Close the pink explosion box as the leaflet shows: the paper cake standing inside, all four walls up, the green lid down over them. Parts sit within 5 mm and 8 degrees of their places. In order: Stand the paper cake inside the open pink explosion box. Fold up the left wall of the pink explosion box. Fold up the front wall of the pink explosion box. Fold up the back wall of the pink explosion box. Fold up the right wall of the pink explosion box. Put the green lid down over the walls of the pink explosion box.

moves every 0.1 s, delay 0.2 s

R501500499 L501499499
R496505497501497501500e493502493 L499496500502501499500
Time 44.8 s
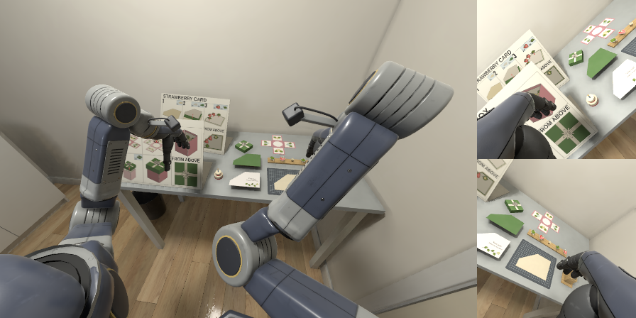C540 R547569322500600500525500597096t515488623i521606624m504606625r487607622l472604602e503578278 L450583352500600500476500403096t515512623i521394624m504394625r487393622l472396602e409596303

R489513495502493502500e486504484 L497491502504503497500e493499495
R481522493503488502500e477505472 L494487504507506495500e488497491
R474531492504485503500e471504461 L491483506509508494500e485498487
R469536491503484504500e470501454 L491482507510508493500e485499486
R468538491503483503500e477506456 L492482507511508492500e490502488
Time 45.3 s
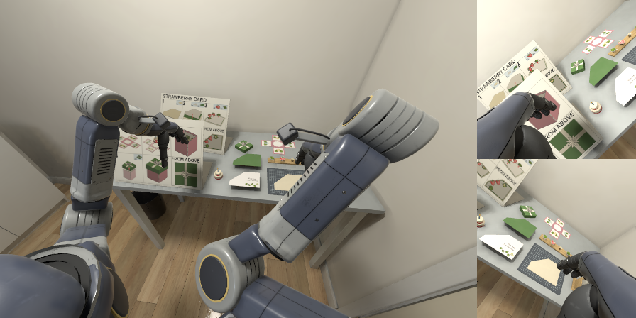C540 R541577321497600503511497599096t515488623i521606624m504606625r487607622l472604602e497580271 L448578354506600508469509405096t515512623i521394624m504394625r487393622l472396602e406595300

R468539491503483503500e488519462 L492482507511509492500e496506491
R469538491503483503500e494527466 L492483508511509493500
R469538491503483503500e498526468 L492484508510508493500
R469537491503483504500 L492484507510508492500
R474531492503485504500 L493486506509507493500
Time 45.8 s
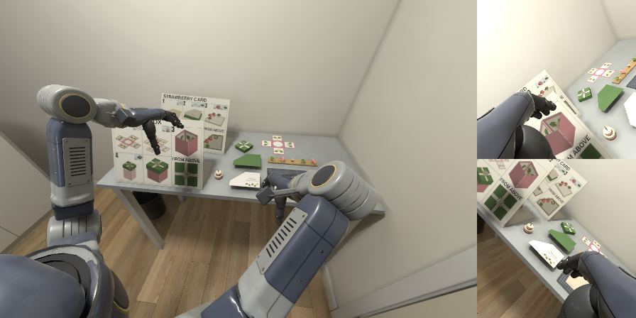C540 R522599317489599506479492597096t515488623i521606624m504606625r487607622l472604602e487587248 L444569360522594525457532416096t515512623i521394624m504394625r487393622l472396602e402596295

R481524494502488503500 L495489505507505495500
R488515496501492502500 L497493503504503497500
R496506498
hold
R501499499501500501500 L501499498
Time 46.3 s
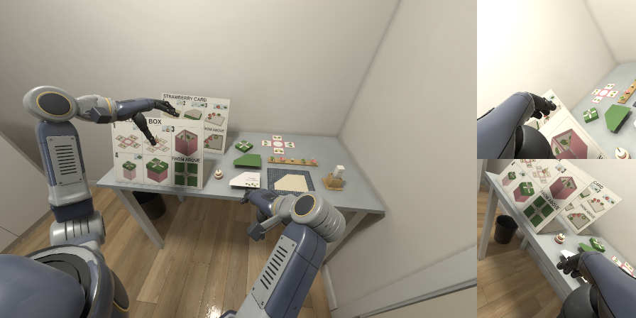C540 R511612314483598506458487590096t515488623i521606624m504606625r487607622l472604602e489597237 L441563363534588533453547425096t515512623i521394624m504394625r487393622l472396602e403599295

hold
R501499498500500500500
hold
hold
hold
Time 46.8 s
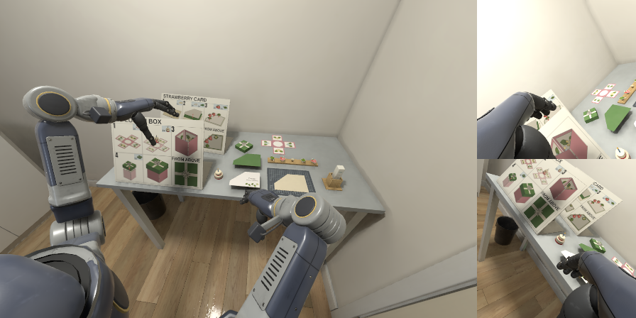C540 R511612314482598507458486590096t515488623i521606624m504606625r487607622l472604602e489598236 L441563363534588533453547425096t515512623i521394624m504394625r487393622l472396602e403599295

L502499498
L503498497
hold
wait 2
R501497498e499495500 L501496499e500497499
R501490498e499488500 L501489499e500490499
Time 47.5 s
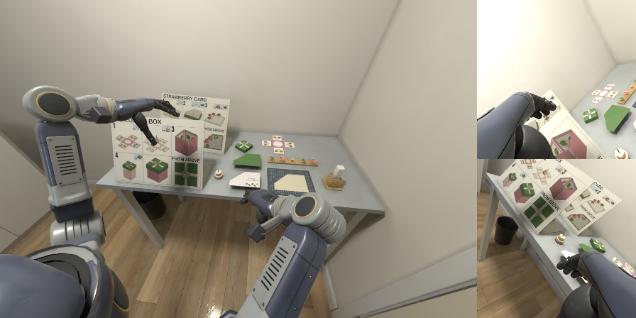C540 R511612314482598507458486590096t515488623i521606624m504606625r487607622l472604602e489597236 L441563363534588533453547425096t515512623i521394624m504394625r487393622l472396602e403599295

R500482499e500482500 L501481498e500483500
R500476499e500478502 L501476498e500478501
R501474499e499477503 L501475499e499477502
R501478499e500480502 L500478499e500479501
R501483499e501482499 L500483499e501483499
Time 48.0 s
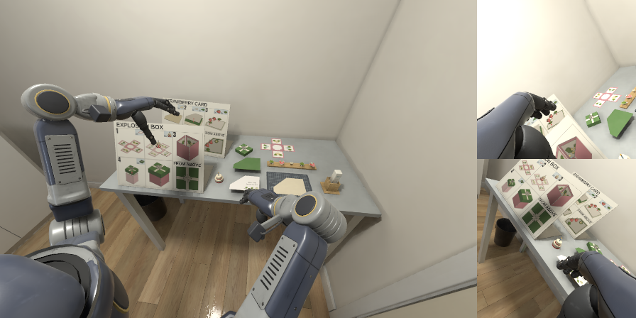C540 R511611314482598507458486590096t515488623i521606624m504606625r487607622l472604602e488598237 L441561363534588533453547425096t515512623i521394624m504394625r487393622l472396602e403599295

R501490499e501487497 L501490498e502490497
Le501497498
R500500498
hold
hold
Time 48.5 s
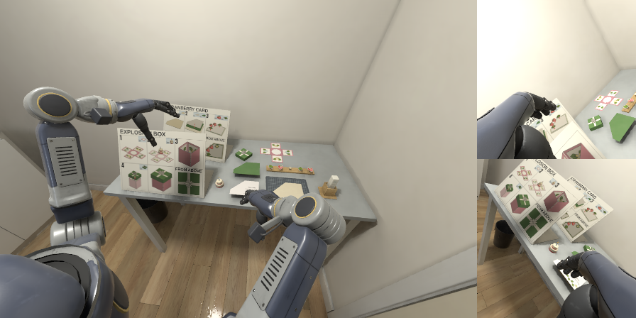C540 R511612314482598507458486590096t515488623i521606624m504606625r487607622l472604602e488597236 L441563363534588533453546425096t515512623i521394624m504394625r487393622l472396602e403599295

R501499499
B503500501
B509500503
B518500505
B527500508
B536501510
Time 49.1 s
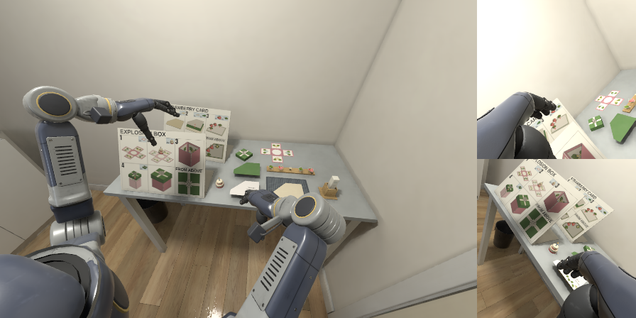C540 R511612314482598507458486590096t515488623i521606624m504606625r487607622l472604602e489597237 L441562363534588534453547425096t515512623i521394624m504394625r487393622l472396602e403599296

B543501512
B548501514
B552501516
B556501517
B558501517
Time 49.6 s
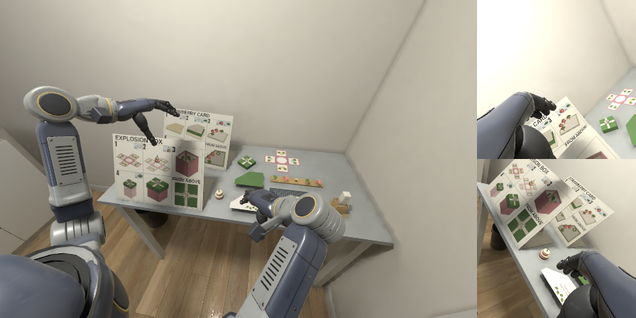C540 R511612314482598507458486590096t515488623i521606624m504606625r487607622l472604602e488597237 L441563363534588533453547425096t515512623i521394624m504394625r487393622l472396602e403599295

B558501517
B557501517
B555501516
B551501515
B546500514
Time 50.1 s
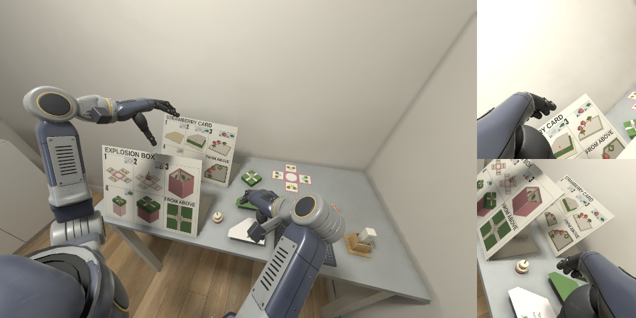C540 R511612314482598507458486590096t515488623i521606624m504606625r487607622l472604602e488597236 L441563363534588533453546425096t515512623i521394624m504394625r487393622l472396602e403599294

B540500512
B533500509
B524500507
B515500505
hold
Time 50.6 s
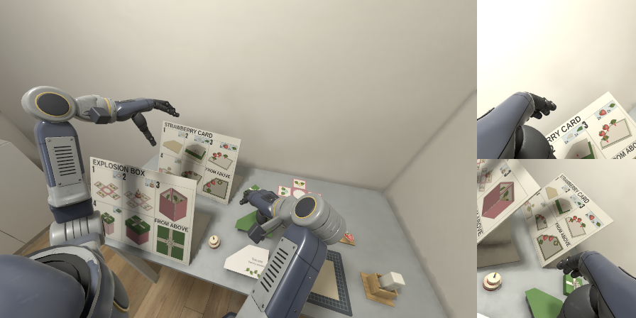C540 R511612313482598507458486590096t515488623i521606624m504606625r487607622l472604602e488597235 L441563362534588533453546425096t515512623i521394624m504394625r487393622l472396602e403599294

hold
hold
hold
hold
R493505500499496500500t500503501i500497501m500497500r500497500l500498501 L508508499503499498500
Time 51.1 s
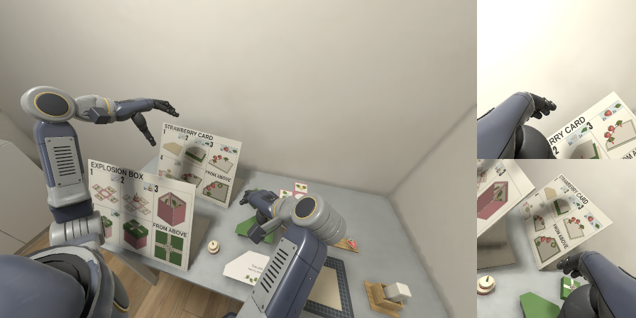C540 R511612313482598507458486590096t515488623i521606624m504606625r487607622l472604602e489597236 L441562362534588534453547425096t515512623i521394624m504394625r487393622l472396602e403599295

R483511498498492500500t500505501i500495501m500495500r500495500l500497502 L515515495507497496500
R474517496497489500500m500495500r500495500 L523521492510496495500
R467521495496487500500t500506500i500495500m500495500r500495500 L531525492510495495500
R464524495495486499500t500504501i500498500m500499500r500496500l500496502e501503491 L536528493508494496500
R463525496496486499500t500514502i500493501m500497500e500502492 L538528493507495498500
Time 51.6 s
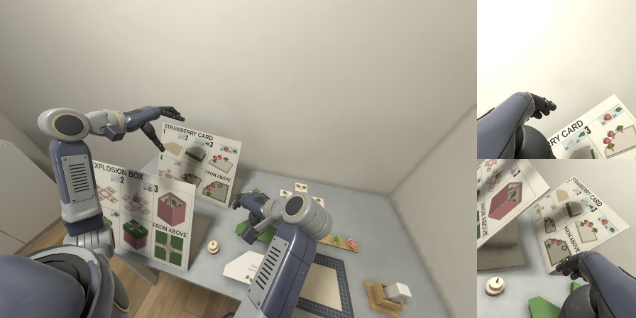C540 R504617313482598502449489585094t515493624i521601625m504602625r488602622l472602604e489599234 L447569362537583543459556428096t515512623i521394624m504394625r487393622l472396602e409610290

R463525495497486499500t500501500i500499500 L538526495505495499500
R466523494498486499500 L535524497503495499500
R473518495499488500500t500494499 L529519498501496500500
R480513496499491501500 L522514499500497500500
R490507498 L512507500
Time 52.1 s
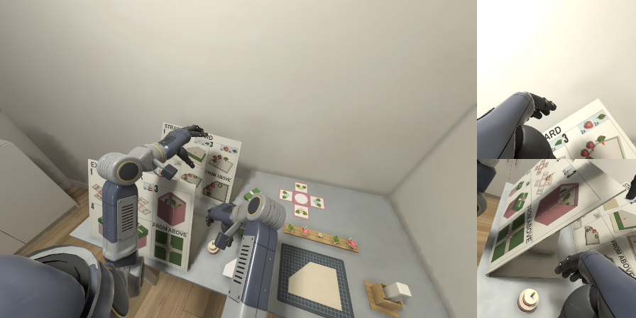C540 R483630310486598490427497568083t515499625i521596626m504598625r488598622l472598606e490602230 L467583360535575556469566431096t515512623i521394624m504394625r487393622l472396602e427629278

R497502499501499500500
R500499498
hold
hold
hold
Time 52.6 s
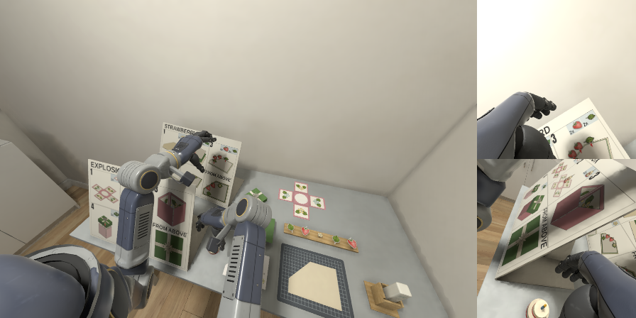C540 R477634309487598488422497562086t515496625i521597625m504598625r488598622l472598606e491603230 L473587360534575557471566430096t515512623i521394624m504394625r487393622l472396602e431631275

hold
L500499499
hold
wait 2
R500512499t500507500i500492500m500492500r500492500l501496502e501502498
R500524498t500511500i500488500m500488500r500488500l501493503e504507495
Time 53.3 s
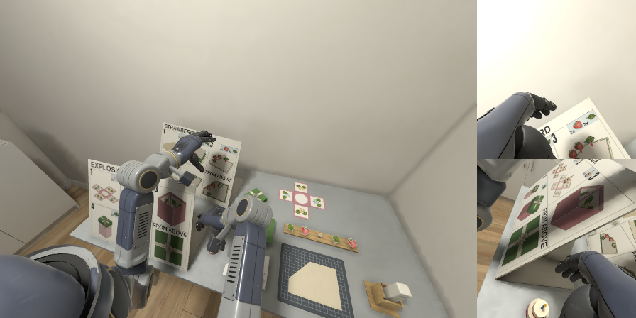C540 R478634309486598488422497562086t515496625i521597625m504598625r488598622l472598606e491603230 L472587360534575556471565430096t515512623i521394624m504394625r487393622l472396602e431631275

R500525498t500510500i500488500m500488500r500488500l501492503
R501520498t500510500i500488500m500488500r500488500l500489502
R501515498t500510500i500488500m500488500r500488500l500488501
R501511499t500509500i500488500m500488500r500488500l500489500
R500507499t500509500i500488500m500488500r500488500l500490500
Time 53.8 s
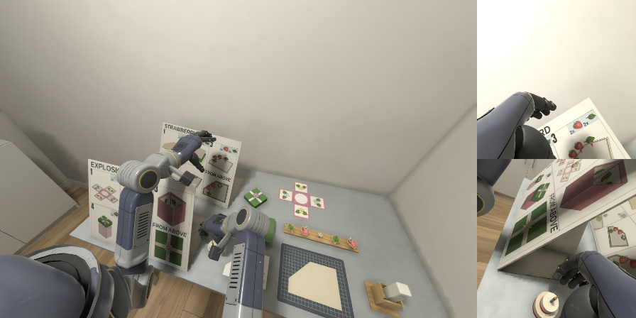C540 R477645309486598488422497562056t515510625i521580626m504581625r488581622l473585610e493606228 L472587360534575556471565430096t515512623i521394624m504394625r487393622l472396602e431631275

R500504499t500510500m500489500r500489500l500489500
R501502499t500511500i500494500m500495500r500495500l500490500
R501501499t500501500r500497500l500494500
Rt500505498i500494499m500497499r500493500l500493500
Rl500493500
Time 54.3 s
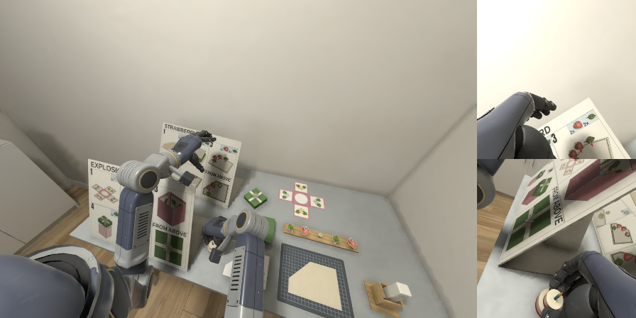C540 R477648309486598488422496562026t515524625i521565626m504566625r488566622l473568610e494608227 L472587360534575556471565430096t515512623i521394624m504394625r487393622l472396602e431631275

Rt500506498i500496499m500496499r500494500l500494500
Rt500505499
Rm500497500
Ri500497499m500499500e510512501
Rt500504500e521524502
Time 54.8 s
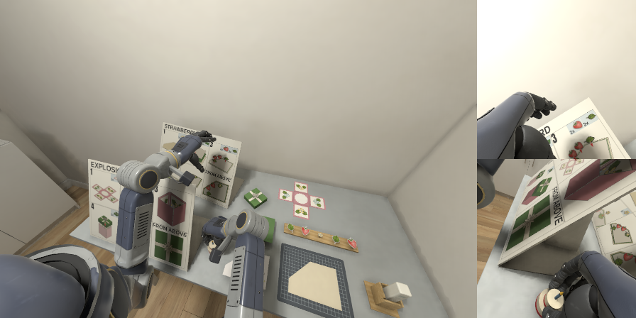C540 R477648309486598489422496562023t515525624i521562625m504563625r488558622l472560610e494608227 L472587360534575556471565430096t515512623i521394624m504394625r487393622l472396602e431631275

Re526528503
Re528527505
Rt501506499i500496500m500499501r500499500l500499500e529525507
Re529522508
Rm500498500r500498500l500499500e528519509
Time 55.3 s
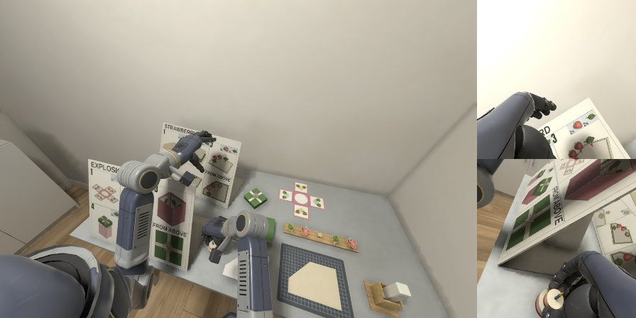C540 R477648309487598489422497562023t515525624i521562625m504563625r488558622l472560610e505620228 L472587360534575556471565430096t515512623i521394624m504394625r487393622l472396602e431631275

Rt500506499e527516509
Re526514509
Rt500505499m500499500e525512510
Rt500504499e523510510
Rt500503499i499497499e522508510
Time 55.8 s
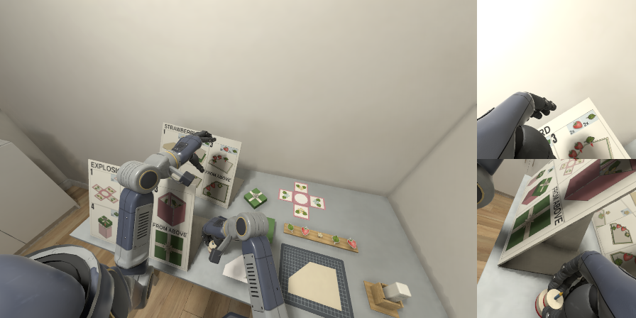C540 R477648309487598489422497562022t515525624i522562626m504563625r488556622l472559610e520630232 L472587360534575556471565430096t515512623i521394624m504394625r487393622l472396602e431631275

hold
Rt501505499
Rt501507499i500497499e504501502
Ri500496499
hold
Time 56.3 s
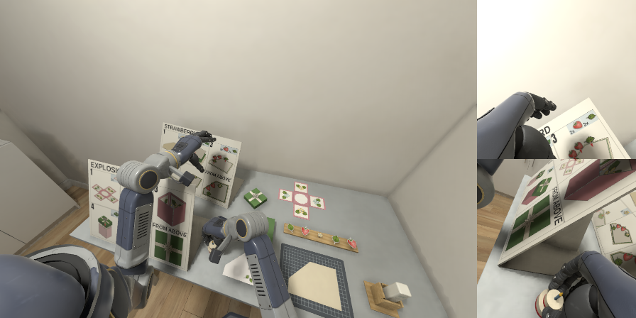C540 R477648309486598489422496562023t515524624i521561626m504562625r488556622l472559610e528633236 L472587360534575556471565430096t515512623i521394624m504394625r487393622l472396602e431631275

R501500499 L501500499t500498501i500502501m500502500r500503500l500502501
R508494501t500506499 L507502498499500501500t500490501i500510501m500511500r500511500l500508504
R516486503499501500500t500505499 L515505496498500502500t500489501i500511501m500512500r500512500l500508504
R526477506i500496499 L523508495497500503500t500487500i500512500m500512500r500512500
R534471509500501500500t501504500i500497499 L529512494496499503500t500488500i500511500m500512500r500512500l501506503
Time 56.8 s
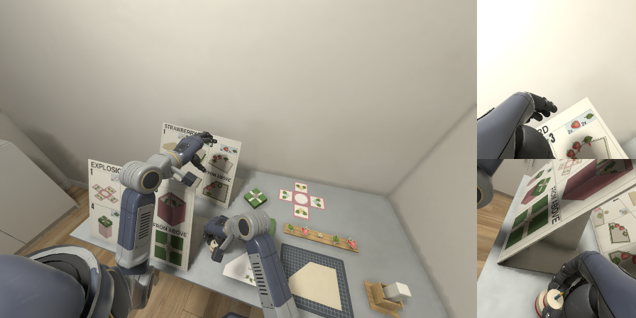C540 R480647310486598488422497562022t515525624i521562626m504563625r488556622l472559610e529633237 L474588360533576556470564430089t515505624i521402626m504401625r488401622l472401605e432631275

R539470512501502500500 L532514494496499503500t500487500i500511500m500512500r500512500l501513503
R541471513501502500500t501503500 L533515493495499504500t500486500i500511500m500512500r500512500l500518502
R541472515501502500500t500503499e493488527 L533517493495498504500t500488500i500511500m500512500r500512500l500514501e507499507
R542474518501503500500t500502499i499498499e494486530 L532518494495498503500t500499500i500501500m500501500r500505500l500504500
R542476519502503501500e499486532 L532519494495498503500t501486498i500508499m500504499r500505500l500503500
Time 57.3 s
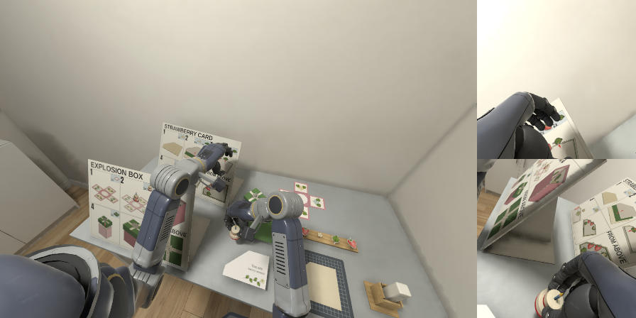C540 R499631316486598490424496565023t515524625i521561626m504563625r488556622l472559610e526630246 L490596357527583549467556424050t515485624i521420626m504420625r488420622l472420609e436632278

R543478520502502501500t500504499e503485533 L533519494495497504500t500498500i500505500m500504500
R543480522502502501500t500506499i500497499 L533520494495497504500t500498500
R542481523502503501500 L534520495495497503500t500494499i500504500m500502500
R542482524502503501500 L534521495495496503500t501478494i500511497m500505498
R542483525502502501500e524484531 L534522495494496504500t500502500i500499500m500501500
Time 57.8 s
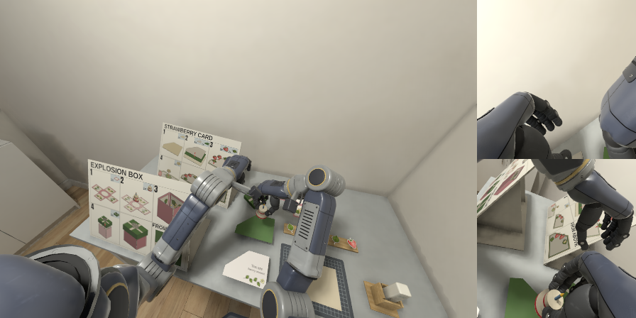C540 R523619328483598494428492569023t515524624i521562625m504563625r488556622l472559610e527622263 L508608354519589542468546417036t515478624i521428626m504427625r488427622l472425609e442631282

R541484526502502501500e528484529 L536524496494496504500
R541484527503503502500 L537525497494496503500t499513503m500498501
R541485528503502502500t500506499i500496499 L538525498493496503500
R540485528502502501500 L540525499493496504500
R537485529502502501500 L543526499492497504500
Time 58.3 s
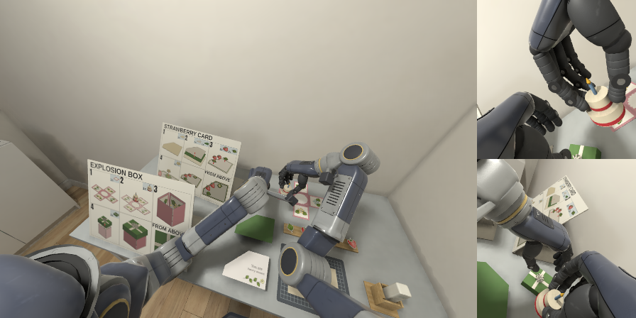C540 R546610344480598498431487571022t515525624i521562625m504563625r488556622l472559610e539612280 L527622352510594532473534410035t515478624i521428625m504428625r488427622l472425609e452628290

R535486529t501506499 L544527501491497504500
R532486527501501501500 L544526503491497504500
R527487525500501501500 L544525503491498504500
R519489519 L541522504491499504500
R512492512500500500500 L537519505492500504500
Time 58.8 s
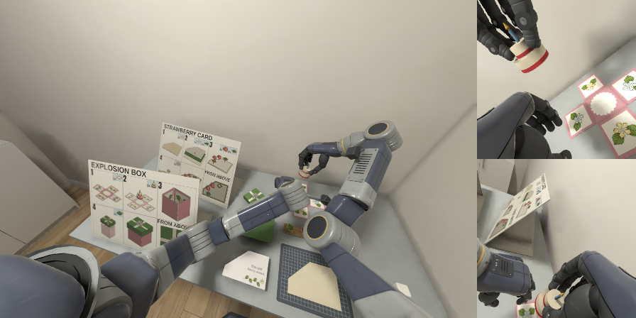C540 R565603360477597500433484573022t515525624i521562625m504563625r488556622l472559610e554597292 L551637353500599516477516404036t515479624i521428625m504428625r488427622l472425609e471618298

R505495506500500500500t500505499 L530515505493501503500
Ri500497499 L525512504495501502500
L515507502497500501500
hold
hold
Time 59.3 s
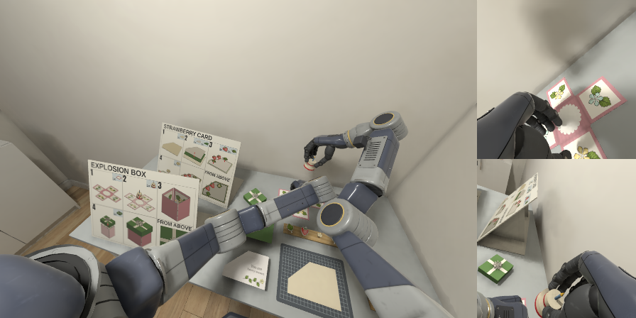C540 R570600365477597499433485573022t515525624i521562625m504563625r488556622l472559610e561589295 L569647354492600503476501403036t515478624i521428625m504428625r488427622l472425609e491605300

hold
hold
L499499500
hold
R498499499
hold
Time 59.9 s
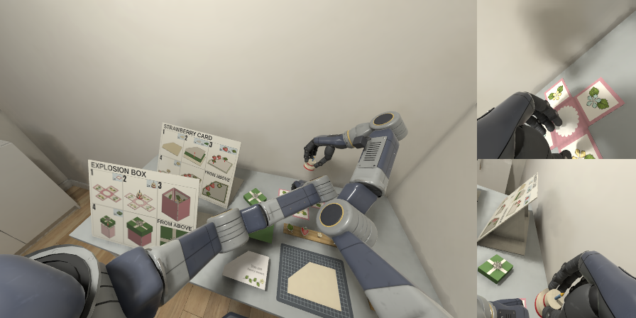C540 R570600365477597499433485573022t515525624i521562625m504563625r488556622l472559610e561589295 L569647355493600502476501403036t515478624i521428625m504428625r488427622l472425609e492603299

hold
hold
hold
Le502502496
Le505505491
Le507507488
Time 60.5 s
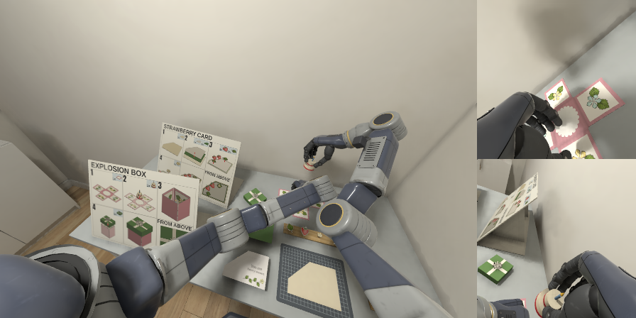C540 R570600365477597499433485573022t515525624i521562625m504563625r488556622l472559610e561589295 L569647355493600502476501403036t515478624i521428625m504428625r488427622l472425609e492603299

Le507506487
Le508505487
Le508504487
Le508503487
Le507502489
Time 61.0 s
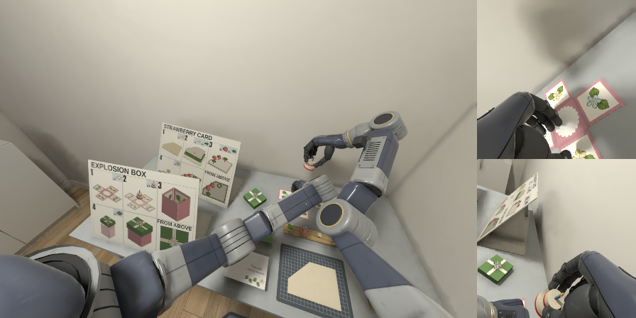C540 R570600365477597499433485573022t515525624i521562625m504563625r488556622l472559610e561589295 L569647355493600502476500403036t515478624i521428625m504428625r488427622l472425609e496607293

hold
hold
L498506498
L497512496
L498513496
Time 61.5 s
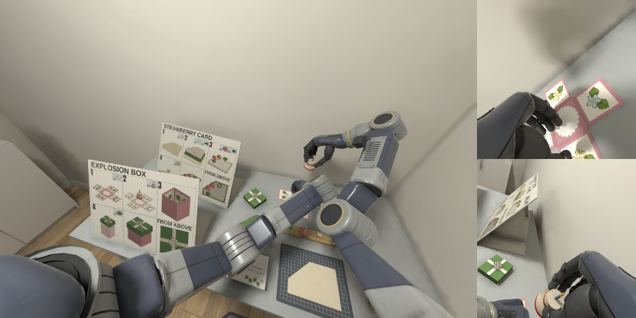C540 R570600365477597499433485573022t515525624i521562625m504563625r488556622l472559610e561589295 L569647355493600502476501403036t515478624i521428625m504428625r488427622l472425609e498608289

L499510498
L499508499
L498506499500501499500
L497506498499503500500
L497506498499505501500
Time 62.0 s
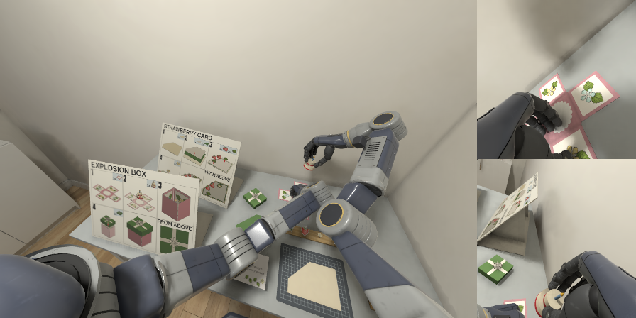C540 R570600365477597499433485573022t515525624i521562625m504563626r488556622l472559610e561589295 L569652354493600503476501403036t515479624i521428625m504428625r488427622l472425609e498610288

L496506498500508501500
L494506497499512500500t499501500i501500500
L492506497499516500500
L492506496500517501500
L492505497500516501500t497503501
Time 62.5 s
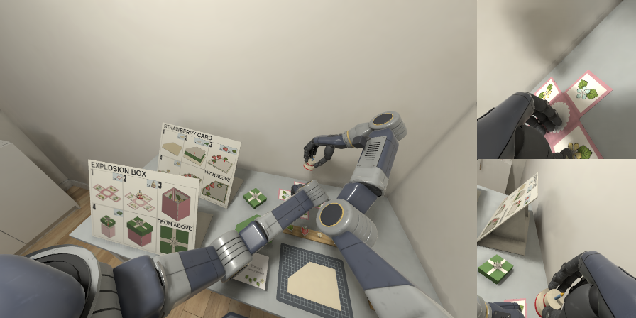C540 R570600365477597499433485573022t515525624i521562625m504563625r488556622l472559610e561589295 L568652354495600504461501408036t517477624i521426625m504428625r488427622l472425609e494613288

L493505497499514501500i500503500
L494505498499511501500
L495506499500507501500t496505501i500502500
Lt496506500
L495506499499501501500t495506500
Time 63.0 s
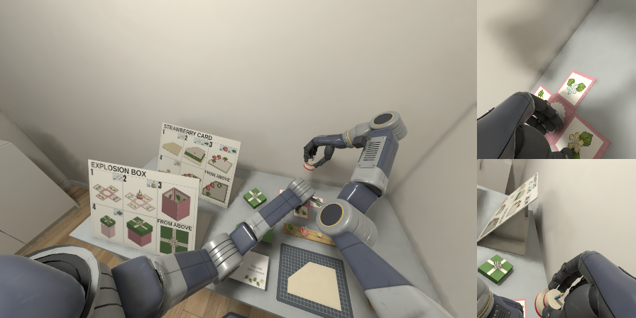C540 R570600365477597499433485573022t515525624i521562625m504563626r488556622l472559610e561589295 L567652353496600505439501421033t517476624i521428625m504428625r488427622l472425609e488618288

Lt496506500
Lt497505501i499500500
L496505499500500501500
L497505497t499503501
L498506495t500503500i500499500
L499506493
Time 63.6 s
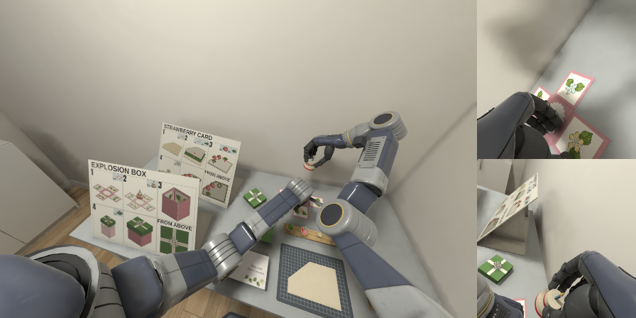C540 R570600365477597499433485573022t515525624i521562625m504563625r488556622l472559610e561589295 L567652353496600505438501422037t513480625i521428625m504428625r488427622l472425609e488618288

L500506491
L501505491t502503501i501500500
L500505493t503502501
L499502495t504502501
L499497497t505501500
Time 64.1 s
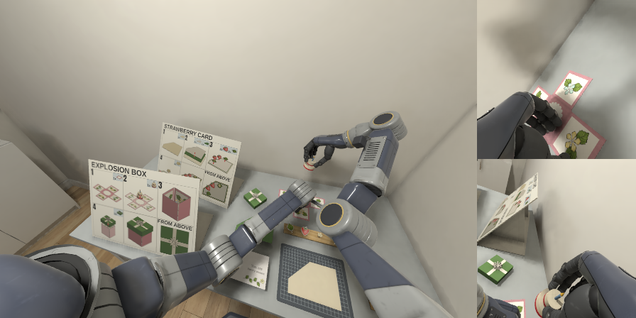C540 R570600365477597499433485573022t515525624i521562625m504563625r488556622l472559610e561589295 L568652351495600506438501422038t512480624i520427625m504428625r488427622l472425609e488619287

L499490498
L499484499t501499500
L499488499t499498500
hold
hold
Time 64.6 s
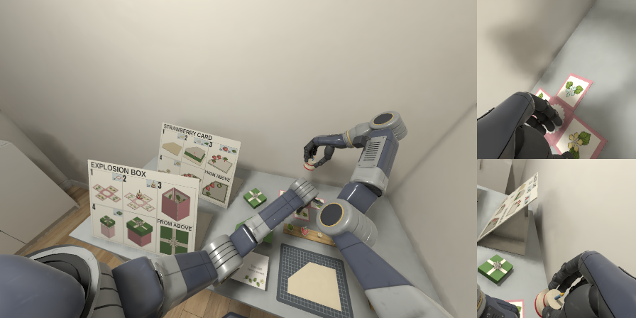C540 R570600365477597499433485573022t515525624i521562625m504563626r488556622l472559610e561589295 L567649349495600505438501422038t516481625i521428625m504428625r488427622l472425609e488618287

hold
Lt500499500
hold
L498499499
L497499500
hold
L499500499
hold
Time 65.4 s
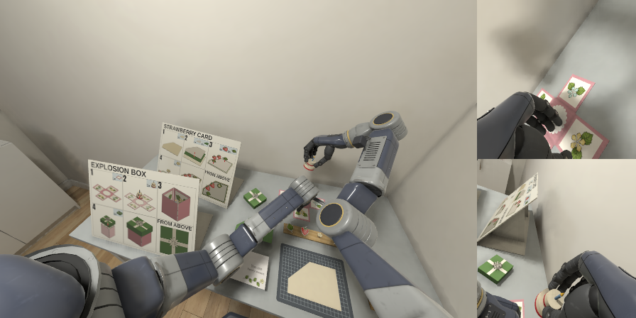C540 R570600365477597499433485573022t515525624i521562625m504563626r488556622l472559610e561589295 L567648350495600505438501422036t515479625i521428625m504428625r488427622l472425609e489618287

R499501499 L498499500500499500500
R501510498499501498500 L490498506498495499500
R504521497499503497500 L480498513497490497500
R505534496499503496500 L472498520496486497500
R504544495499503496500e494523490 L468497525496484498500
R501549495499502497500 L470496527496484498500
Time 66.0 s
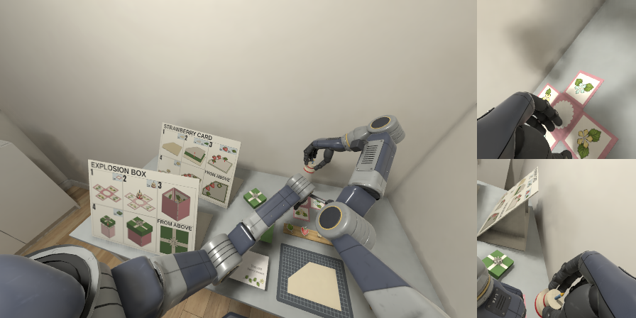C540 R571605365479598499434487574022t515525624i521562625m504563626r488556622l472559610e561592294 L563648352497600502444500417036t515479625i521428625m504428625r488427622l472425609e487619288

R499550495499502497500 L474496526496485498500
R498549496500502497500t501504499m500498499 L478495524496485498500
R498546497500502497500 L483494521496485497500
R498538497500503498500 L489495516496486497500
R498527497500502498500 L493495511497489497500
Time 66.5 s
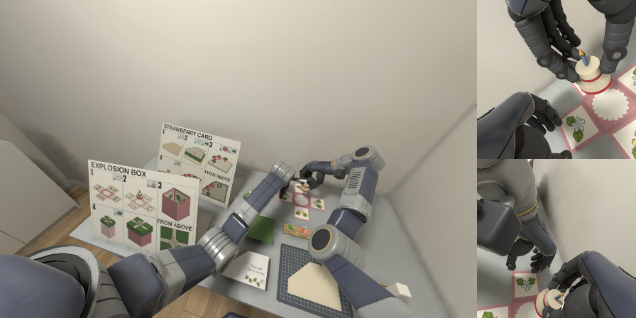C540 R572632363485599498437492577022t515525624i521562625m504563625r488556622l472559610e558606286 L548646366502600493471494404036t515479625i521428625m504428625r488427622l472425609e485616292

R499514498 L496497505499494498500
hold
L499499498500500500500
hold
hold
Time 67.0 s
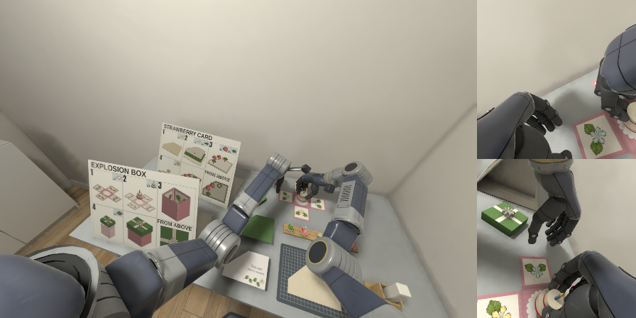C540 R572645362488599498439494579022t516525624i521562625m504562625r488556622l472559610e556612282 L545644372508599490487491401036t515479625i521428625m504428625r488427622l472425609e486613295

hold
R499502499
R499506498500501500500
R499507498
R499506499
R500504499
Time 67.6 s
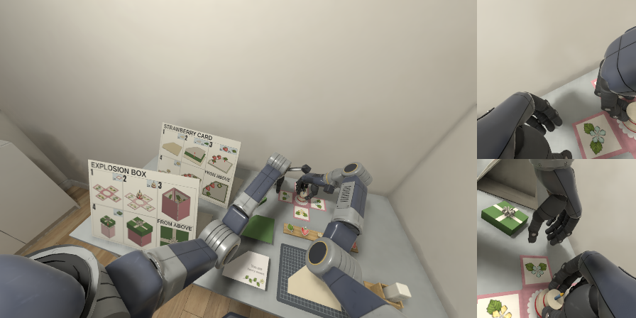C540 R572646362488599498439494579022t516525624i521562625m504562625r488556622l472559610e556612282 L545644372507599490487491401036t515479625i521428625m504428625r488427622l472425609e486613295

R500502499
R499501499
hold
hold
Rt500502500i500498500m500499500
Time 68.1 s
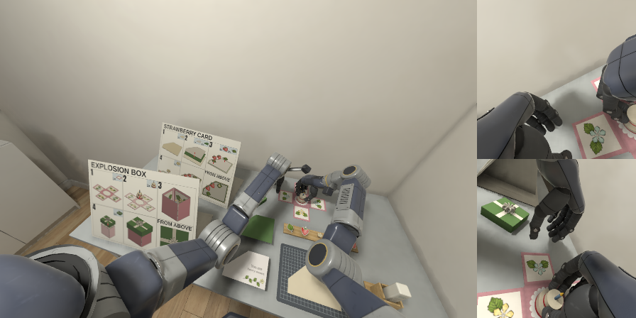C540 R572648362487599498440494580022t516524624i521562625m504562625r488556622l472559610e556613281 L545644372507599490487491401036t515479625i521428625m504428625r488427622l472425609e486613295

Rt500501500i500501500m500500501
Rt500498500i500502500m500502500r500502500l500502500
Rt500497500i500503500m500503500r500503500l500503500
Rt500496500i500504500m500505500r500505500l500505500
Rt500493500i500510500m500512500r500512500l500508500
Rt500493500i500510500m500514500r500511500l499515500
Rt500496500m500509500r500511500l500514500
Rt500501500m500502500r500509500
hold
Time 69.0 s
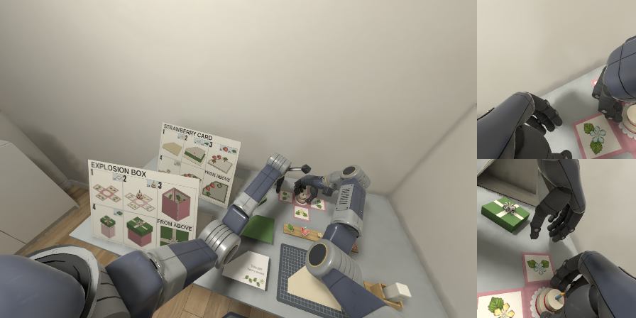C540 R572649362488599498440494579041t515517624i521572625m504574625r488567622l472569610e556613281 L545644372507599490487491401036t515479625i521428625m504428625r488427622l472425609e486613295

R499496499
R499492499
R499486499
R500480500
R500476499
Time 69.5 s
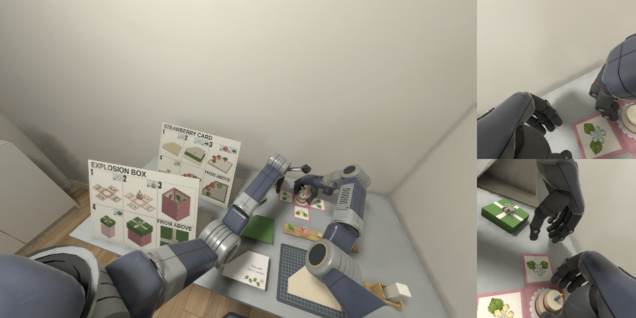C540 R572647362487599498440494579043t516518624i522575625m504576625r488576622l472578610e556613281 L545644372507599490487491401036t515479625i521428625m504428625r488427622l472425609e486613295

R500476499
R500481499499499500500
R503487500498499500500 L498499498501499499500
R504493500498500500500 L498499497
L499499498501499499500
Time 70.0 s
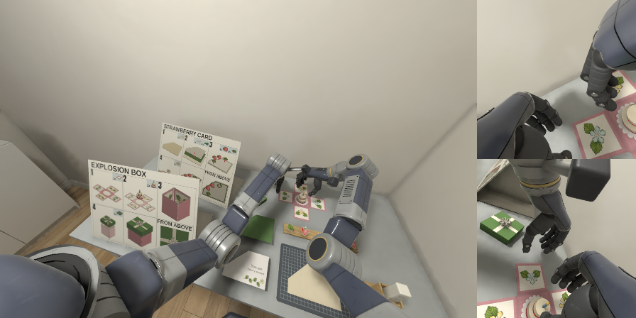C540 R572636362488599497439495579042t516518624i522575625m504576625r488576622l472578610e557609284 L545644372507599490487491401036t515479625i521428625m504428625r488427622l472425609e486613295

R500499499
L499499499500500500500
hold
Lt500501500i500498501m500501500
Lt499508501i498490502m500508496r500506498l500502500
Lt499520501i496479501m501522479r501519487l503515496
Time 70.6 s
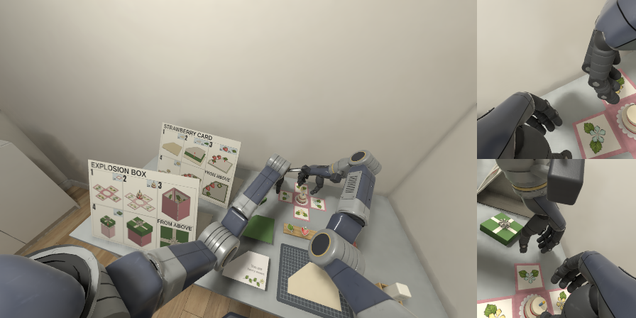C540 R574634362487599495439496579042t516518624i522575625m504576625r488576622l472578610e558607285 L545644371509599491488492401036t515479625i521427625m504428625r488427622l472425609e486614294

R499499499 Lt500528499i495473498m502527459r502530467l506532481
Lt501525497i496478496m501518460r502525454l506532463
Lm501506477r502511462l506517458
Li499496499m501502492r501502480l501504475
Lm500500495l500500490
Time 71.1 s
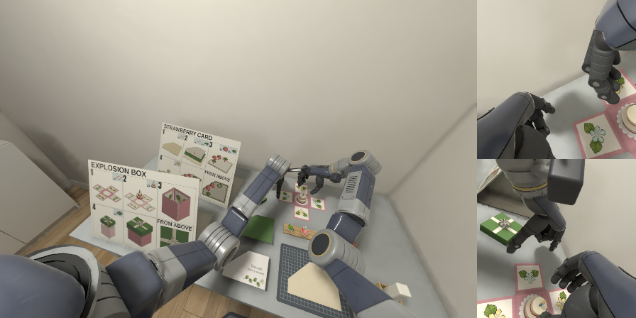C540 R573634362487599495439496579042t516518624i522575625m504576625r488576622l472578610e558607285 L545644371509599491488492401067t515509624i516396624m506457582r490460579l480460580e486614294

Lm500499496r500500498
Ll500500498
Ri499502500m500499500 Lr500500499l500500498
Rt499493501i498510501m500490496r500494498l501498500 Ll500500498
Rt499483501i496520501m501473478r501477487l503484496
Rt499475499i495524499m502472463r502467467l506466481 Ll500500499
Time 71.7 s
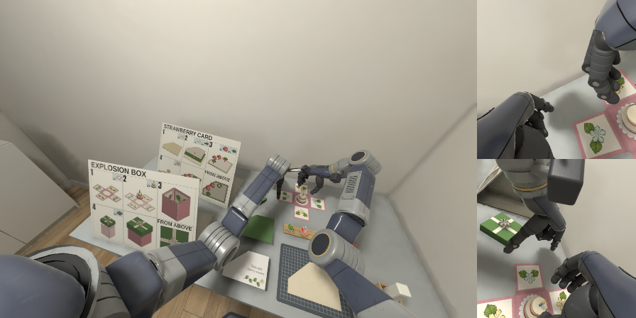C540 R573634362487599495439496579043t516518624i521575625m504576625r488576622l472578610e558607285 L545644371509599491488492401072t516512623i515394624m506457575r490460567l479461562e486614294

Rt500477498i496520497m502482460r502473454l506464460
Rm501494477r501489462l503480458
Rm500499489r501498479l500497472
Rm500499494l500501491
Rl501500498
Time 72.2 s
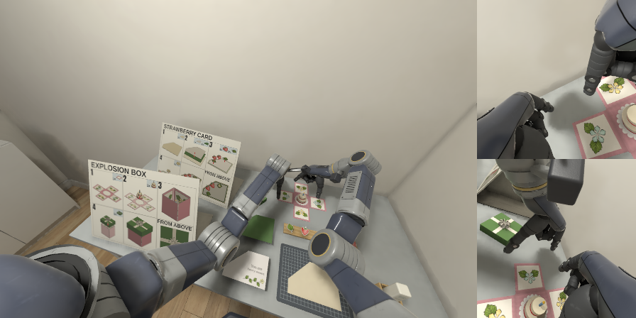C540 R573634362487599496439496579070t515489623i516605624m506544580r490540574l479537571e558607285 L545644371509599491488492401072t516512623i515394624m506457575r490460566l479461560e486614294

R502499499499500500500t500509502i499495502r500500499l501500498 L500500498500499500500t500487502i500508502
R508499498497500500500e506491506 L500502497500497500500t500483500i500511502
R515500496495500500500t500507501i500496501 L500504495499496500500t500486498i500512501
R520500495494500500500i500496501 L501506493499494500500t499490492i499511494
R523500494493500500500t500510501i500488502m500500498r500501498l500500499 L502507492499493501500i499510490
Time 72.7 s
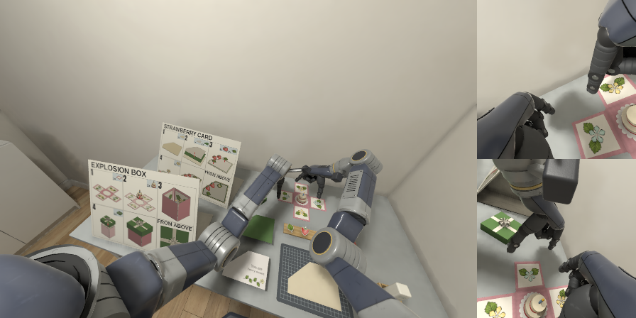C540 R575634362487599493439498579063t515494624i515602625m506543574r490540566l479539560e559606286 L545644371509599491490492401057t516501625i515402626m506457575r490460566l479461560e486615294

R524500494492500500500t500503501i500495501m500501500r500501500l500501500 L502508491499493501500i500505493
R521500495493500501500t500509501i500491501m500500498r500500498l500500498 L501506493499493500500t500496493i500504492
R517500495495500500500t500494499i500505499m500500501r500500501l500500501 L500505494499495500500t500495498i500503501m500500499r500499499l500500499
R510499496497500500500t500494499 L500502496500497500500t500489497i501510499m500500497r500499498l500500498
R503499498l500500501 Lt500498499i501502499m500500499r499500500l500500499
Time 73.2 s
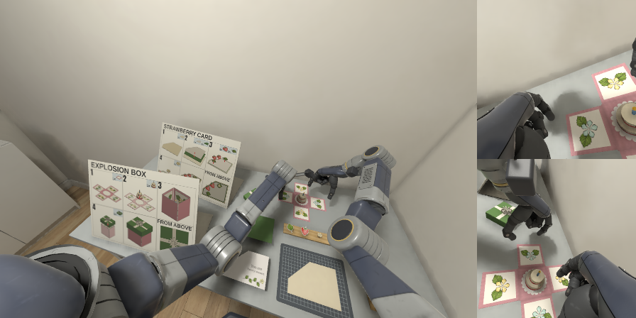C540 R587635359486597480439508579051t515502626i515592627m506544573r490540565l479539559e570598289 L546649367509599490503490401038t515490615i515417616m506457575r490460566l479461560e487615292

Lt500494498i501506496m500500498r500500498l500499498
Lt501491498i501509496m500500497r500500497l501499497
R499499499 Lt500505498i499496498m500500502r500500501l500500501
R498505498 L499502499t500508499l500500502
R497517497 L498506498i499491500r500500502
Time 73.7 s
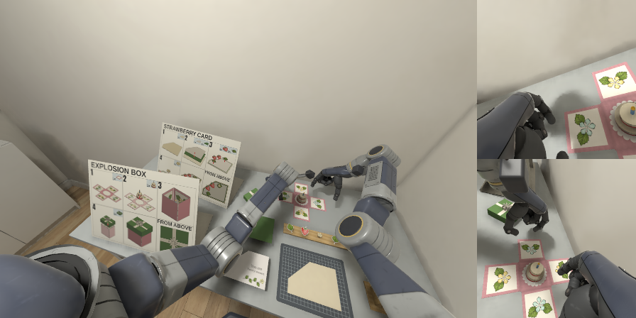C540 R591635358486596477439510579059t515496625i515597626m506543574r490540566l479539560e573595290 L546649366510599490505489401023t515480612i516427613m506456571r490460564l479461557e488616291

R496525497 L498508497r500500501
R496526497 L499508498
R497523497 L499509498
R497517498 L500509499
R498512498 L501506499
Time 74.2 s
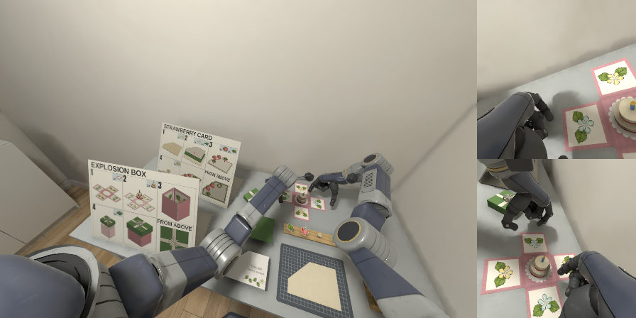C540 R589645357486596477439510579059t515496625i515597626m506543574r490540566l479539560e572599288 L546653366510599490505490401035t515487611i515419612m506456574r490460566l478461559e487617290

R498510498 L501501498
R499507499 L501500498
hold
hold
hold
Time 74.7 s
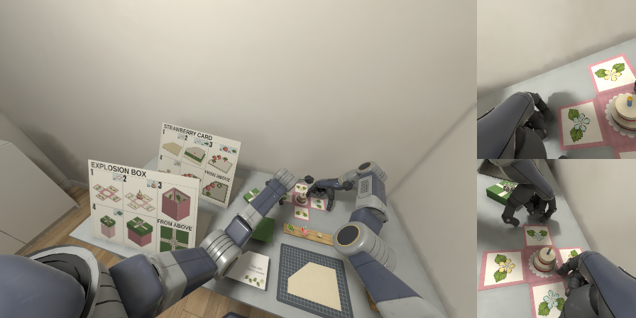C540 R589652357486596478439509579059t515496625i515597626m506543574r490540566l479539560e573601287 L547655366510599490505490401035t515487611i515419612m506456574r490460566l478461559e487617290

hold
Ri499500499 L502501499
L504502498
Ri499501499 L504502497
L504502497
L503501498
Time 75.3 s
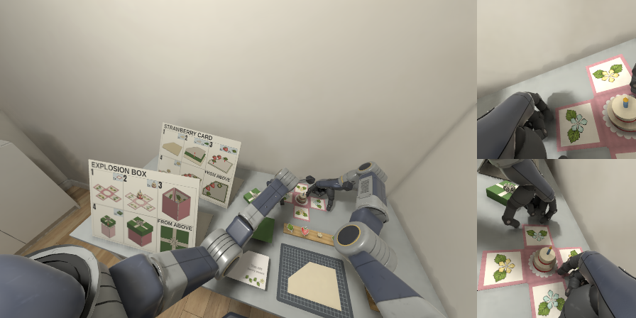C540 R589652358486596478439509579059t515496625i515597625m506543574r490540566l479539560e573601287 L548655366510599491506490401035t515487611i515419611m506456574r490460566l478461559e488616290

L502498498i501500501
L502494498
L503488498i501500501
L504483498
L506481498i501501500
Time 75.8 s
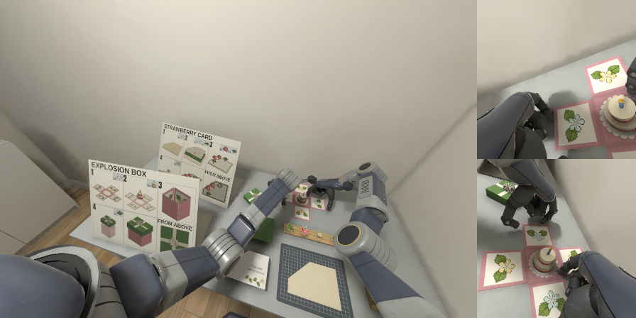C540 R589652357486596478439509579059t515496625i515597625m506543574r490540566l479539560e573601287 L549654365509599490506490401035t515487611i515418612m506456574r490460566l478461559e489616290

L509481497
Ri501501501 L511482496i501502500
L512484495500503499500
L513486494500507498500
L513490494501509498500i500502500
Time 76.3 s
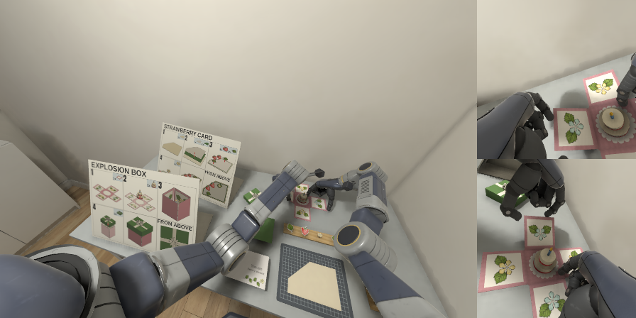C540 R589652358486597478439509579059t515496625i514597626m506543574r490540566l479539560e573601287 L553645364510599490505490401035t515487611i515418612m506456574r490460566l478461559e492612292

L513494494501510498500
L513500494501511497500
Ri501501499 L512505494501512497500
L512509493500512497500
Ri501500499 L512506495501511497500i500499500
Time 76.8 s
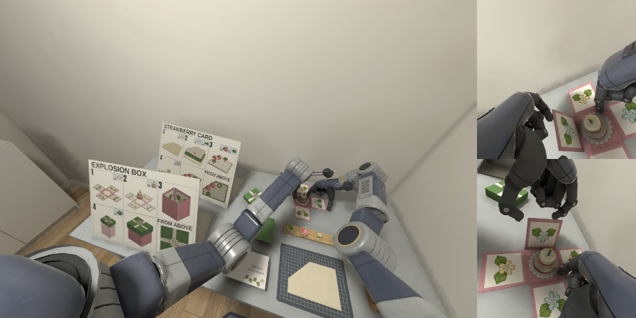C540 R589652358486597478439509579059t515496625i515597626m506543574r490540566l479539560e573601287 L561640362513599492488493401034t515487611i515420611m506456574r490460566l478461559e493611292

L511504496501511497500
L508504497501509497500
L495501501500501499500
L482499504499494501500
Ri500499501 L476500506499491502500
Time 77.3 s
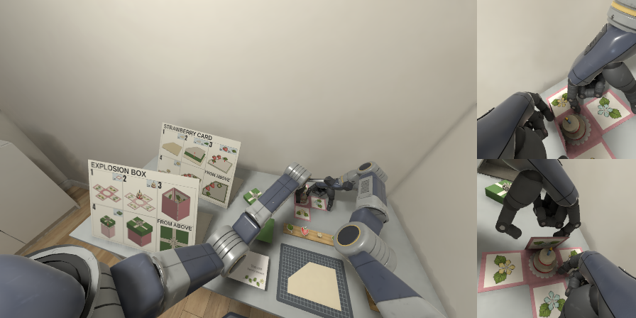C540 R589652357486597478439509579059t515496625i515598625m506543574r490540566l479539560e573601287 L566644359515598490469495405035t515487611i515419612m506456574r490460566l478461559e492613291

L476503506499490502500
L477506506499491502500
L477507506499494502500
L482496503502503501500
L488487500505511501500
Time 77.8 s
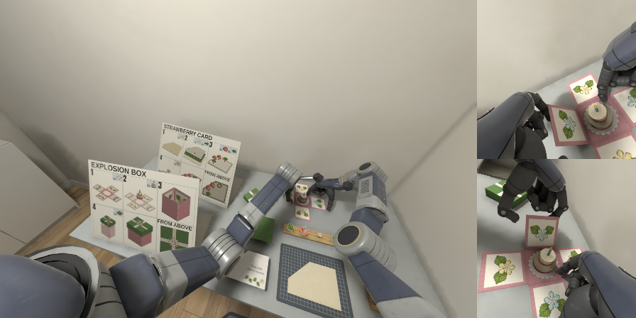C540 R589652358486597478439509579059t515496625i515598625m506543574r490540566l479539560e573601287 L554646363513599490485492401035t515487611i515419612m506456574r490460566l478461559e488616290

L494485496505516500500
L498487493504518500500
L503491491504518499500
L508496488504518499500
L512500485503519499500
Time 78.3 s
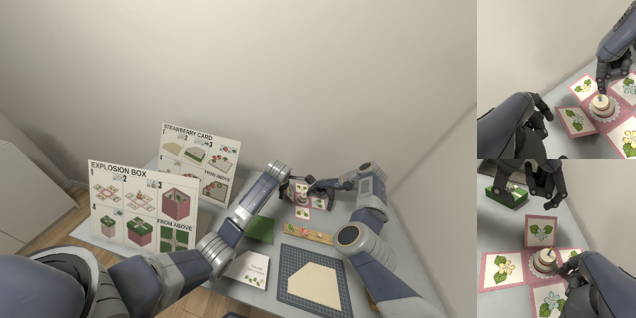C540 R589652358486597478439509579059t515496625i515597625m506543574r490540566l479539560e573601287 L550640362511599495462500408035t515487611i515419612m506456574r490460566l478461559e483620290

L514503484502519498500
L517506483502518498500
L518508481502518498500
Ri501499501 L519509480501519498500
L519510481501519499500
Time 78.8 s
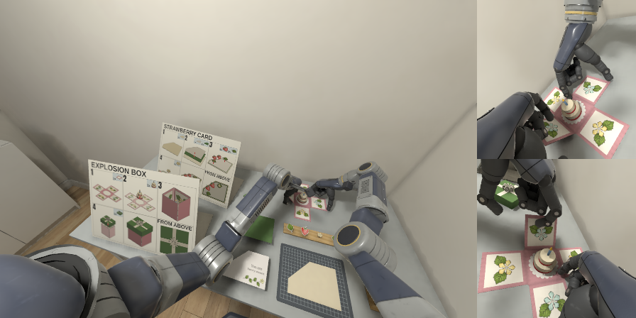C540 R589652358486597478439509579059t515496625i515597625m506543574r490540566l479539560e573601287 L559642354511599497432505427035t515487611i515419612m506456574r490460566l478461559e481622288

Ri501499500 L519510482501518499500
L517511482500518498500
L515511482500519498500
L514510483501519499500
L513508484501518499500
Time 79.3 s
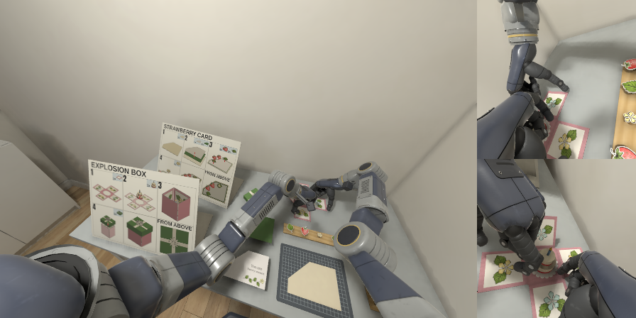C540 R589652358486597478439509579059t515496625i515597625m506543574r490540566l479539560e573601287 L569648343512599493410508456035t515487611i515419612m506456574r490460566l478461559e482621288

Ri500499500 L511508485500518498500
L508507486500518498500
L506506488500516499500
L503508493500509499500
L500509499
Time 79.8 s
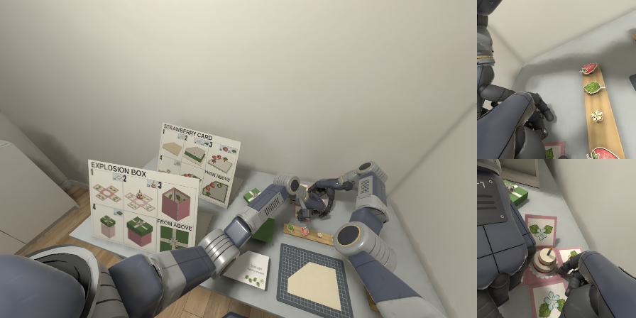C540 R589652358486597478439509579059t515496625i515597625m506543574r490540566l479539560e573601287 L576653335511599491401510490035t515487611i515419612m506456574r490460566l478461559e486617291

L499506502500500500500
L499502502
L499501501
L499501501
Lt498500501
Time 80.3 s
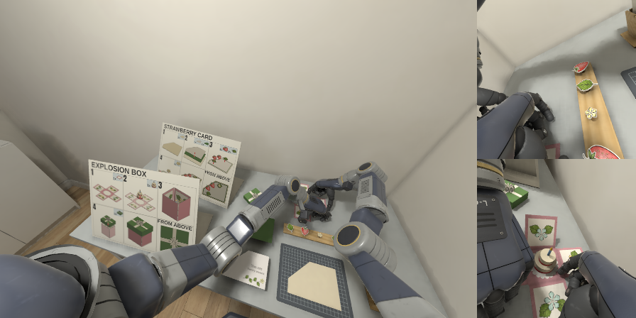C540 R589652358486597478439509579059t515496625i515598625m506543574r490540566l479539560e573601287 L577656335510599490401510496035t516487610i515419612m506456574r490460566l478461559e487616292

hold
Ri500498501 L499501500
L501502502
L503502503t498501501
R498502498 L502502503
L500502502
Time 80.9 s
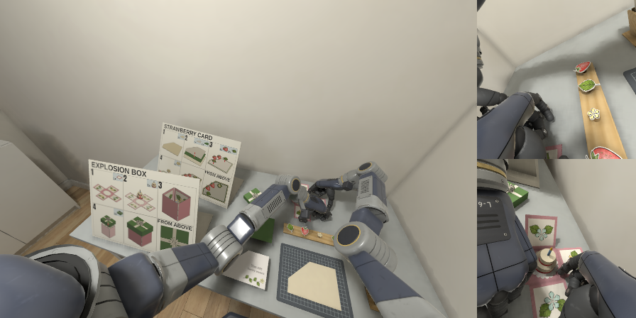C540 R589652358486597478439509579059t515496625i515597626m506543574r490540566l479539560e573601287 L578656336510599490401510495035t516488611i515419612m506456574r490460566l478461559e488615292

Ri501498500 L499501502
L499499502
L499494502t497499500
L499489503
L499484504
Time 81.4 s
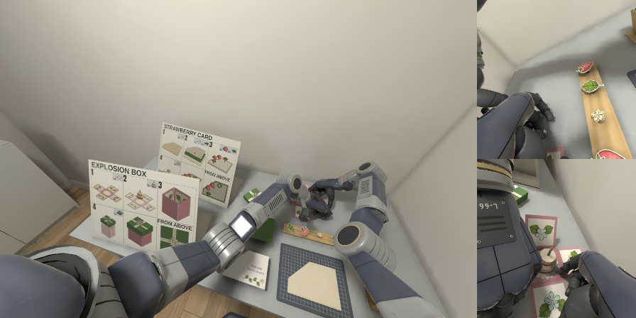C540 R589652358486597478439509579059t515496625i515597625m506543574r490540566l479539560e573601287 L578655336510599490401510495036t516489612i515419612m506456574r490460566l478461559e489613293

L500481506
L501480509t497498499
L502481512501500499500
L502482514504501496500
L502484514507502493500
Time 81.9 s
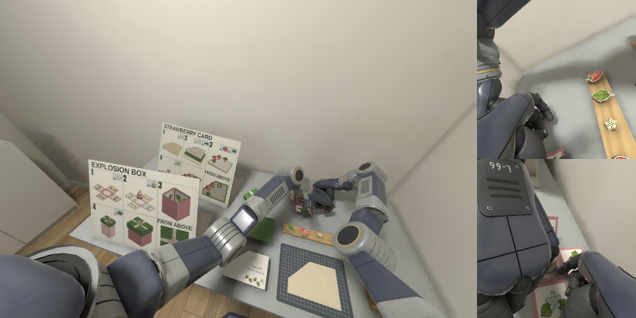C540 R589652358486597478439509579059t515496625i515598625m506543574r490540566l479539560e573601287 L579646339510599490401510495035t516488611i515419612m506456574r490460566l478461559e490610295

L501488511508502492500t496499500
Ri501497501 L500493508507502492500
L500495507507502492500
L500497507507502493500
L500499507507502493500t499500500
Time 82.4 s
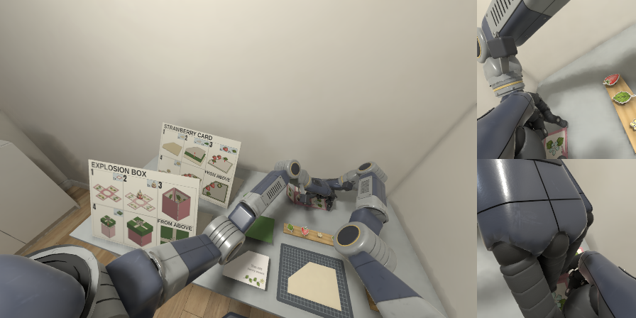C540 R589652358486597478439509579059t515496625i515597625m506543574r490540566l479539560e573601287 L581639346523597501403523501034t513487610i515419612m506456574r490460566l478461559e490610296

L500502506507503492500t500501501
L500501506507503492500t502501501
L500500506507502492500
L499500505507502493500t502500500
Ri499498501 L499500505507502493500
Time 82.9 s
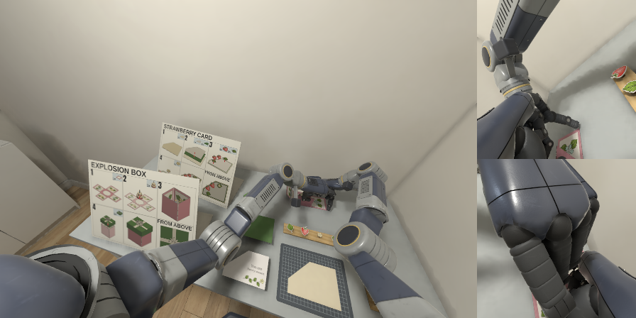C540 R589652358485597478439509579059t515496625i516597626m506543574r490540566l479539560e573601287 L582639350536592513407535510035t513487611i515419612m506456574r490460566l478461559e487613295

L500499506507502492500
L500500506507503493500
Ri500498500 L500501506507502493500
L499501505507502493500
L499501504507502493500
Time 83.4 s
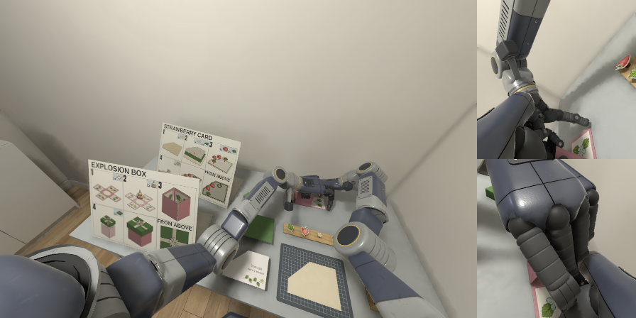C540 R589652358486597478439509579059t515496625i515597626m506543574r490540566l479539560e573601287 L583639354549584523413546519035t515487611i515419612m506456574r490460566l478461559e485616293

Ri500498500 L499502503505502494500
L498501492498500502500
Ri500498500 L496499482491497509500
L495502477488496512500
R499501497 L494507476487496513500
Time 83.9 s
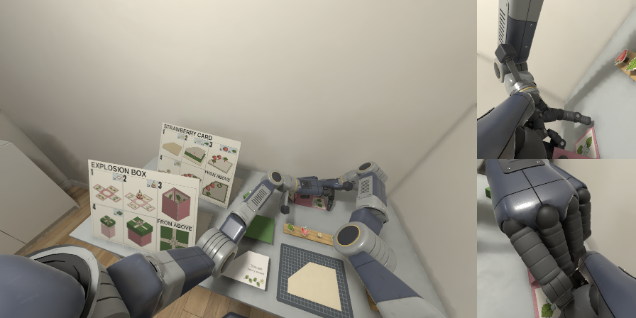C540 R589652357485597478439509579059t515496625i515597626m506543574r490540566l479539560e573601287 L583640353553581525415548522035t515487611i515419612m506456574r490460566l478461559e484618291

R499495498i500498500 L494509477488496512500
R500488499i500498500 L495509479491496510500
R501478500i500501500 L496506487495498506500
R503471501
R504468502 L499499499
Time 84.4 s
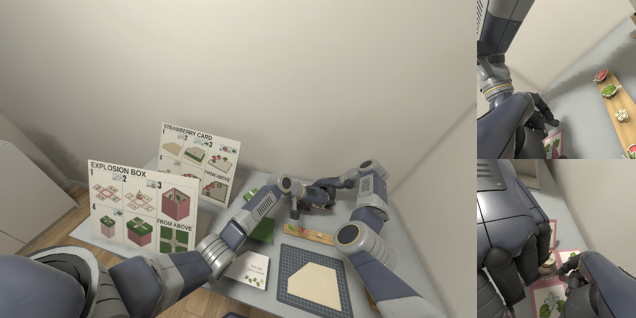C540 R589649357486596477439510579058t515496625i515595625m506543574r490540566l479539560e572601287 L579644341533594511406533507035t515487611i515419612m506456574r490460566l478461559e483620288

R504470502
R502481501
R500493500
hold
hold
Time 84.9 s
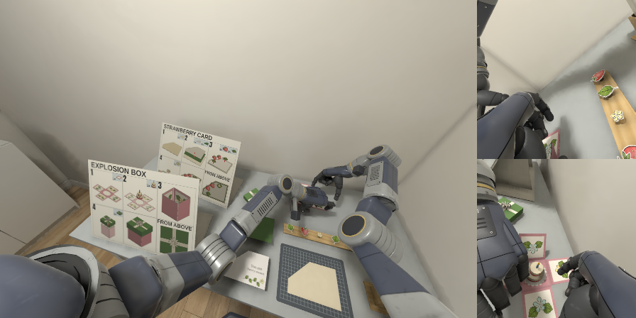C540 R592635359486596477439510579059t515496625i515597625m506543574r490540566l479539560e574595290 L579645340533594510406532507035t515487611i515419612m506456574r490460566l478461559e483620288

R496503505502502498500t500503500i500496500 L492496498499495503500t500503504i500496507
R492507512503505496500t500508498i500489493 L485493498499489507500t500508511i500491514
R490510515504506495500t500511493i500488490 L481492501499486509500t500514512i500488511
R490510517505507495500t500511488i500494492 L480492504499486509500
R490510518505508494500t500504494i500496493 L480491507499486509500t501506503i500495501
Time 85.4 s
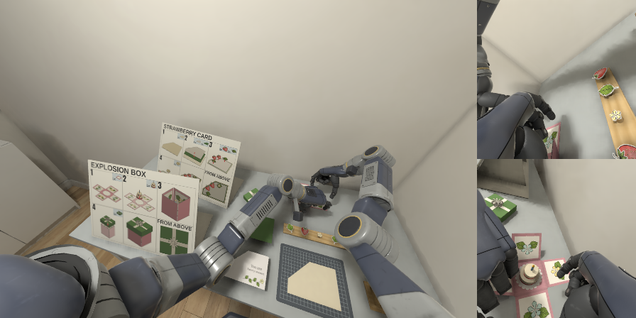C540 R590638363489597480443510582048t515503624i515587622m506543574r490540566l479539560e573596290 L575643340525596512403526496045t515493619i515410623m506456574r490460566l478461559e482622287

R490511517505508494500t500504493 L480491509499485510500t501503501
R490511517505508494500t500505498i500495498r500500499 L481491511499485510500t500502500i500498500
R490511517505508493500t500502496i500500499r499500500 L481491511499486510500
R490511517505508493500 L481492511499486510500
R490510517505507493500 L482493511499486510500
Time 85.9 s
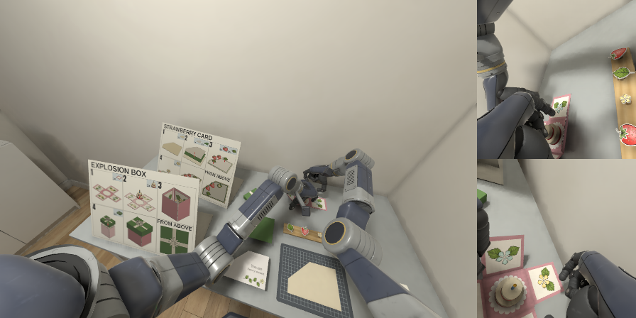C540 R585644373497599490457508590033t515513613i515580613m506543574r490540566l479539560e566600289 L564639346504599514405508468059t515503625i515403625m506456574r490460566l478461559e482622288

R490510516504507494500 L484494509498486509500
R491509514503506495500r501500500 L486496507499487508500
R494505508502503497500 L492498503500493505500
L497499500
hold
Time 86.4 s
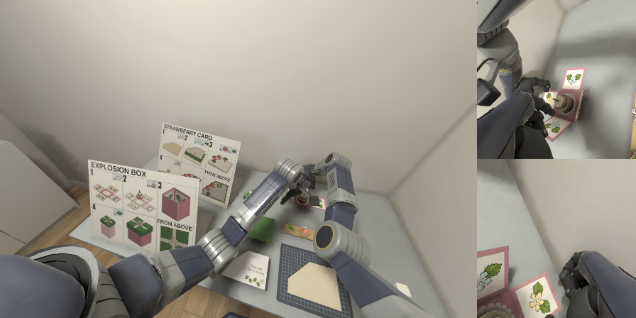C540 R581650383507600496469506595035t515513611i515581612m506543574r490540566l479539560e561602288 L554636351484598510417492445059t515504624i515403625m506456574r490460566l478461559e485618291

L500499499500500500500
hold
L499501499
R500502500 L500511499
R500506501 L501522498
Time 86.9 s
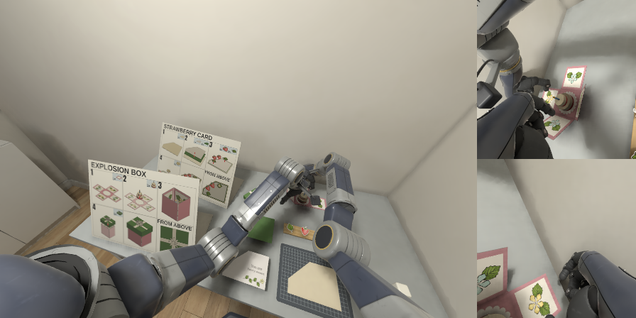C540 R581650383508600497470505595035t515513611i515581612m506543574r491540566l479539560e560602288 L554636351484598510417492445059t515504624i515403625m506456574r490460566l478461559e485617291

R500508500 L502527498
R500508499 L501526500
R499508498 L501520500
R499507498 L500515500
R498504497 L500511500
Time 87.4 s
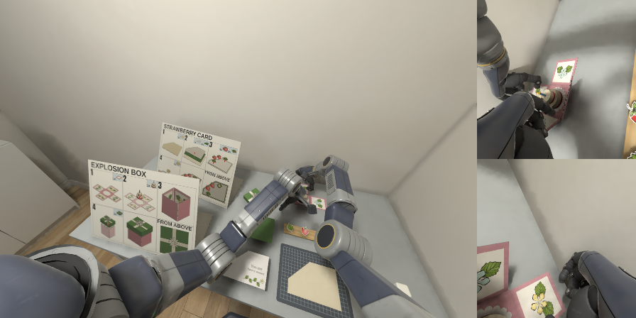C540 R581654384508600497470505595035t515513611i515581612m506543574r491540566l479539560e561602289 L555648351483598510417491445059t515504624i515403625m506456574r490460566l478461559e483620289

R498501495 L500509499
R498501494 L500505499
R498501495
R498501495e495502499 Li501499500
R498501495
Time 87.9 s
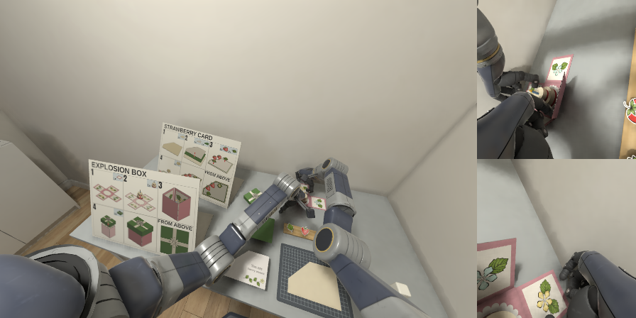C540 R581656383508600498470505595035t515513611i515582612m506543574r491540566l479539560e561604288 L556652351484598511417493445059t515504624i514403625m506456574r490460566l478461559e483621288

R498499496 Li502499500
R499497497
R499493497i500498500 Li502498500
R499488497
R498485495
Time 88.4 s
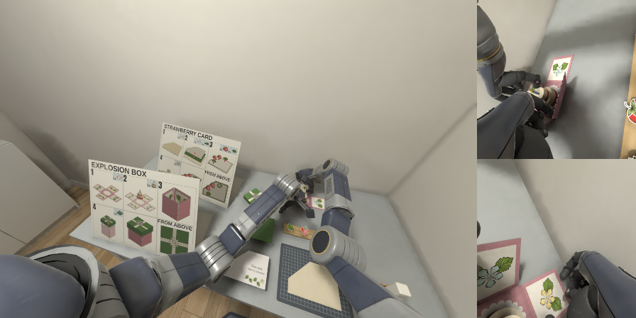C540 R581655381508600497470505595036t515513611i515583612m506543574r491540566l479539560e559605287 L556652351485598511417493445058t515504624i515404625m506456574r490460566l478461559e482621288

R497483493i501496499
R497483491 Li502497500
R496483488499500500500i501495499
R495485485499502501500i501494499
R494488484498503503500 Li501496499
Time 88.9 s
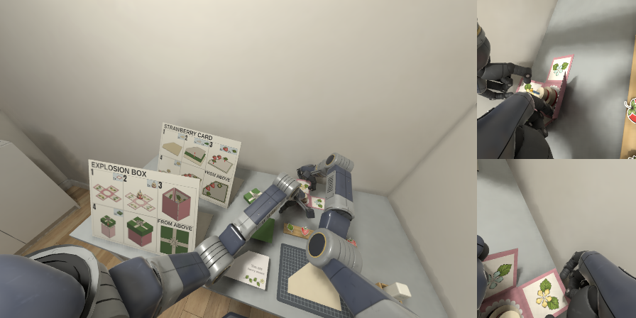C540 R580646378508600498470505595036t515513611i515583612m506543574r491540566l479539560e557607286 L556652351485598511417493445058t515504624i515404626m506456574r490460566l478461559e482622288

R494492483497505505500
R494494483497506506500i501498501
R494499483496506506500
R494504483496507506500
R494507482496507506500i500500501
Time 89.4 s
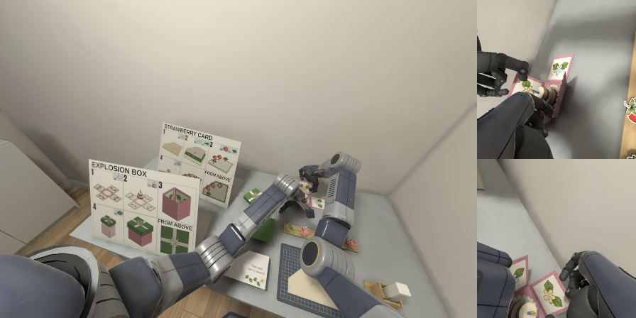C540 R577640370500600495478505597034t515513611i515579611m506543574r491540566l479539560e553611283 L556652352485598511417493445059t515504624i515403626m506456574r490460566l478461559e482622288

R495503484497507505500i499502500
R495504484497507505500
R495505487498505505500
R500502503500500501500i500501500
R506499519501496497500 Li502498499
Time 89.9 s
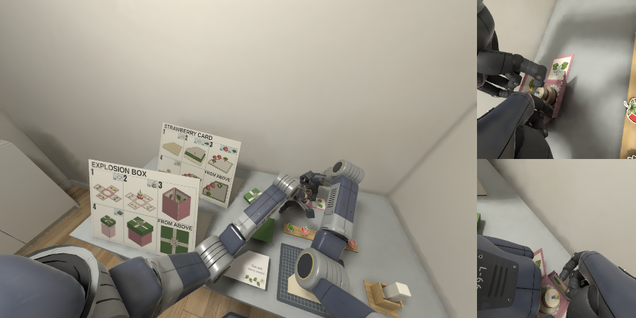C540 R573643360488599490491509599034t515512611i515581612m506543574r491540566l479539560e550616278 L556652352485598511417493445059t515504624i515402625m506456574r490460566l478461559e482622288

R509500525502494495500 Li502499499
R509504525502494495500
R508507524502495495500
R507507522503496496500
R507497516503503498500 Li501499501
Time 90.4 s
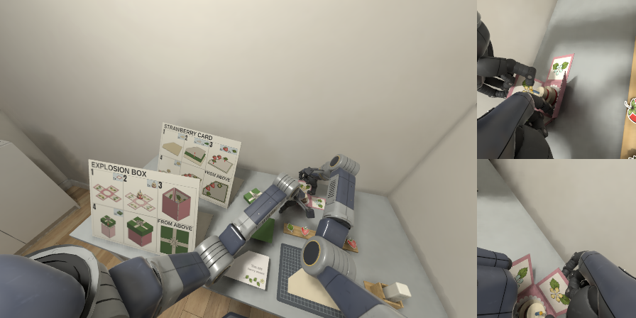C540 R577644371495599491483508598035t515512611i515581612m506543574r491540566l479539560e553611283 L556652352485598511417493445059t515504624i515402624m506456574r490460566l478461559e482621288

R508487507503510499500e496495503
R510484496503514500500 Li501499501
R511486486502515501500 Li501499500
R514491475501516501500
R515497467500516501500
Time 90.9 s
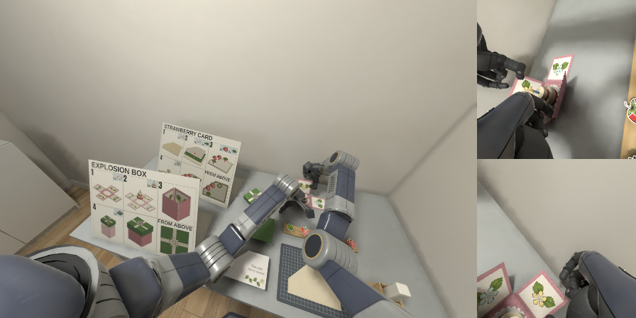C540 R582641375496600496497504600035t515512611i515581612m506543574r491540566l479539560e554608286 L556652351485598511417493445059t515504624i515402626m506456574r490460566l478461559e482622288

R516503462499516501500
R515508459498516502500
R514513461498516502500 Li501500500
R513516465497516501500
R511518470497515501500
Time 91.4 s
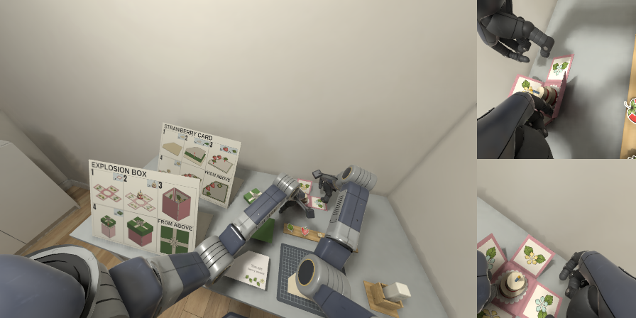C540 R590641356492600497528505596035t515512611i515581612m506543574r491540566l479539560e550619275 L556652352485598511417493445059t515504624i515402625m506456574r490460566l478461559e482622288

R509519476497515501500
R507519484497515501500
R505518490497513500500
R502516495498508500500
R500512499
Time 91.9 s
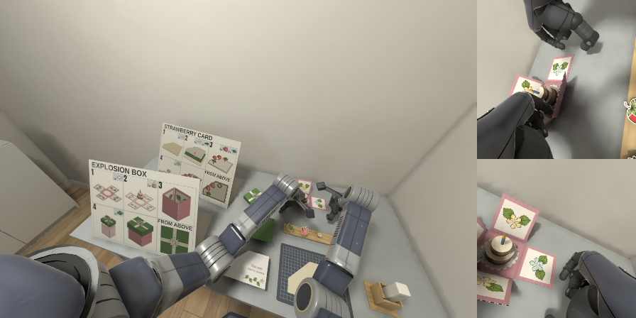C540 R595652343489599495555510583035t515512611i515581612m506543574r491540566l479539560e547627265 L556652352485598511417493445059t515504624i515402625m506456574r490460566l478461559e482622288

R498507500
R497502500
hold
Li502501500
hold
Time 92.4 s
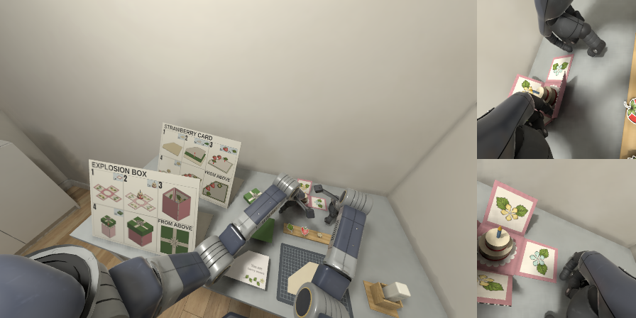C540 R595656343489599495559510580035t515512611i515581611m506543574r491540566l479539560e547628263 L556652352485598511417493445059t515504624i515402625m506456574r490460566l478461559e482622288

Ri500501501
R498501500
R496501499
R494501499i500501502 Li501501501
R494502500
R494502500
R495501500
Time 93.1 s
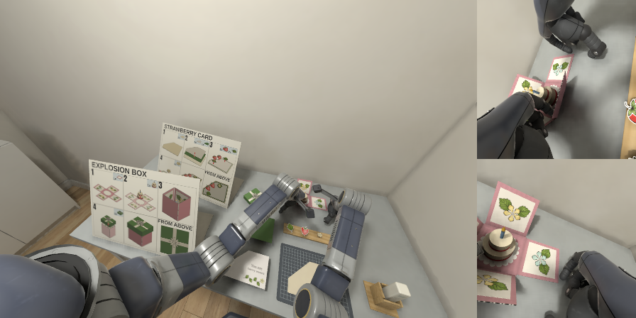C540 R594655343490599495559510580035t515512611i515582612m506543574r491540566l479539560e547629262 L556652352485598511417493445059t515504624i515402625m506456574r490460566l478461559e482621288

R495499500e496498503
R495494501i501499500
R495489501i501498500
R494484502i501497499 Li502500500
R492482502
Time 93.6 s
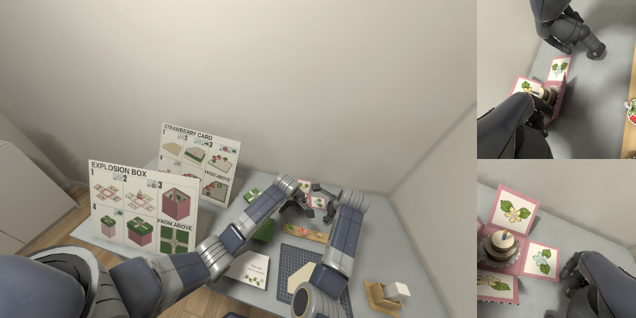C540 R593654343489599495559510580036t515512611i514583613m506543574r491540566l479539560e545628262 L556652352485598511417493445059t515504624i515403626m506456574r490460566l478461559e482621288

R489482502i502497499
R487482503i502497499
R485483504499500501500
R483485505499500502500i500498500
R483489505498500504500
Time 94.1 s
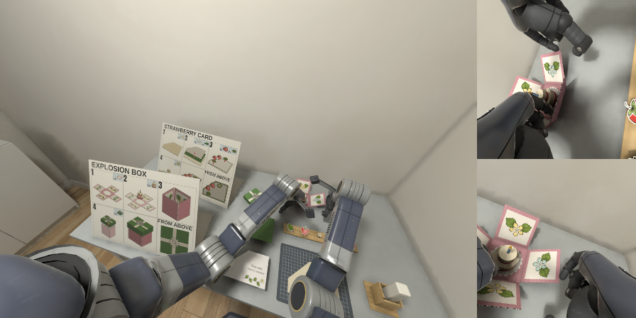C540 R589645344489599495559511580035t515512611i516581612m506543574r491540566l479539560e544626266 L556652352485598511417493445059t515504624i515402625m506456574r490460566l478461559e482621288

R483492504497500505500i500499501
R483498504497500505500
R483503504497501505500i500500501
R483506504497501505500
R484502505498501504500i500501500 Li502502501
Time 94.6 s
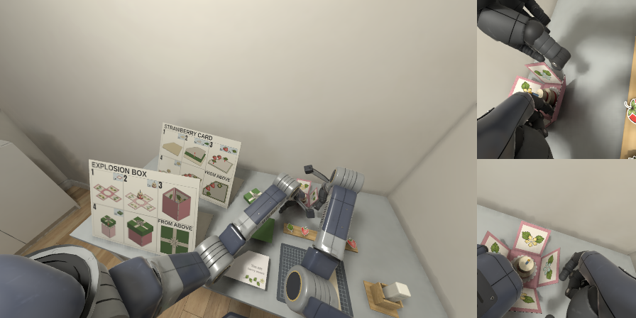C540 R580640347482598491559518579034t515513611i516580612m506543574r491540566l479539560e542622270 L556652352485598511417493445059t515504624i515402625m506456574r490460566l478461559e482621288

R485503505498500504500
R488503503498500504500
R503502498500500501500
R518500494502500498500
R526502491502500496500
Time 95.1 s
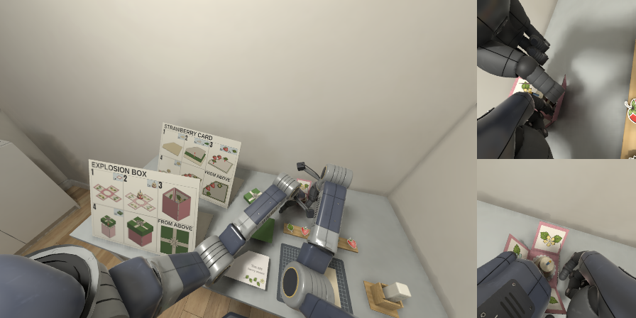C540 R572642349475596488558525577035t515513611i515581612m506543574r491540566l479539560e540620272 L556652352485598511417493445059t515504624i515403626m506456574r490460566l478461559e483621288

R526505491502499496500 L499503498
R525508492502499496500 L498498498
R522509492502499497500 L498490498i501502500
R513505495e501501498 L498479499
R504500498500500499500 L497470499i499499499
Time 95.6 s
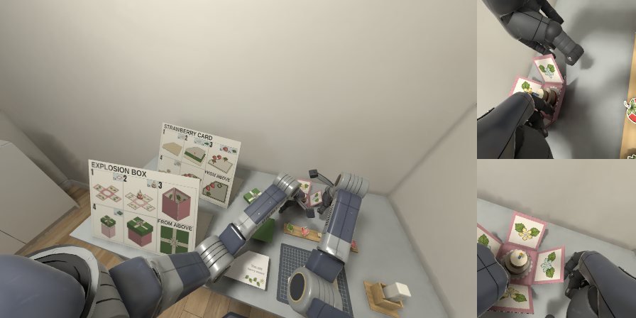C540 R586645345481598491559518579035t515513611i515581612m506543574r491540566l479539560e544623269 L556651351484598510417492445059t515504624i517403626m506456574r490460566l478461559e482621288

R498499499 L496467499
R499499499 L497469499i499498500
R505494500503503500500 L498483500499497498500i499499500
R511489500506505500500 L498499502499494495500
R513488500506506499500 L498505502499493494500
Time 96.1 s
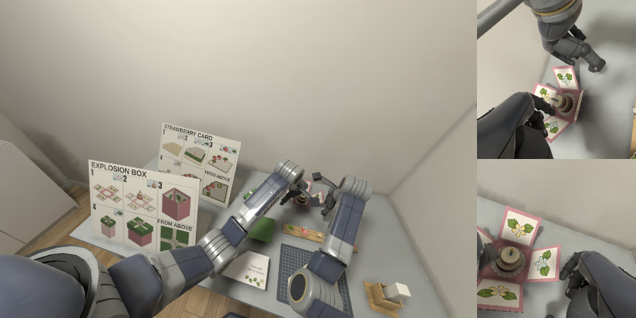C540 R589646344482598492559517579035t515513611i515581612m506543574r491540566l479539560e544624269 L555636351484598510417492445059t515504624i515402625m506456574r490460566l478461559e485618291

R512488500506506499500 L498505502499494495500
R507492500 L499503501500497497500
R502497499501501500500 L499500500500499499500
hold
hold
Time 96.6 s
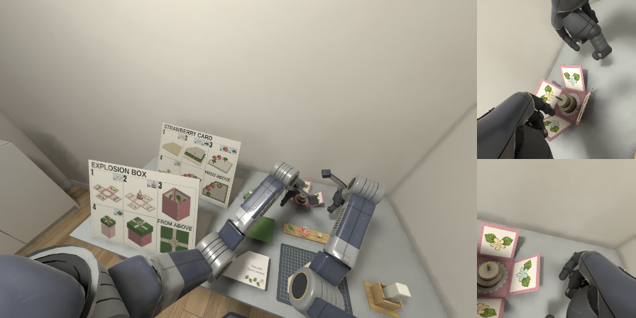C540 R595640345483598503566510575035t515513611i515581612m506543574r491540566l479539560e545624269 L554638352491599507422498437059t515504624i515403625m506456574r490460566l478461559e483620289

hold
Rt501498503i500503504m500500504r500500501
Rt502491510i501511511m499503521r500498512l501499504
Rt501484512i503519511m498525542r498511540l501500525 L500500499
Rt500481508i504516507m498549543r496540553l497523546
Rt499485502i505508502m499557526r496565538l491558539
Rt500493500i503504500m500533508r499548515l493558516 L499499499
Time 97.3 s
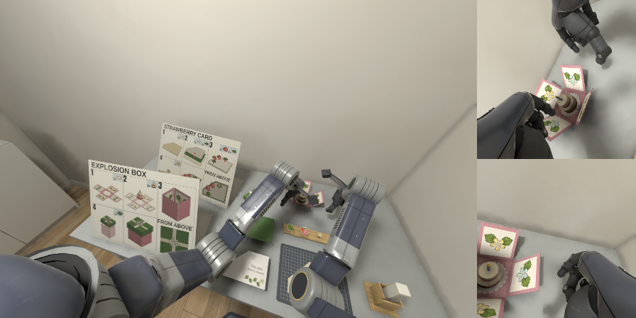C540 R595640345483598503566510574053t517503621i516594623m505548599r490538584l480537568e545624269 L554638352491599507422498437059t515504624i515403625m506456574r490460566l478461559e483620289

Rt499496499i502503499m500518500r501524500l496539495
Rt499498500m500507500r501511498l501512495
Rl500507496
Ri500501500l500505497
hold
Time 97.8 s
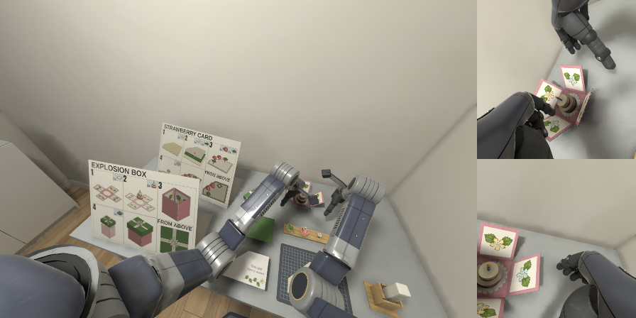C540 R595640345483598503566510574096t515488623i521605624m504605625r488602622l472600605e545624269 L554638352491599507422498437059t515504624i515403625m506456574r490460566l478461559e483620289

L499495502500498500500t500493500i500508499
L498486507500495500500t500490496i500512492
L498476512500492501500t500488490i500512488
R498498500501500500500 L499467515499490501500t500491489i500505493
R492495500504499500500 L502463514498489500500t500497494i500503494
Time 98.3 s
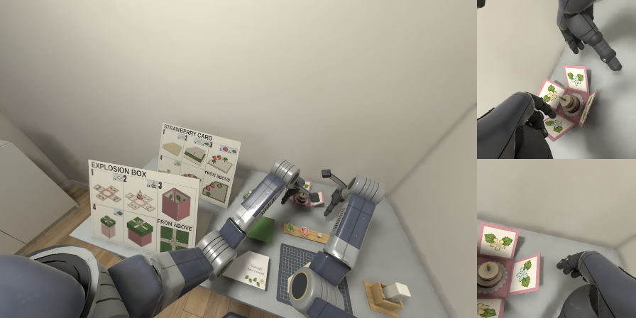C540 R595640345483598503566510574096t515488623i521606624m504606625r487607621l473602603e545624269 L554636354491599507425498434048t515497624i515412623m506456574r490460566l478461559e484618291

R481490500508497500500 L504463511497489499500t500499498i500501499
R470487501510497499500 L506462507496489499500t500495498i501506497m500500498r500500499l501500499
R459488503510498499500 L510459504495488498500t500499497i500500499m500500499r499500500l501500500
R452491506509499499500 L513459502494488497500m500500501r500500501
R450495508507501498500 L513462500494489496500m500500501r500500501
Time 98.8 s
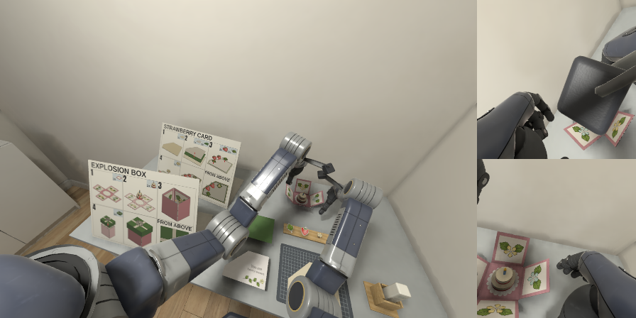C540 R587637346483598512564501577096t515488623i521606624m504606625r487607621l473602603e542626264 L556617361490600500440494420035t515488614i515420613m506456574r490460566l479461559e493604298

R450499509505503498500 L513466497495489496500
R449501509503504498500 L513470494496489496500
R449503510502504498500 L513472492497489496500
R450504511501505498500e481494501 L512475490498489496500
R450505512499506499500 L512477488499488497500
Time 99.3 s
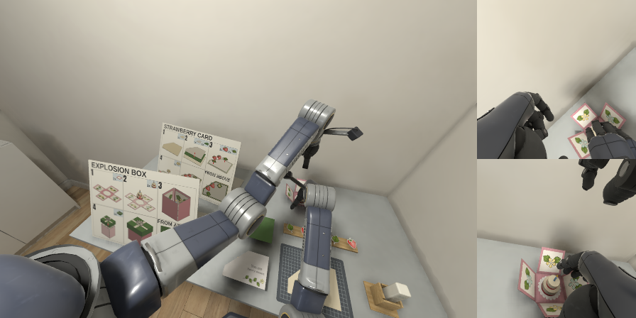C540 R560635351487596524566490575096t515488623i521606624m504606625r487607621l473602603e535630253 L564597360499599488458488410035t515488611i515419612m506456574r490460566l479461559e503586301

R450506513498507499500 L512479487499488498500
R452507514497508499500 L511481486500487498500
R454508515496508500500 L510485484501487499500
R460507514495507501500 L509488483501488500500
R469505511496505501500 L507491485502489500500
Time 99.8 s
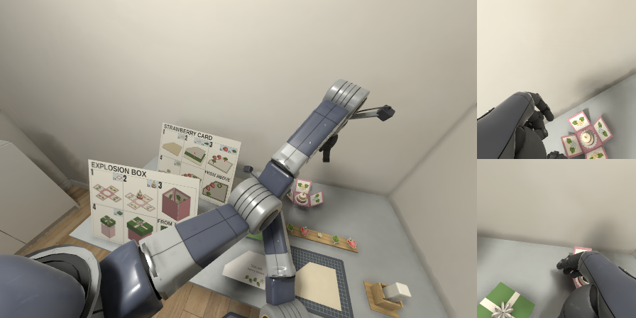C540 R533638358493597524574489566096t515487623i521606624m504606625r487607621l473602603e524625257 L572584354508599486480488403035t515488611i515419612m506456574r490460566l479461559e509575298

R481503506497504501500 L504495489501492501500
R492501502
R499500500 L500499498500499500500
hold
hold
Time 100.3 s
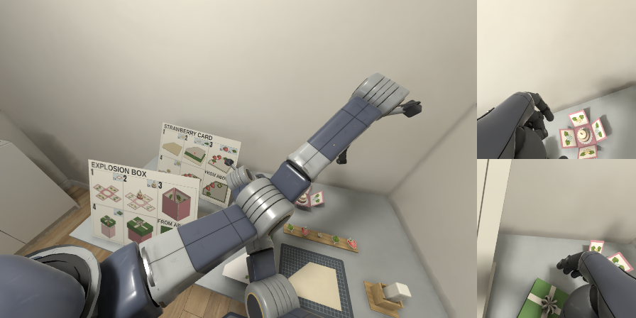C540 R518641364494598518580495559096t515487623i521606624m504606625r487607621l473602603e518616265 L575580348510599489496490401035t515488611i515419612m506456574r490460566l479461559e513571294

hold
hold
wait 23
R499509498
R499518498
R500518498
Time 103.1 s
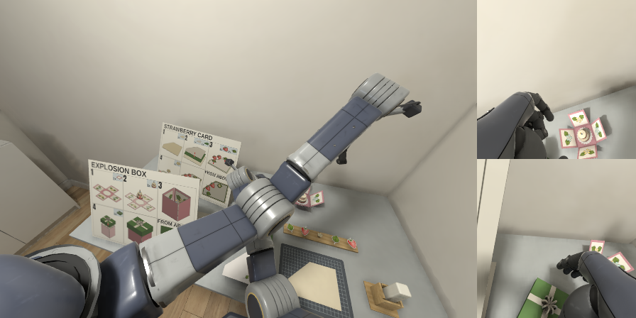C540 R519641364493598518580495559096t515487623i521606624m504606625r487607621l473602603e518616264 L575580348510599489497490401035t515488611i515419612m506456574r490460566l479461559e513571294

R500513498
R500509499
R500506499
R500503499
hold
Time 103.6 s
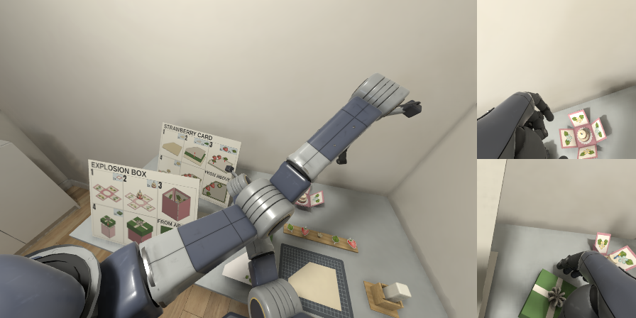C540 R518650363493598518580495559096t515487623i521606624m504606625r487607621l473602603e519618263 L575580348510599489497490401035t515488611i515419612m506456574r490460566l479461559e513571294

hold
hold
R499499499
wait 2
R500500499t500507501i500495501m500497500r500497500l500497502
R500501499t500516501i500485501m500489500r500488500l500490505
Rt500516501i500485501m500488500r500487500l500490505
R500501499t500508500i500489500m500488500r500487500l500492503
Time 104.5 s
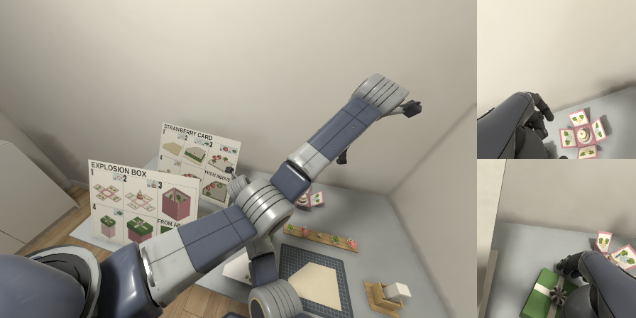C540 R518651363493598518580495559096t515492624i521602625m504604625r488604621l473600605e520619263 L575580348510599489497490401035t515488611i515419612m506456574r490460566l479461559e513571294

Rt500505500m500495500r500494500
Rt500501500i499500500m500495500r500495500
Rt500506500i500498500m500499500r500499500l500497501
Rt500513501i500494501m500498500r500499500
R500498499501500500500t500520500i500490501m500497500r500498500
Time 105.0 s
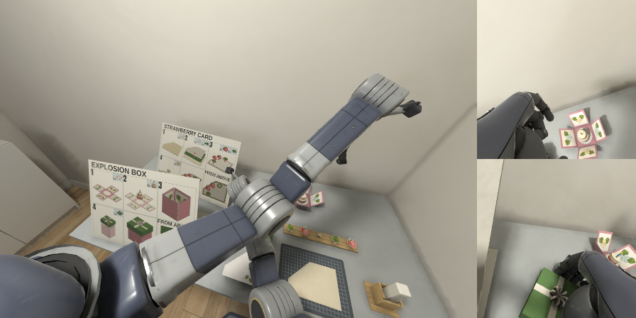C540 R519651363493598518580495559074t515502624i521591625m504591625r487590621l473590609e520619263 L575580348510599489497490401035t515488611i515419612m506456574r490460566l479461559e513571294

R505492497503499501500t500521499i500489500m500496499r500497500l500499500
R511485493506498502500m500495500
R521481487509496504500t499520499 L499500500
R530478483510495505500m500496500l500498500 L496501503500499499500
R533479482508494505500 L490505511499496497500
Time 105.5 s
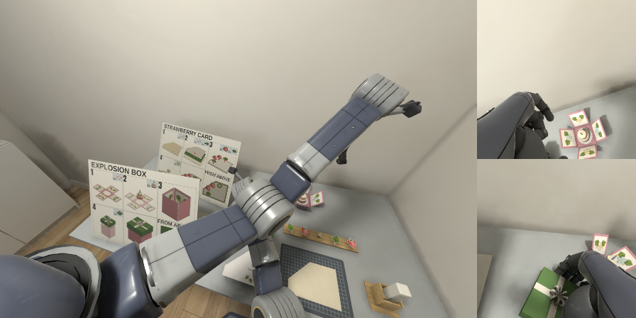C540 R522647361491597524579493561071t516504624i521590625m504591625r487590621l472588609e521621259 L575580348510599489497490401035t515488611i515419612m506456574r490460566l479461559e513571294

R532482484507493505500 L482510518498494495500
R534482485506491507500e516511486 L474518519497492492500
R538480485505488509500 L468525516498490489500
R538480487504487509500 L466530509500489488500
R538483490502487509500 L468533502501489487500
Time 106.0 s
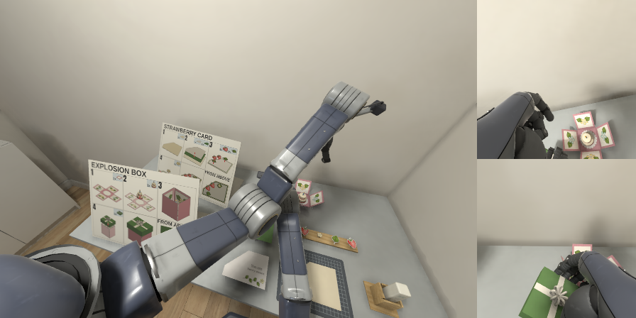C540 R540636353474590535570493571071t516504624i521590625m504591625r487591621l472587609e531631248 L566587356521597488506486401035t515488611i515419612m506456574r490460566l479461559e508579298

R537485495500486509500 L472537497502489487500
R536487500498486508500 L475540494503489488500
R535490505496487507500 L479543492505490488500
R534493510495488507500 L483545490506490488500
R534496515494489506500 L488547490507490488500
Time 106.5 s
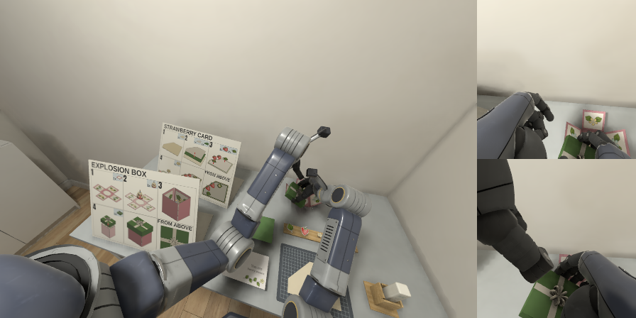C540 R561627350452584525550503586071t516504624i521590625m504591625r487591621l472587609e538630257 L552607356546589499523487404035t515488611i515419612m506456574r490460566l479461559e495609292

R534499519493490504500 L494549491507490489500
R533503523492491503500 L499550493508490490500
R531506527492492502500 L504549495508491491500
R528507529492494501500t498520499l501500500 L508545497508492493500
R525508529493496500500 L511540498508493494500
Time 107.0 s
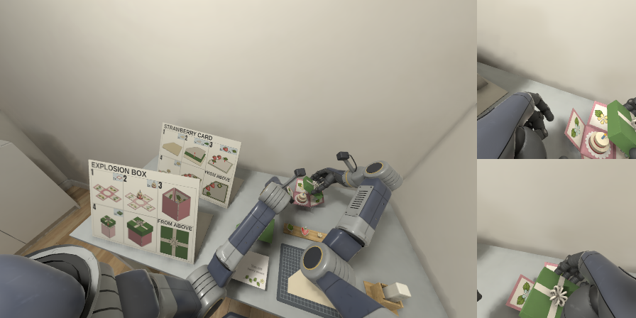C540 R579627360440580503530519593071t516504624i521590625m504591625r487591621l472587609e553614280 L549634353562576521539493408035t515488611i515419612m506456574r490460566l479461559e478631272

R520508524494497499500 L510531500506495496500
R514508519496498499500 L508521501504497497500
R507514511498499499500 L512511504502498498500
R500521503 L516503508
R498516500 L511499506
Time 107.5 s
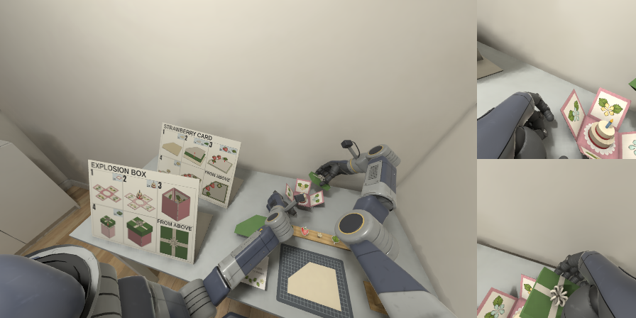C540 R591632373440579488522531593071t514504624i521590625m504591625r487591621l473588609e573594291 L554652354565567534547499412035t515488611i515419612m506456574r490460566l479461559e472634265

L503499502
R498499499
hold
L498499499
Rt500519499l500498501
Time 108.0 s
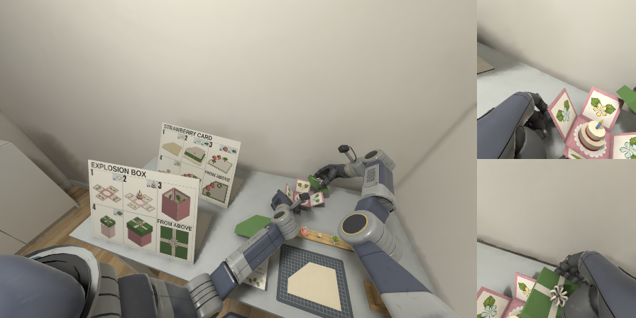C540 R591637373440579488522531592071t514504624i521590625m504591625r487591621l473588609e574594290 L559652356566567535547500412035t515488611i515419612m506456574r490460566l479461559e476633268

R496500498500500499500 L501499500t501493495i501507495
R492500495500500498500 L504500500t502488495i502511495
R489499492500500497500 L505499500i501510497
R487496492500499496500 L502496500t500497499i500501499
R487495493501499495500 L500493499t500492497i501507497m500500498r500500498l500500499
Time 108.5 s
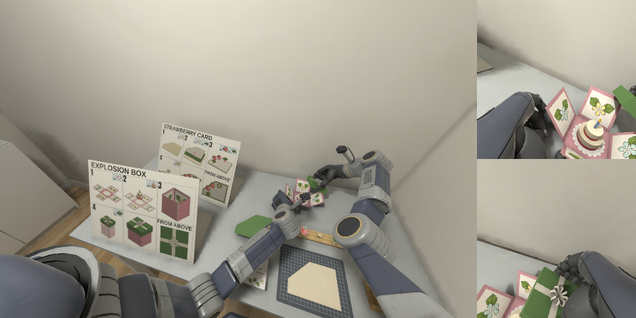C540 R589638372442581488523530592071t514504624i521590625m504591625r487591621l472588609e572596290 L560652356565567535547499412022t517479607i517427608m506456574r490460566l479461559e476632268

R486494492502500495500 L500492499t500501500i500502500m501500500r500500499l500500501
R485494491503500494500 L502492500t500500501
R484494492504500492500e477516492 L503492501t500497499i500504499m500500499l500500499
R484494492505500491500t501519499l500499500 L503494501t501491497i502509496m499500497r500500497l500500497
R485494492505500491500 L503494501t501494498i501506498l501500497
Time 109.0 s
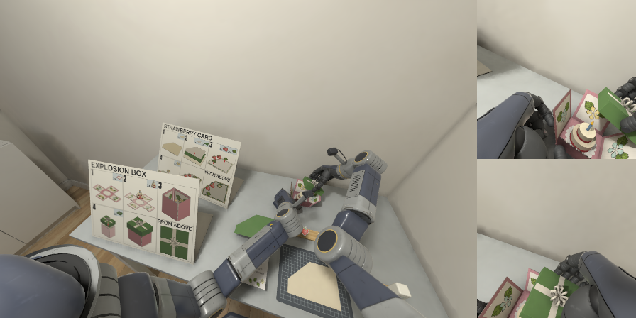C540 R582635368451587492526524594071t514504624i521590625m504591625r487591621l472588609e562606286 L561648357565567535547500412017t517476606i517432607m507456574r490460565l479461560e478631269

R487495492504500491500 L504494502t501498500i500500501m500500497r500500497l501499497
R488497493503500493500 L505496502t500502501i499496502m500500497r500500497
R491498495502499495500 L503498501t500503502i499496502m500500497l500500498
R495498498 L501498500m500500497r500499498l500500498
R498499499 Lm500500499l500500499
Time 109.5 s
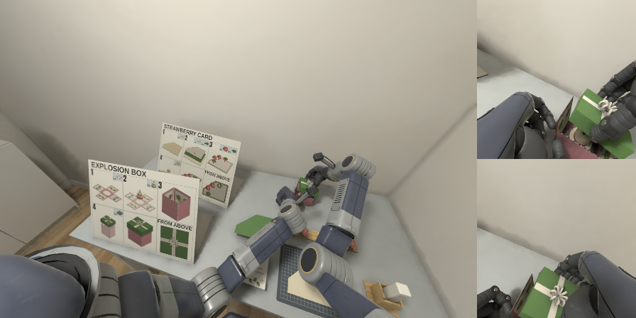C540 R576633365465594499529512595071t515504624i521590625m504591625r487591621l472587609e552614280 L564646358565567535547500412009t517470605i518436606m506456569r490460561l479460555e481630271

Lt500501500
Lt500501500m500500501r500499501l500500501
R498499499 L500499499t500502500i500499500m500500502
R496499497501500499500 L501498499m500500502r500500502l500500502
R494499496 L501497499i500499500m500500502
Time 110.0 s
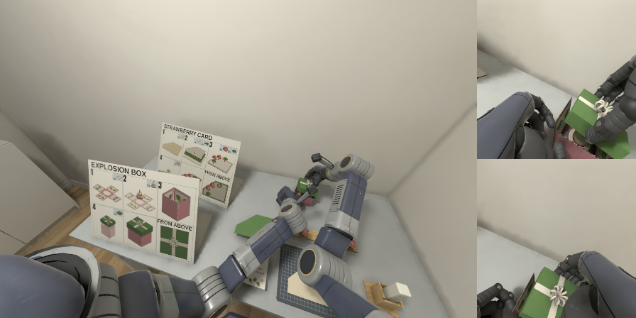C540 R575633364466594499528511595071t515504624i521590625m504591625r487591621l472587609e551615279 L564646358565567535547500412012t518472606i517434607m506456568r490459560l478460555e481630271

R495499497 L502497499i500499500m500500502r500501502l501501502
R496499498 L502498500m500500502
R496499498 L501499501m500500502r500500502
R496500498501500498500 L501499500l500500501
R496502497503500494500
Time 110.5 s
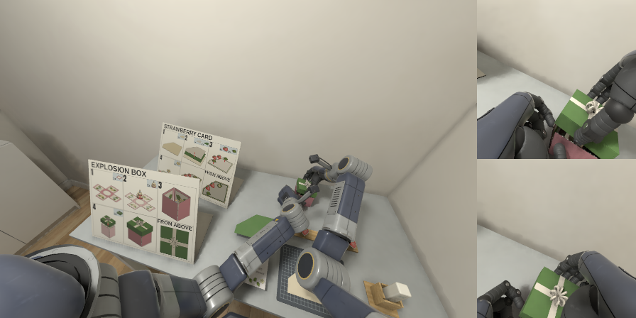C540 R573633364467595500529510595071t515504624i521590625m504591625r487591621l472588609e550616278 L565645358565567535547500412014t518473606i517432607m506457571r490460563l479461557e482629272

R496504497505500490500 L499500499
R496506497507500488500 Lt500501500m500500501
R496506497506500490500 L498502499
R498505499503500495500 L498503499
R500505500 L495503497
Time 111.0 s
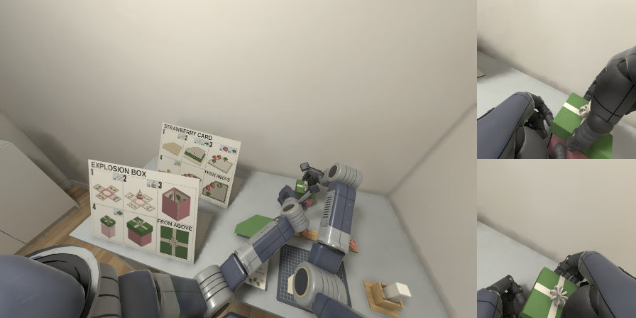C540 R572635363482598508529497596071t515504624i521590625m504591625r487591621l472588609e547621272 L566645358566567535547500412014t518474606i517432607m506457572r490459564l479461558e482629272

R500505500 L491502495i500499500m500500502r500500502l500500502
R500504499 L487500493
R500503499 L484498491m500500501
R500503499 L485498491
hold
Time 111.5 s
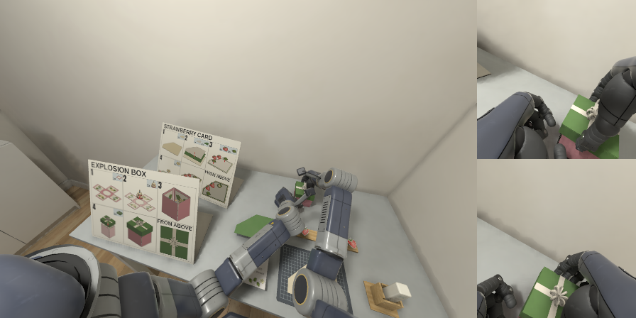C540 R572638363485598509529495596071t515504624i521590625m504591625r487591621l472588609e547624269 L561646356565567535547500412015t518474606i517431607m506457574r490459566l478461560e479631270

L498499499
hold
hold
R499500499t499510500i500494500m500498500r500498500 L497496498t499508501i499493500
R499499499t500501500i500499500m500499500r500499500l501500500 L494492496t497514507i498484509
R499498499t500499500i500501500m500501500r500502500 L491488495t498516514i498483517
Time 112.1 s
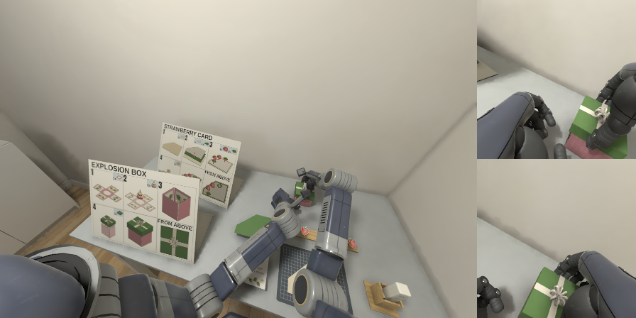C540 R572639363485598510529495596071t515504624i521590625m504591625r487591621l472588609e547624269 L558646355566567535547499412015t518474606i517431607m506457574r490459566l478461560e476633268

R499494499t500498500i500503500m500503500r500503500l500503500 L489485494t500515516i499489515
R499487499t500497500i500504500m500504500r500504500l500502500 L486483492t500508510i500497507
R500479499t500493500i500507500m500507500r500507500l500507498 L485481491t501504504i500498502
R500471499t500489500i500510500m500511500r500511500l500511495 L485480492t500501501
R499465499i500507500m500508500r500508500l500508496 L486482492t501501500i500498500
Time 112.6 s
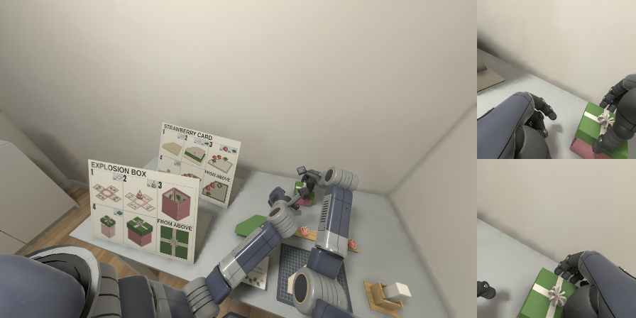C540 R572636363485598509529495596078t515501624i521593625m504594625r487594621l472590609e547623270 L553639352565567535547500412046t516495624i515412625m506457574r490459566l478461560e473634266

R499464499500500499500t500496500i500503500l499508496 L488484493t499501500
R499467499 L491487495
R500474499 L493491496
R500483500l500502499 L495494497
R499491500 L497496498
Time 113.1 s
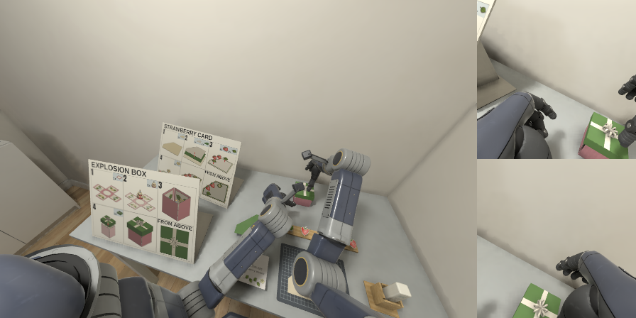C540 R572619363486598510529495595096t515490624i522603625m504603625r487604621l472600604e547617278 L546630348566567535548499412048t516497624i515410625m506457574r490459566l478461560e471635264

R499497499
hold
hold
hold
hold
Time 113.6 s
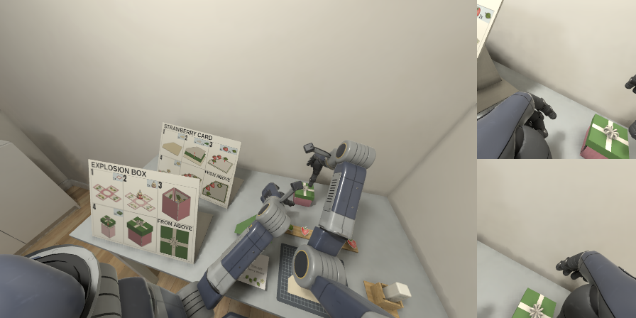C540 R572614363485598509529495596096t515490624i522603625m504603625r487604621l472602603e548614280 L545628347565567535548499412049t515497625i515410625m506457574r490459566l478461560e471635264

hold
hold
hold
hold
hold
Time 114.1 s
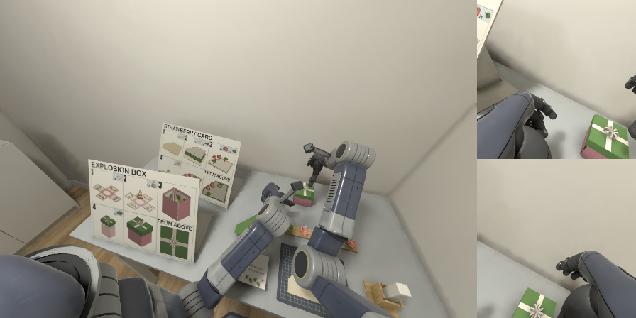C540 R572614363485598509529495596096t515490624i522603625m504603625r487604621l472602603e548614280 L545629347565567535548499412049t515497625i515410625m506457574r490459566l478461560e471635264

done
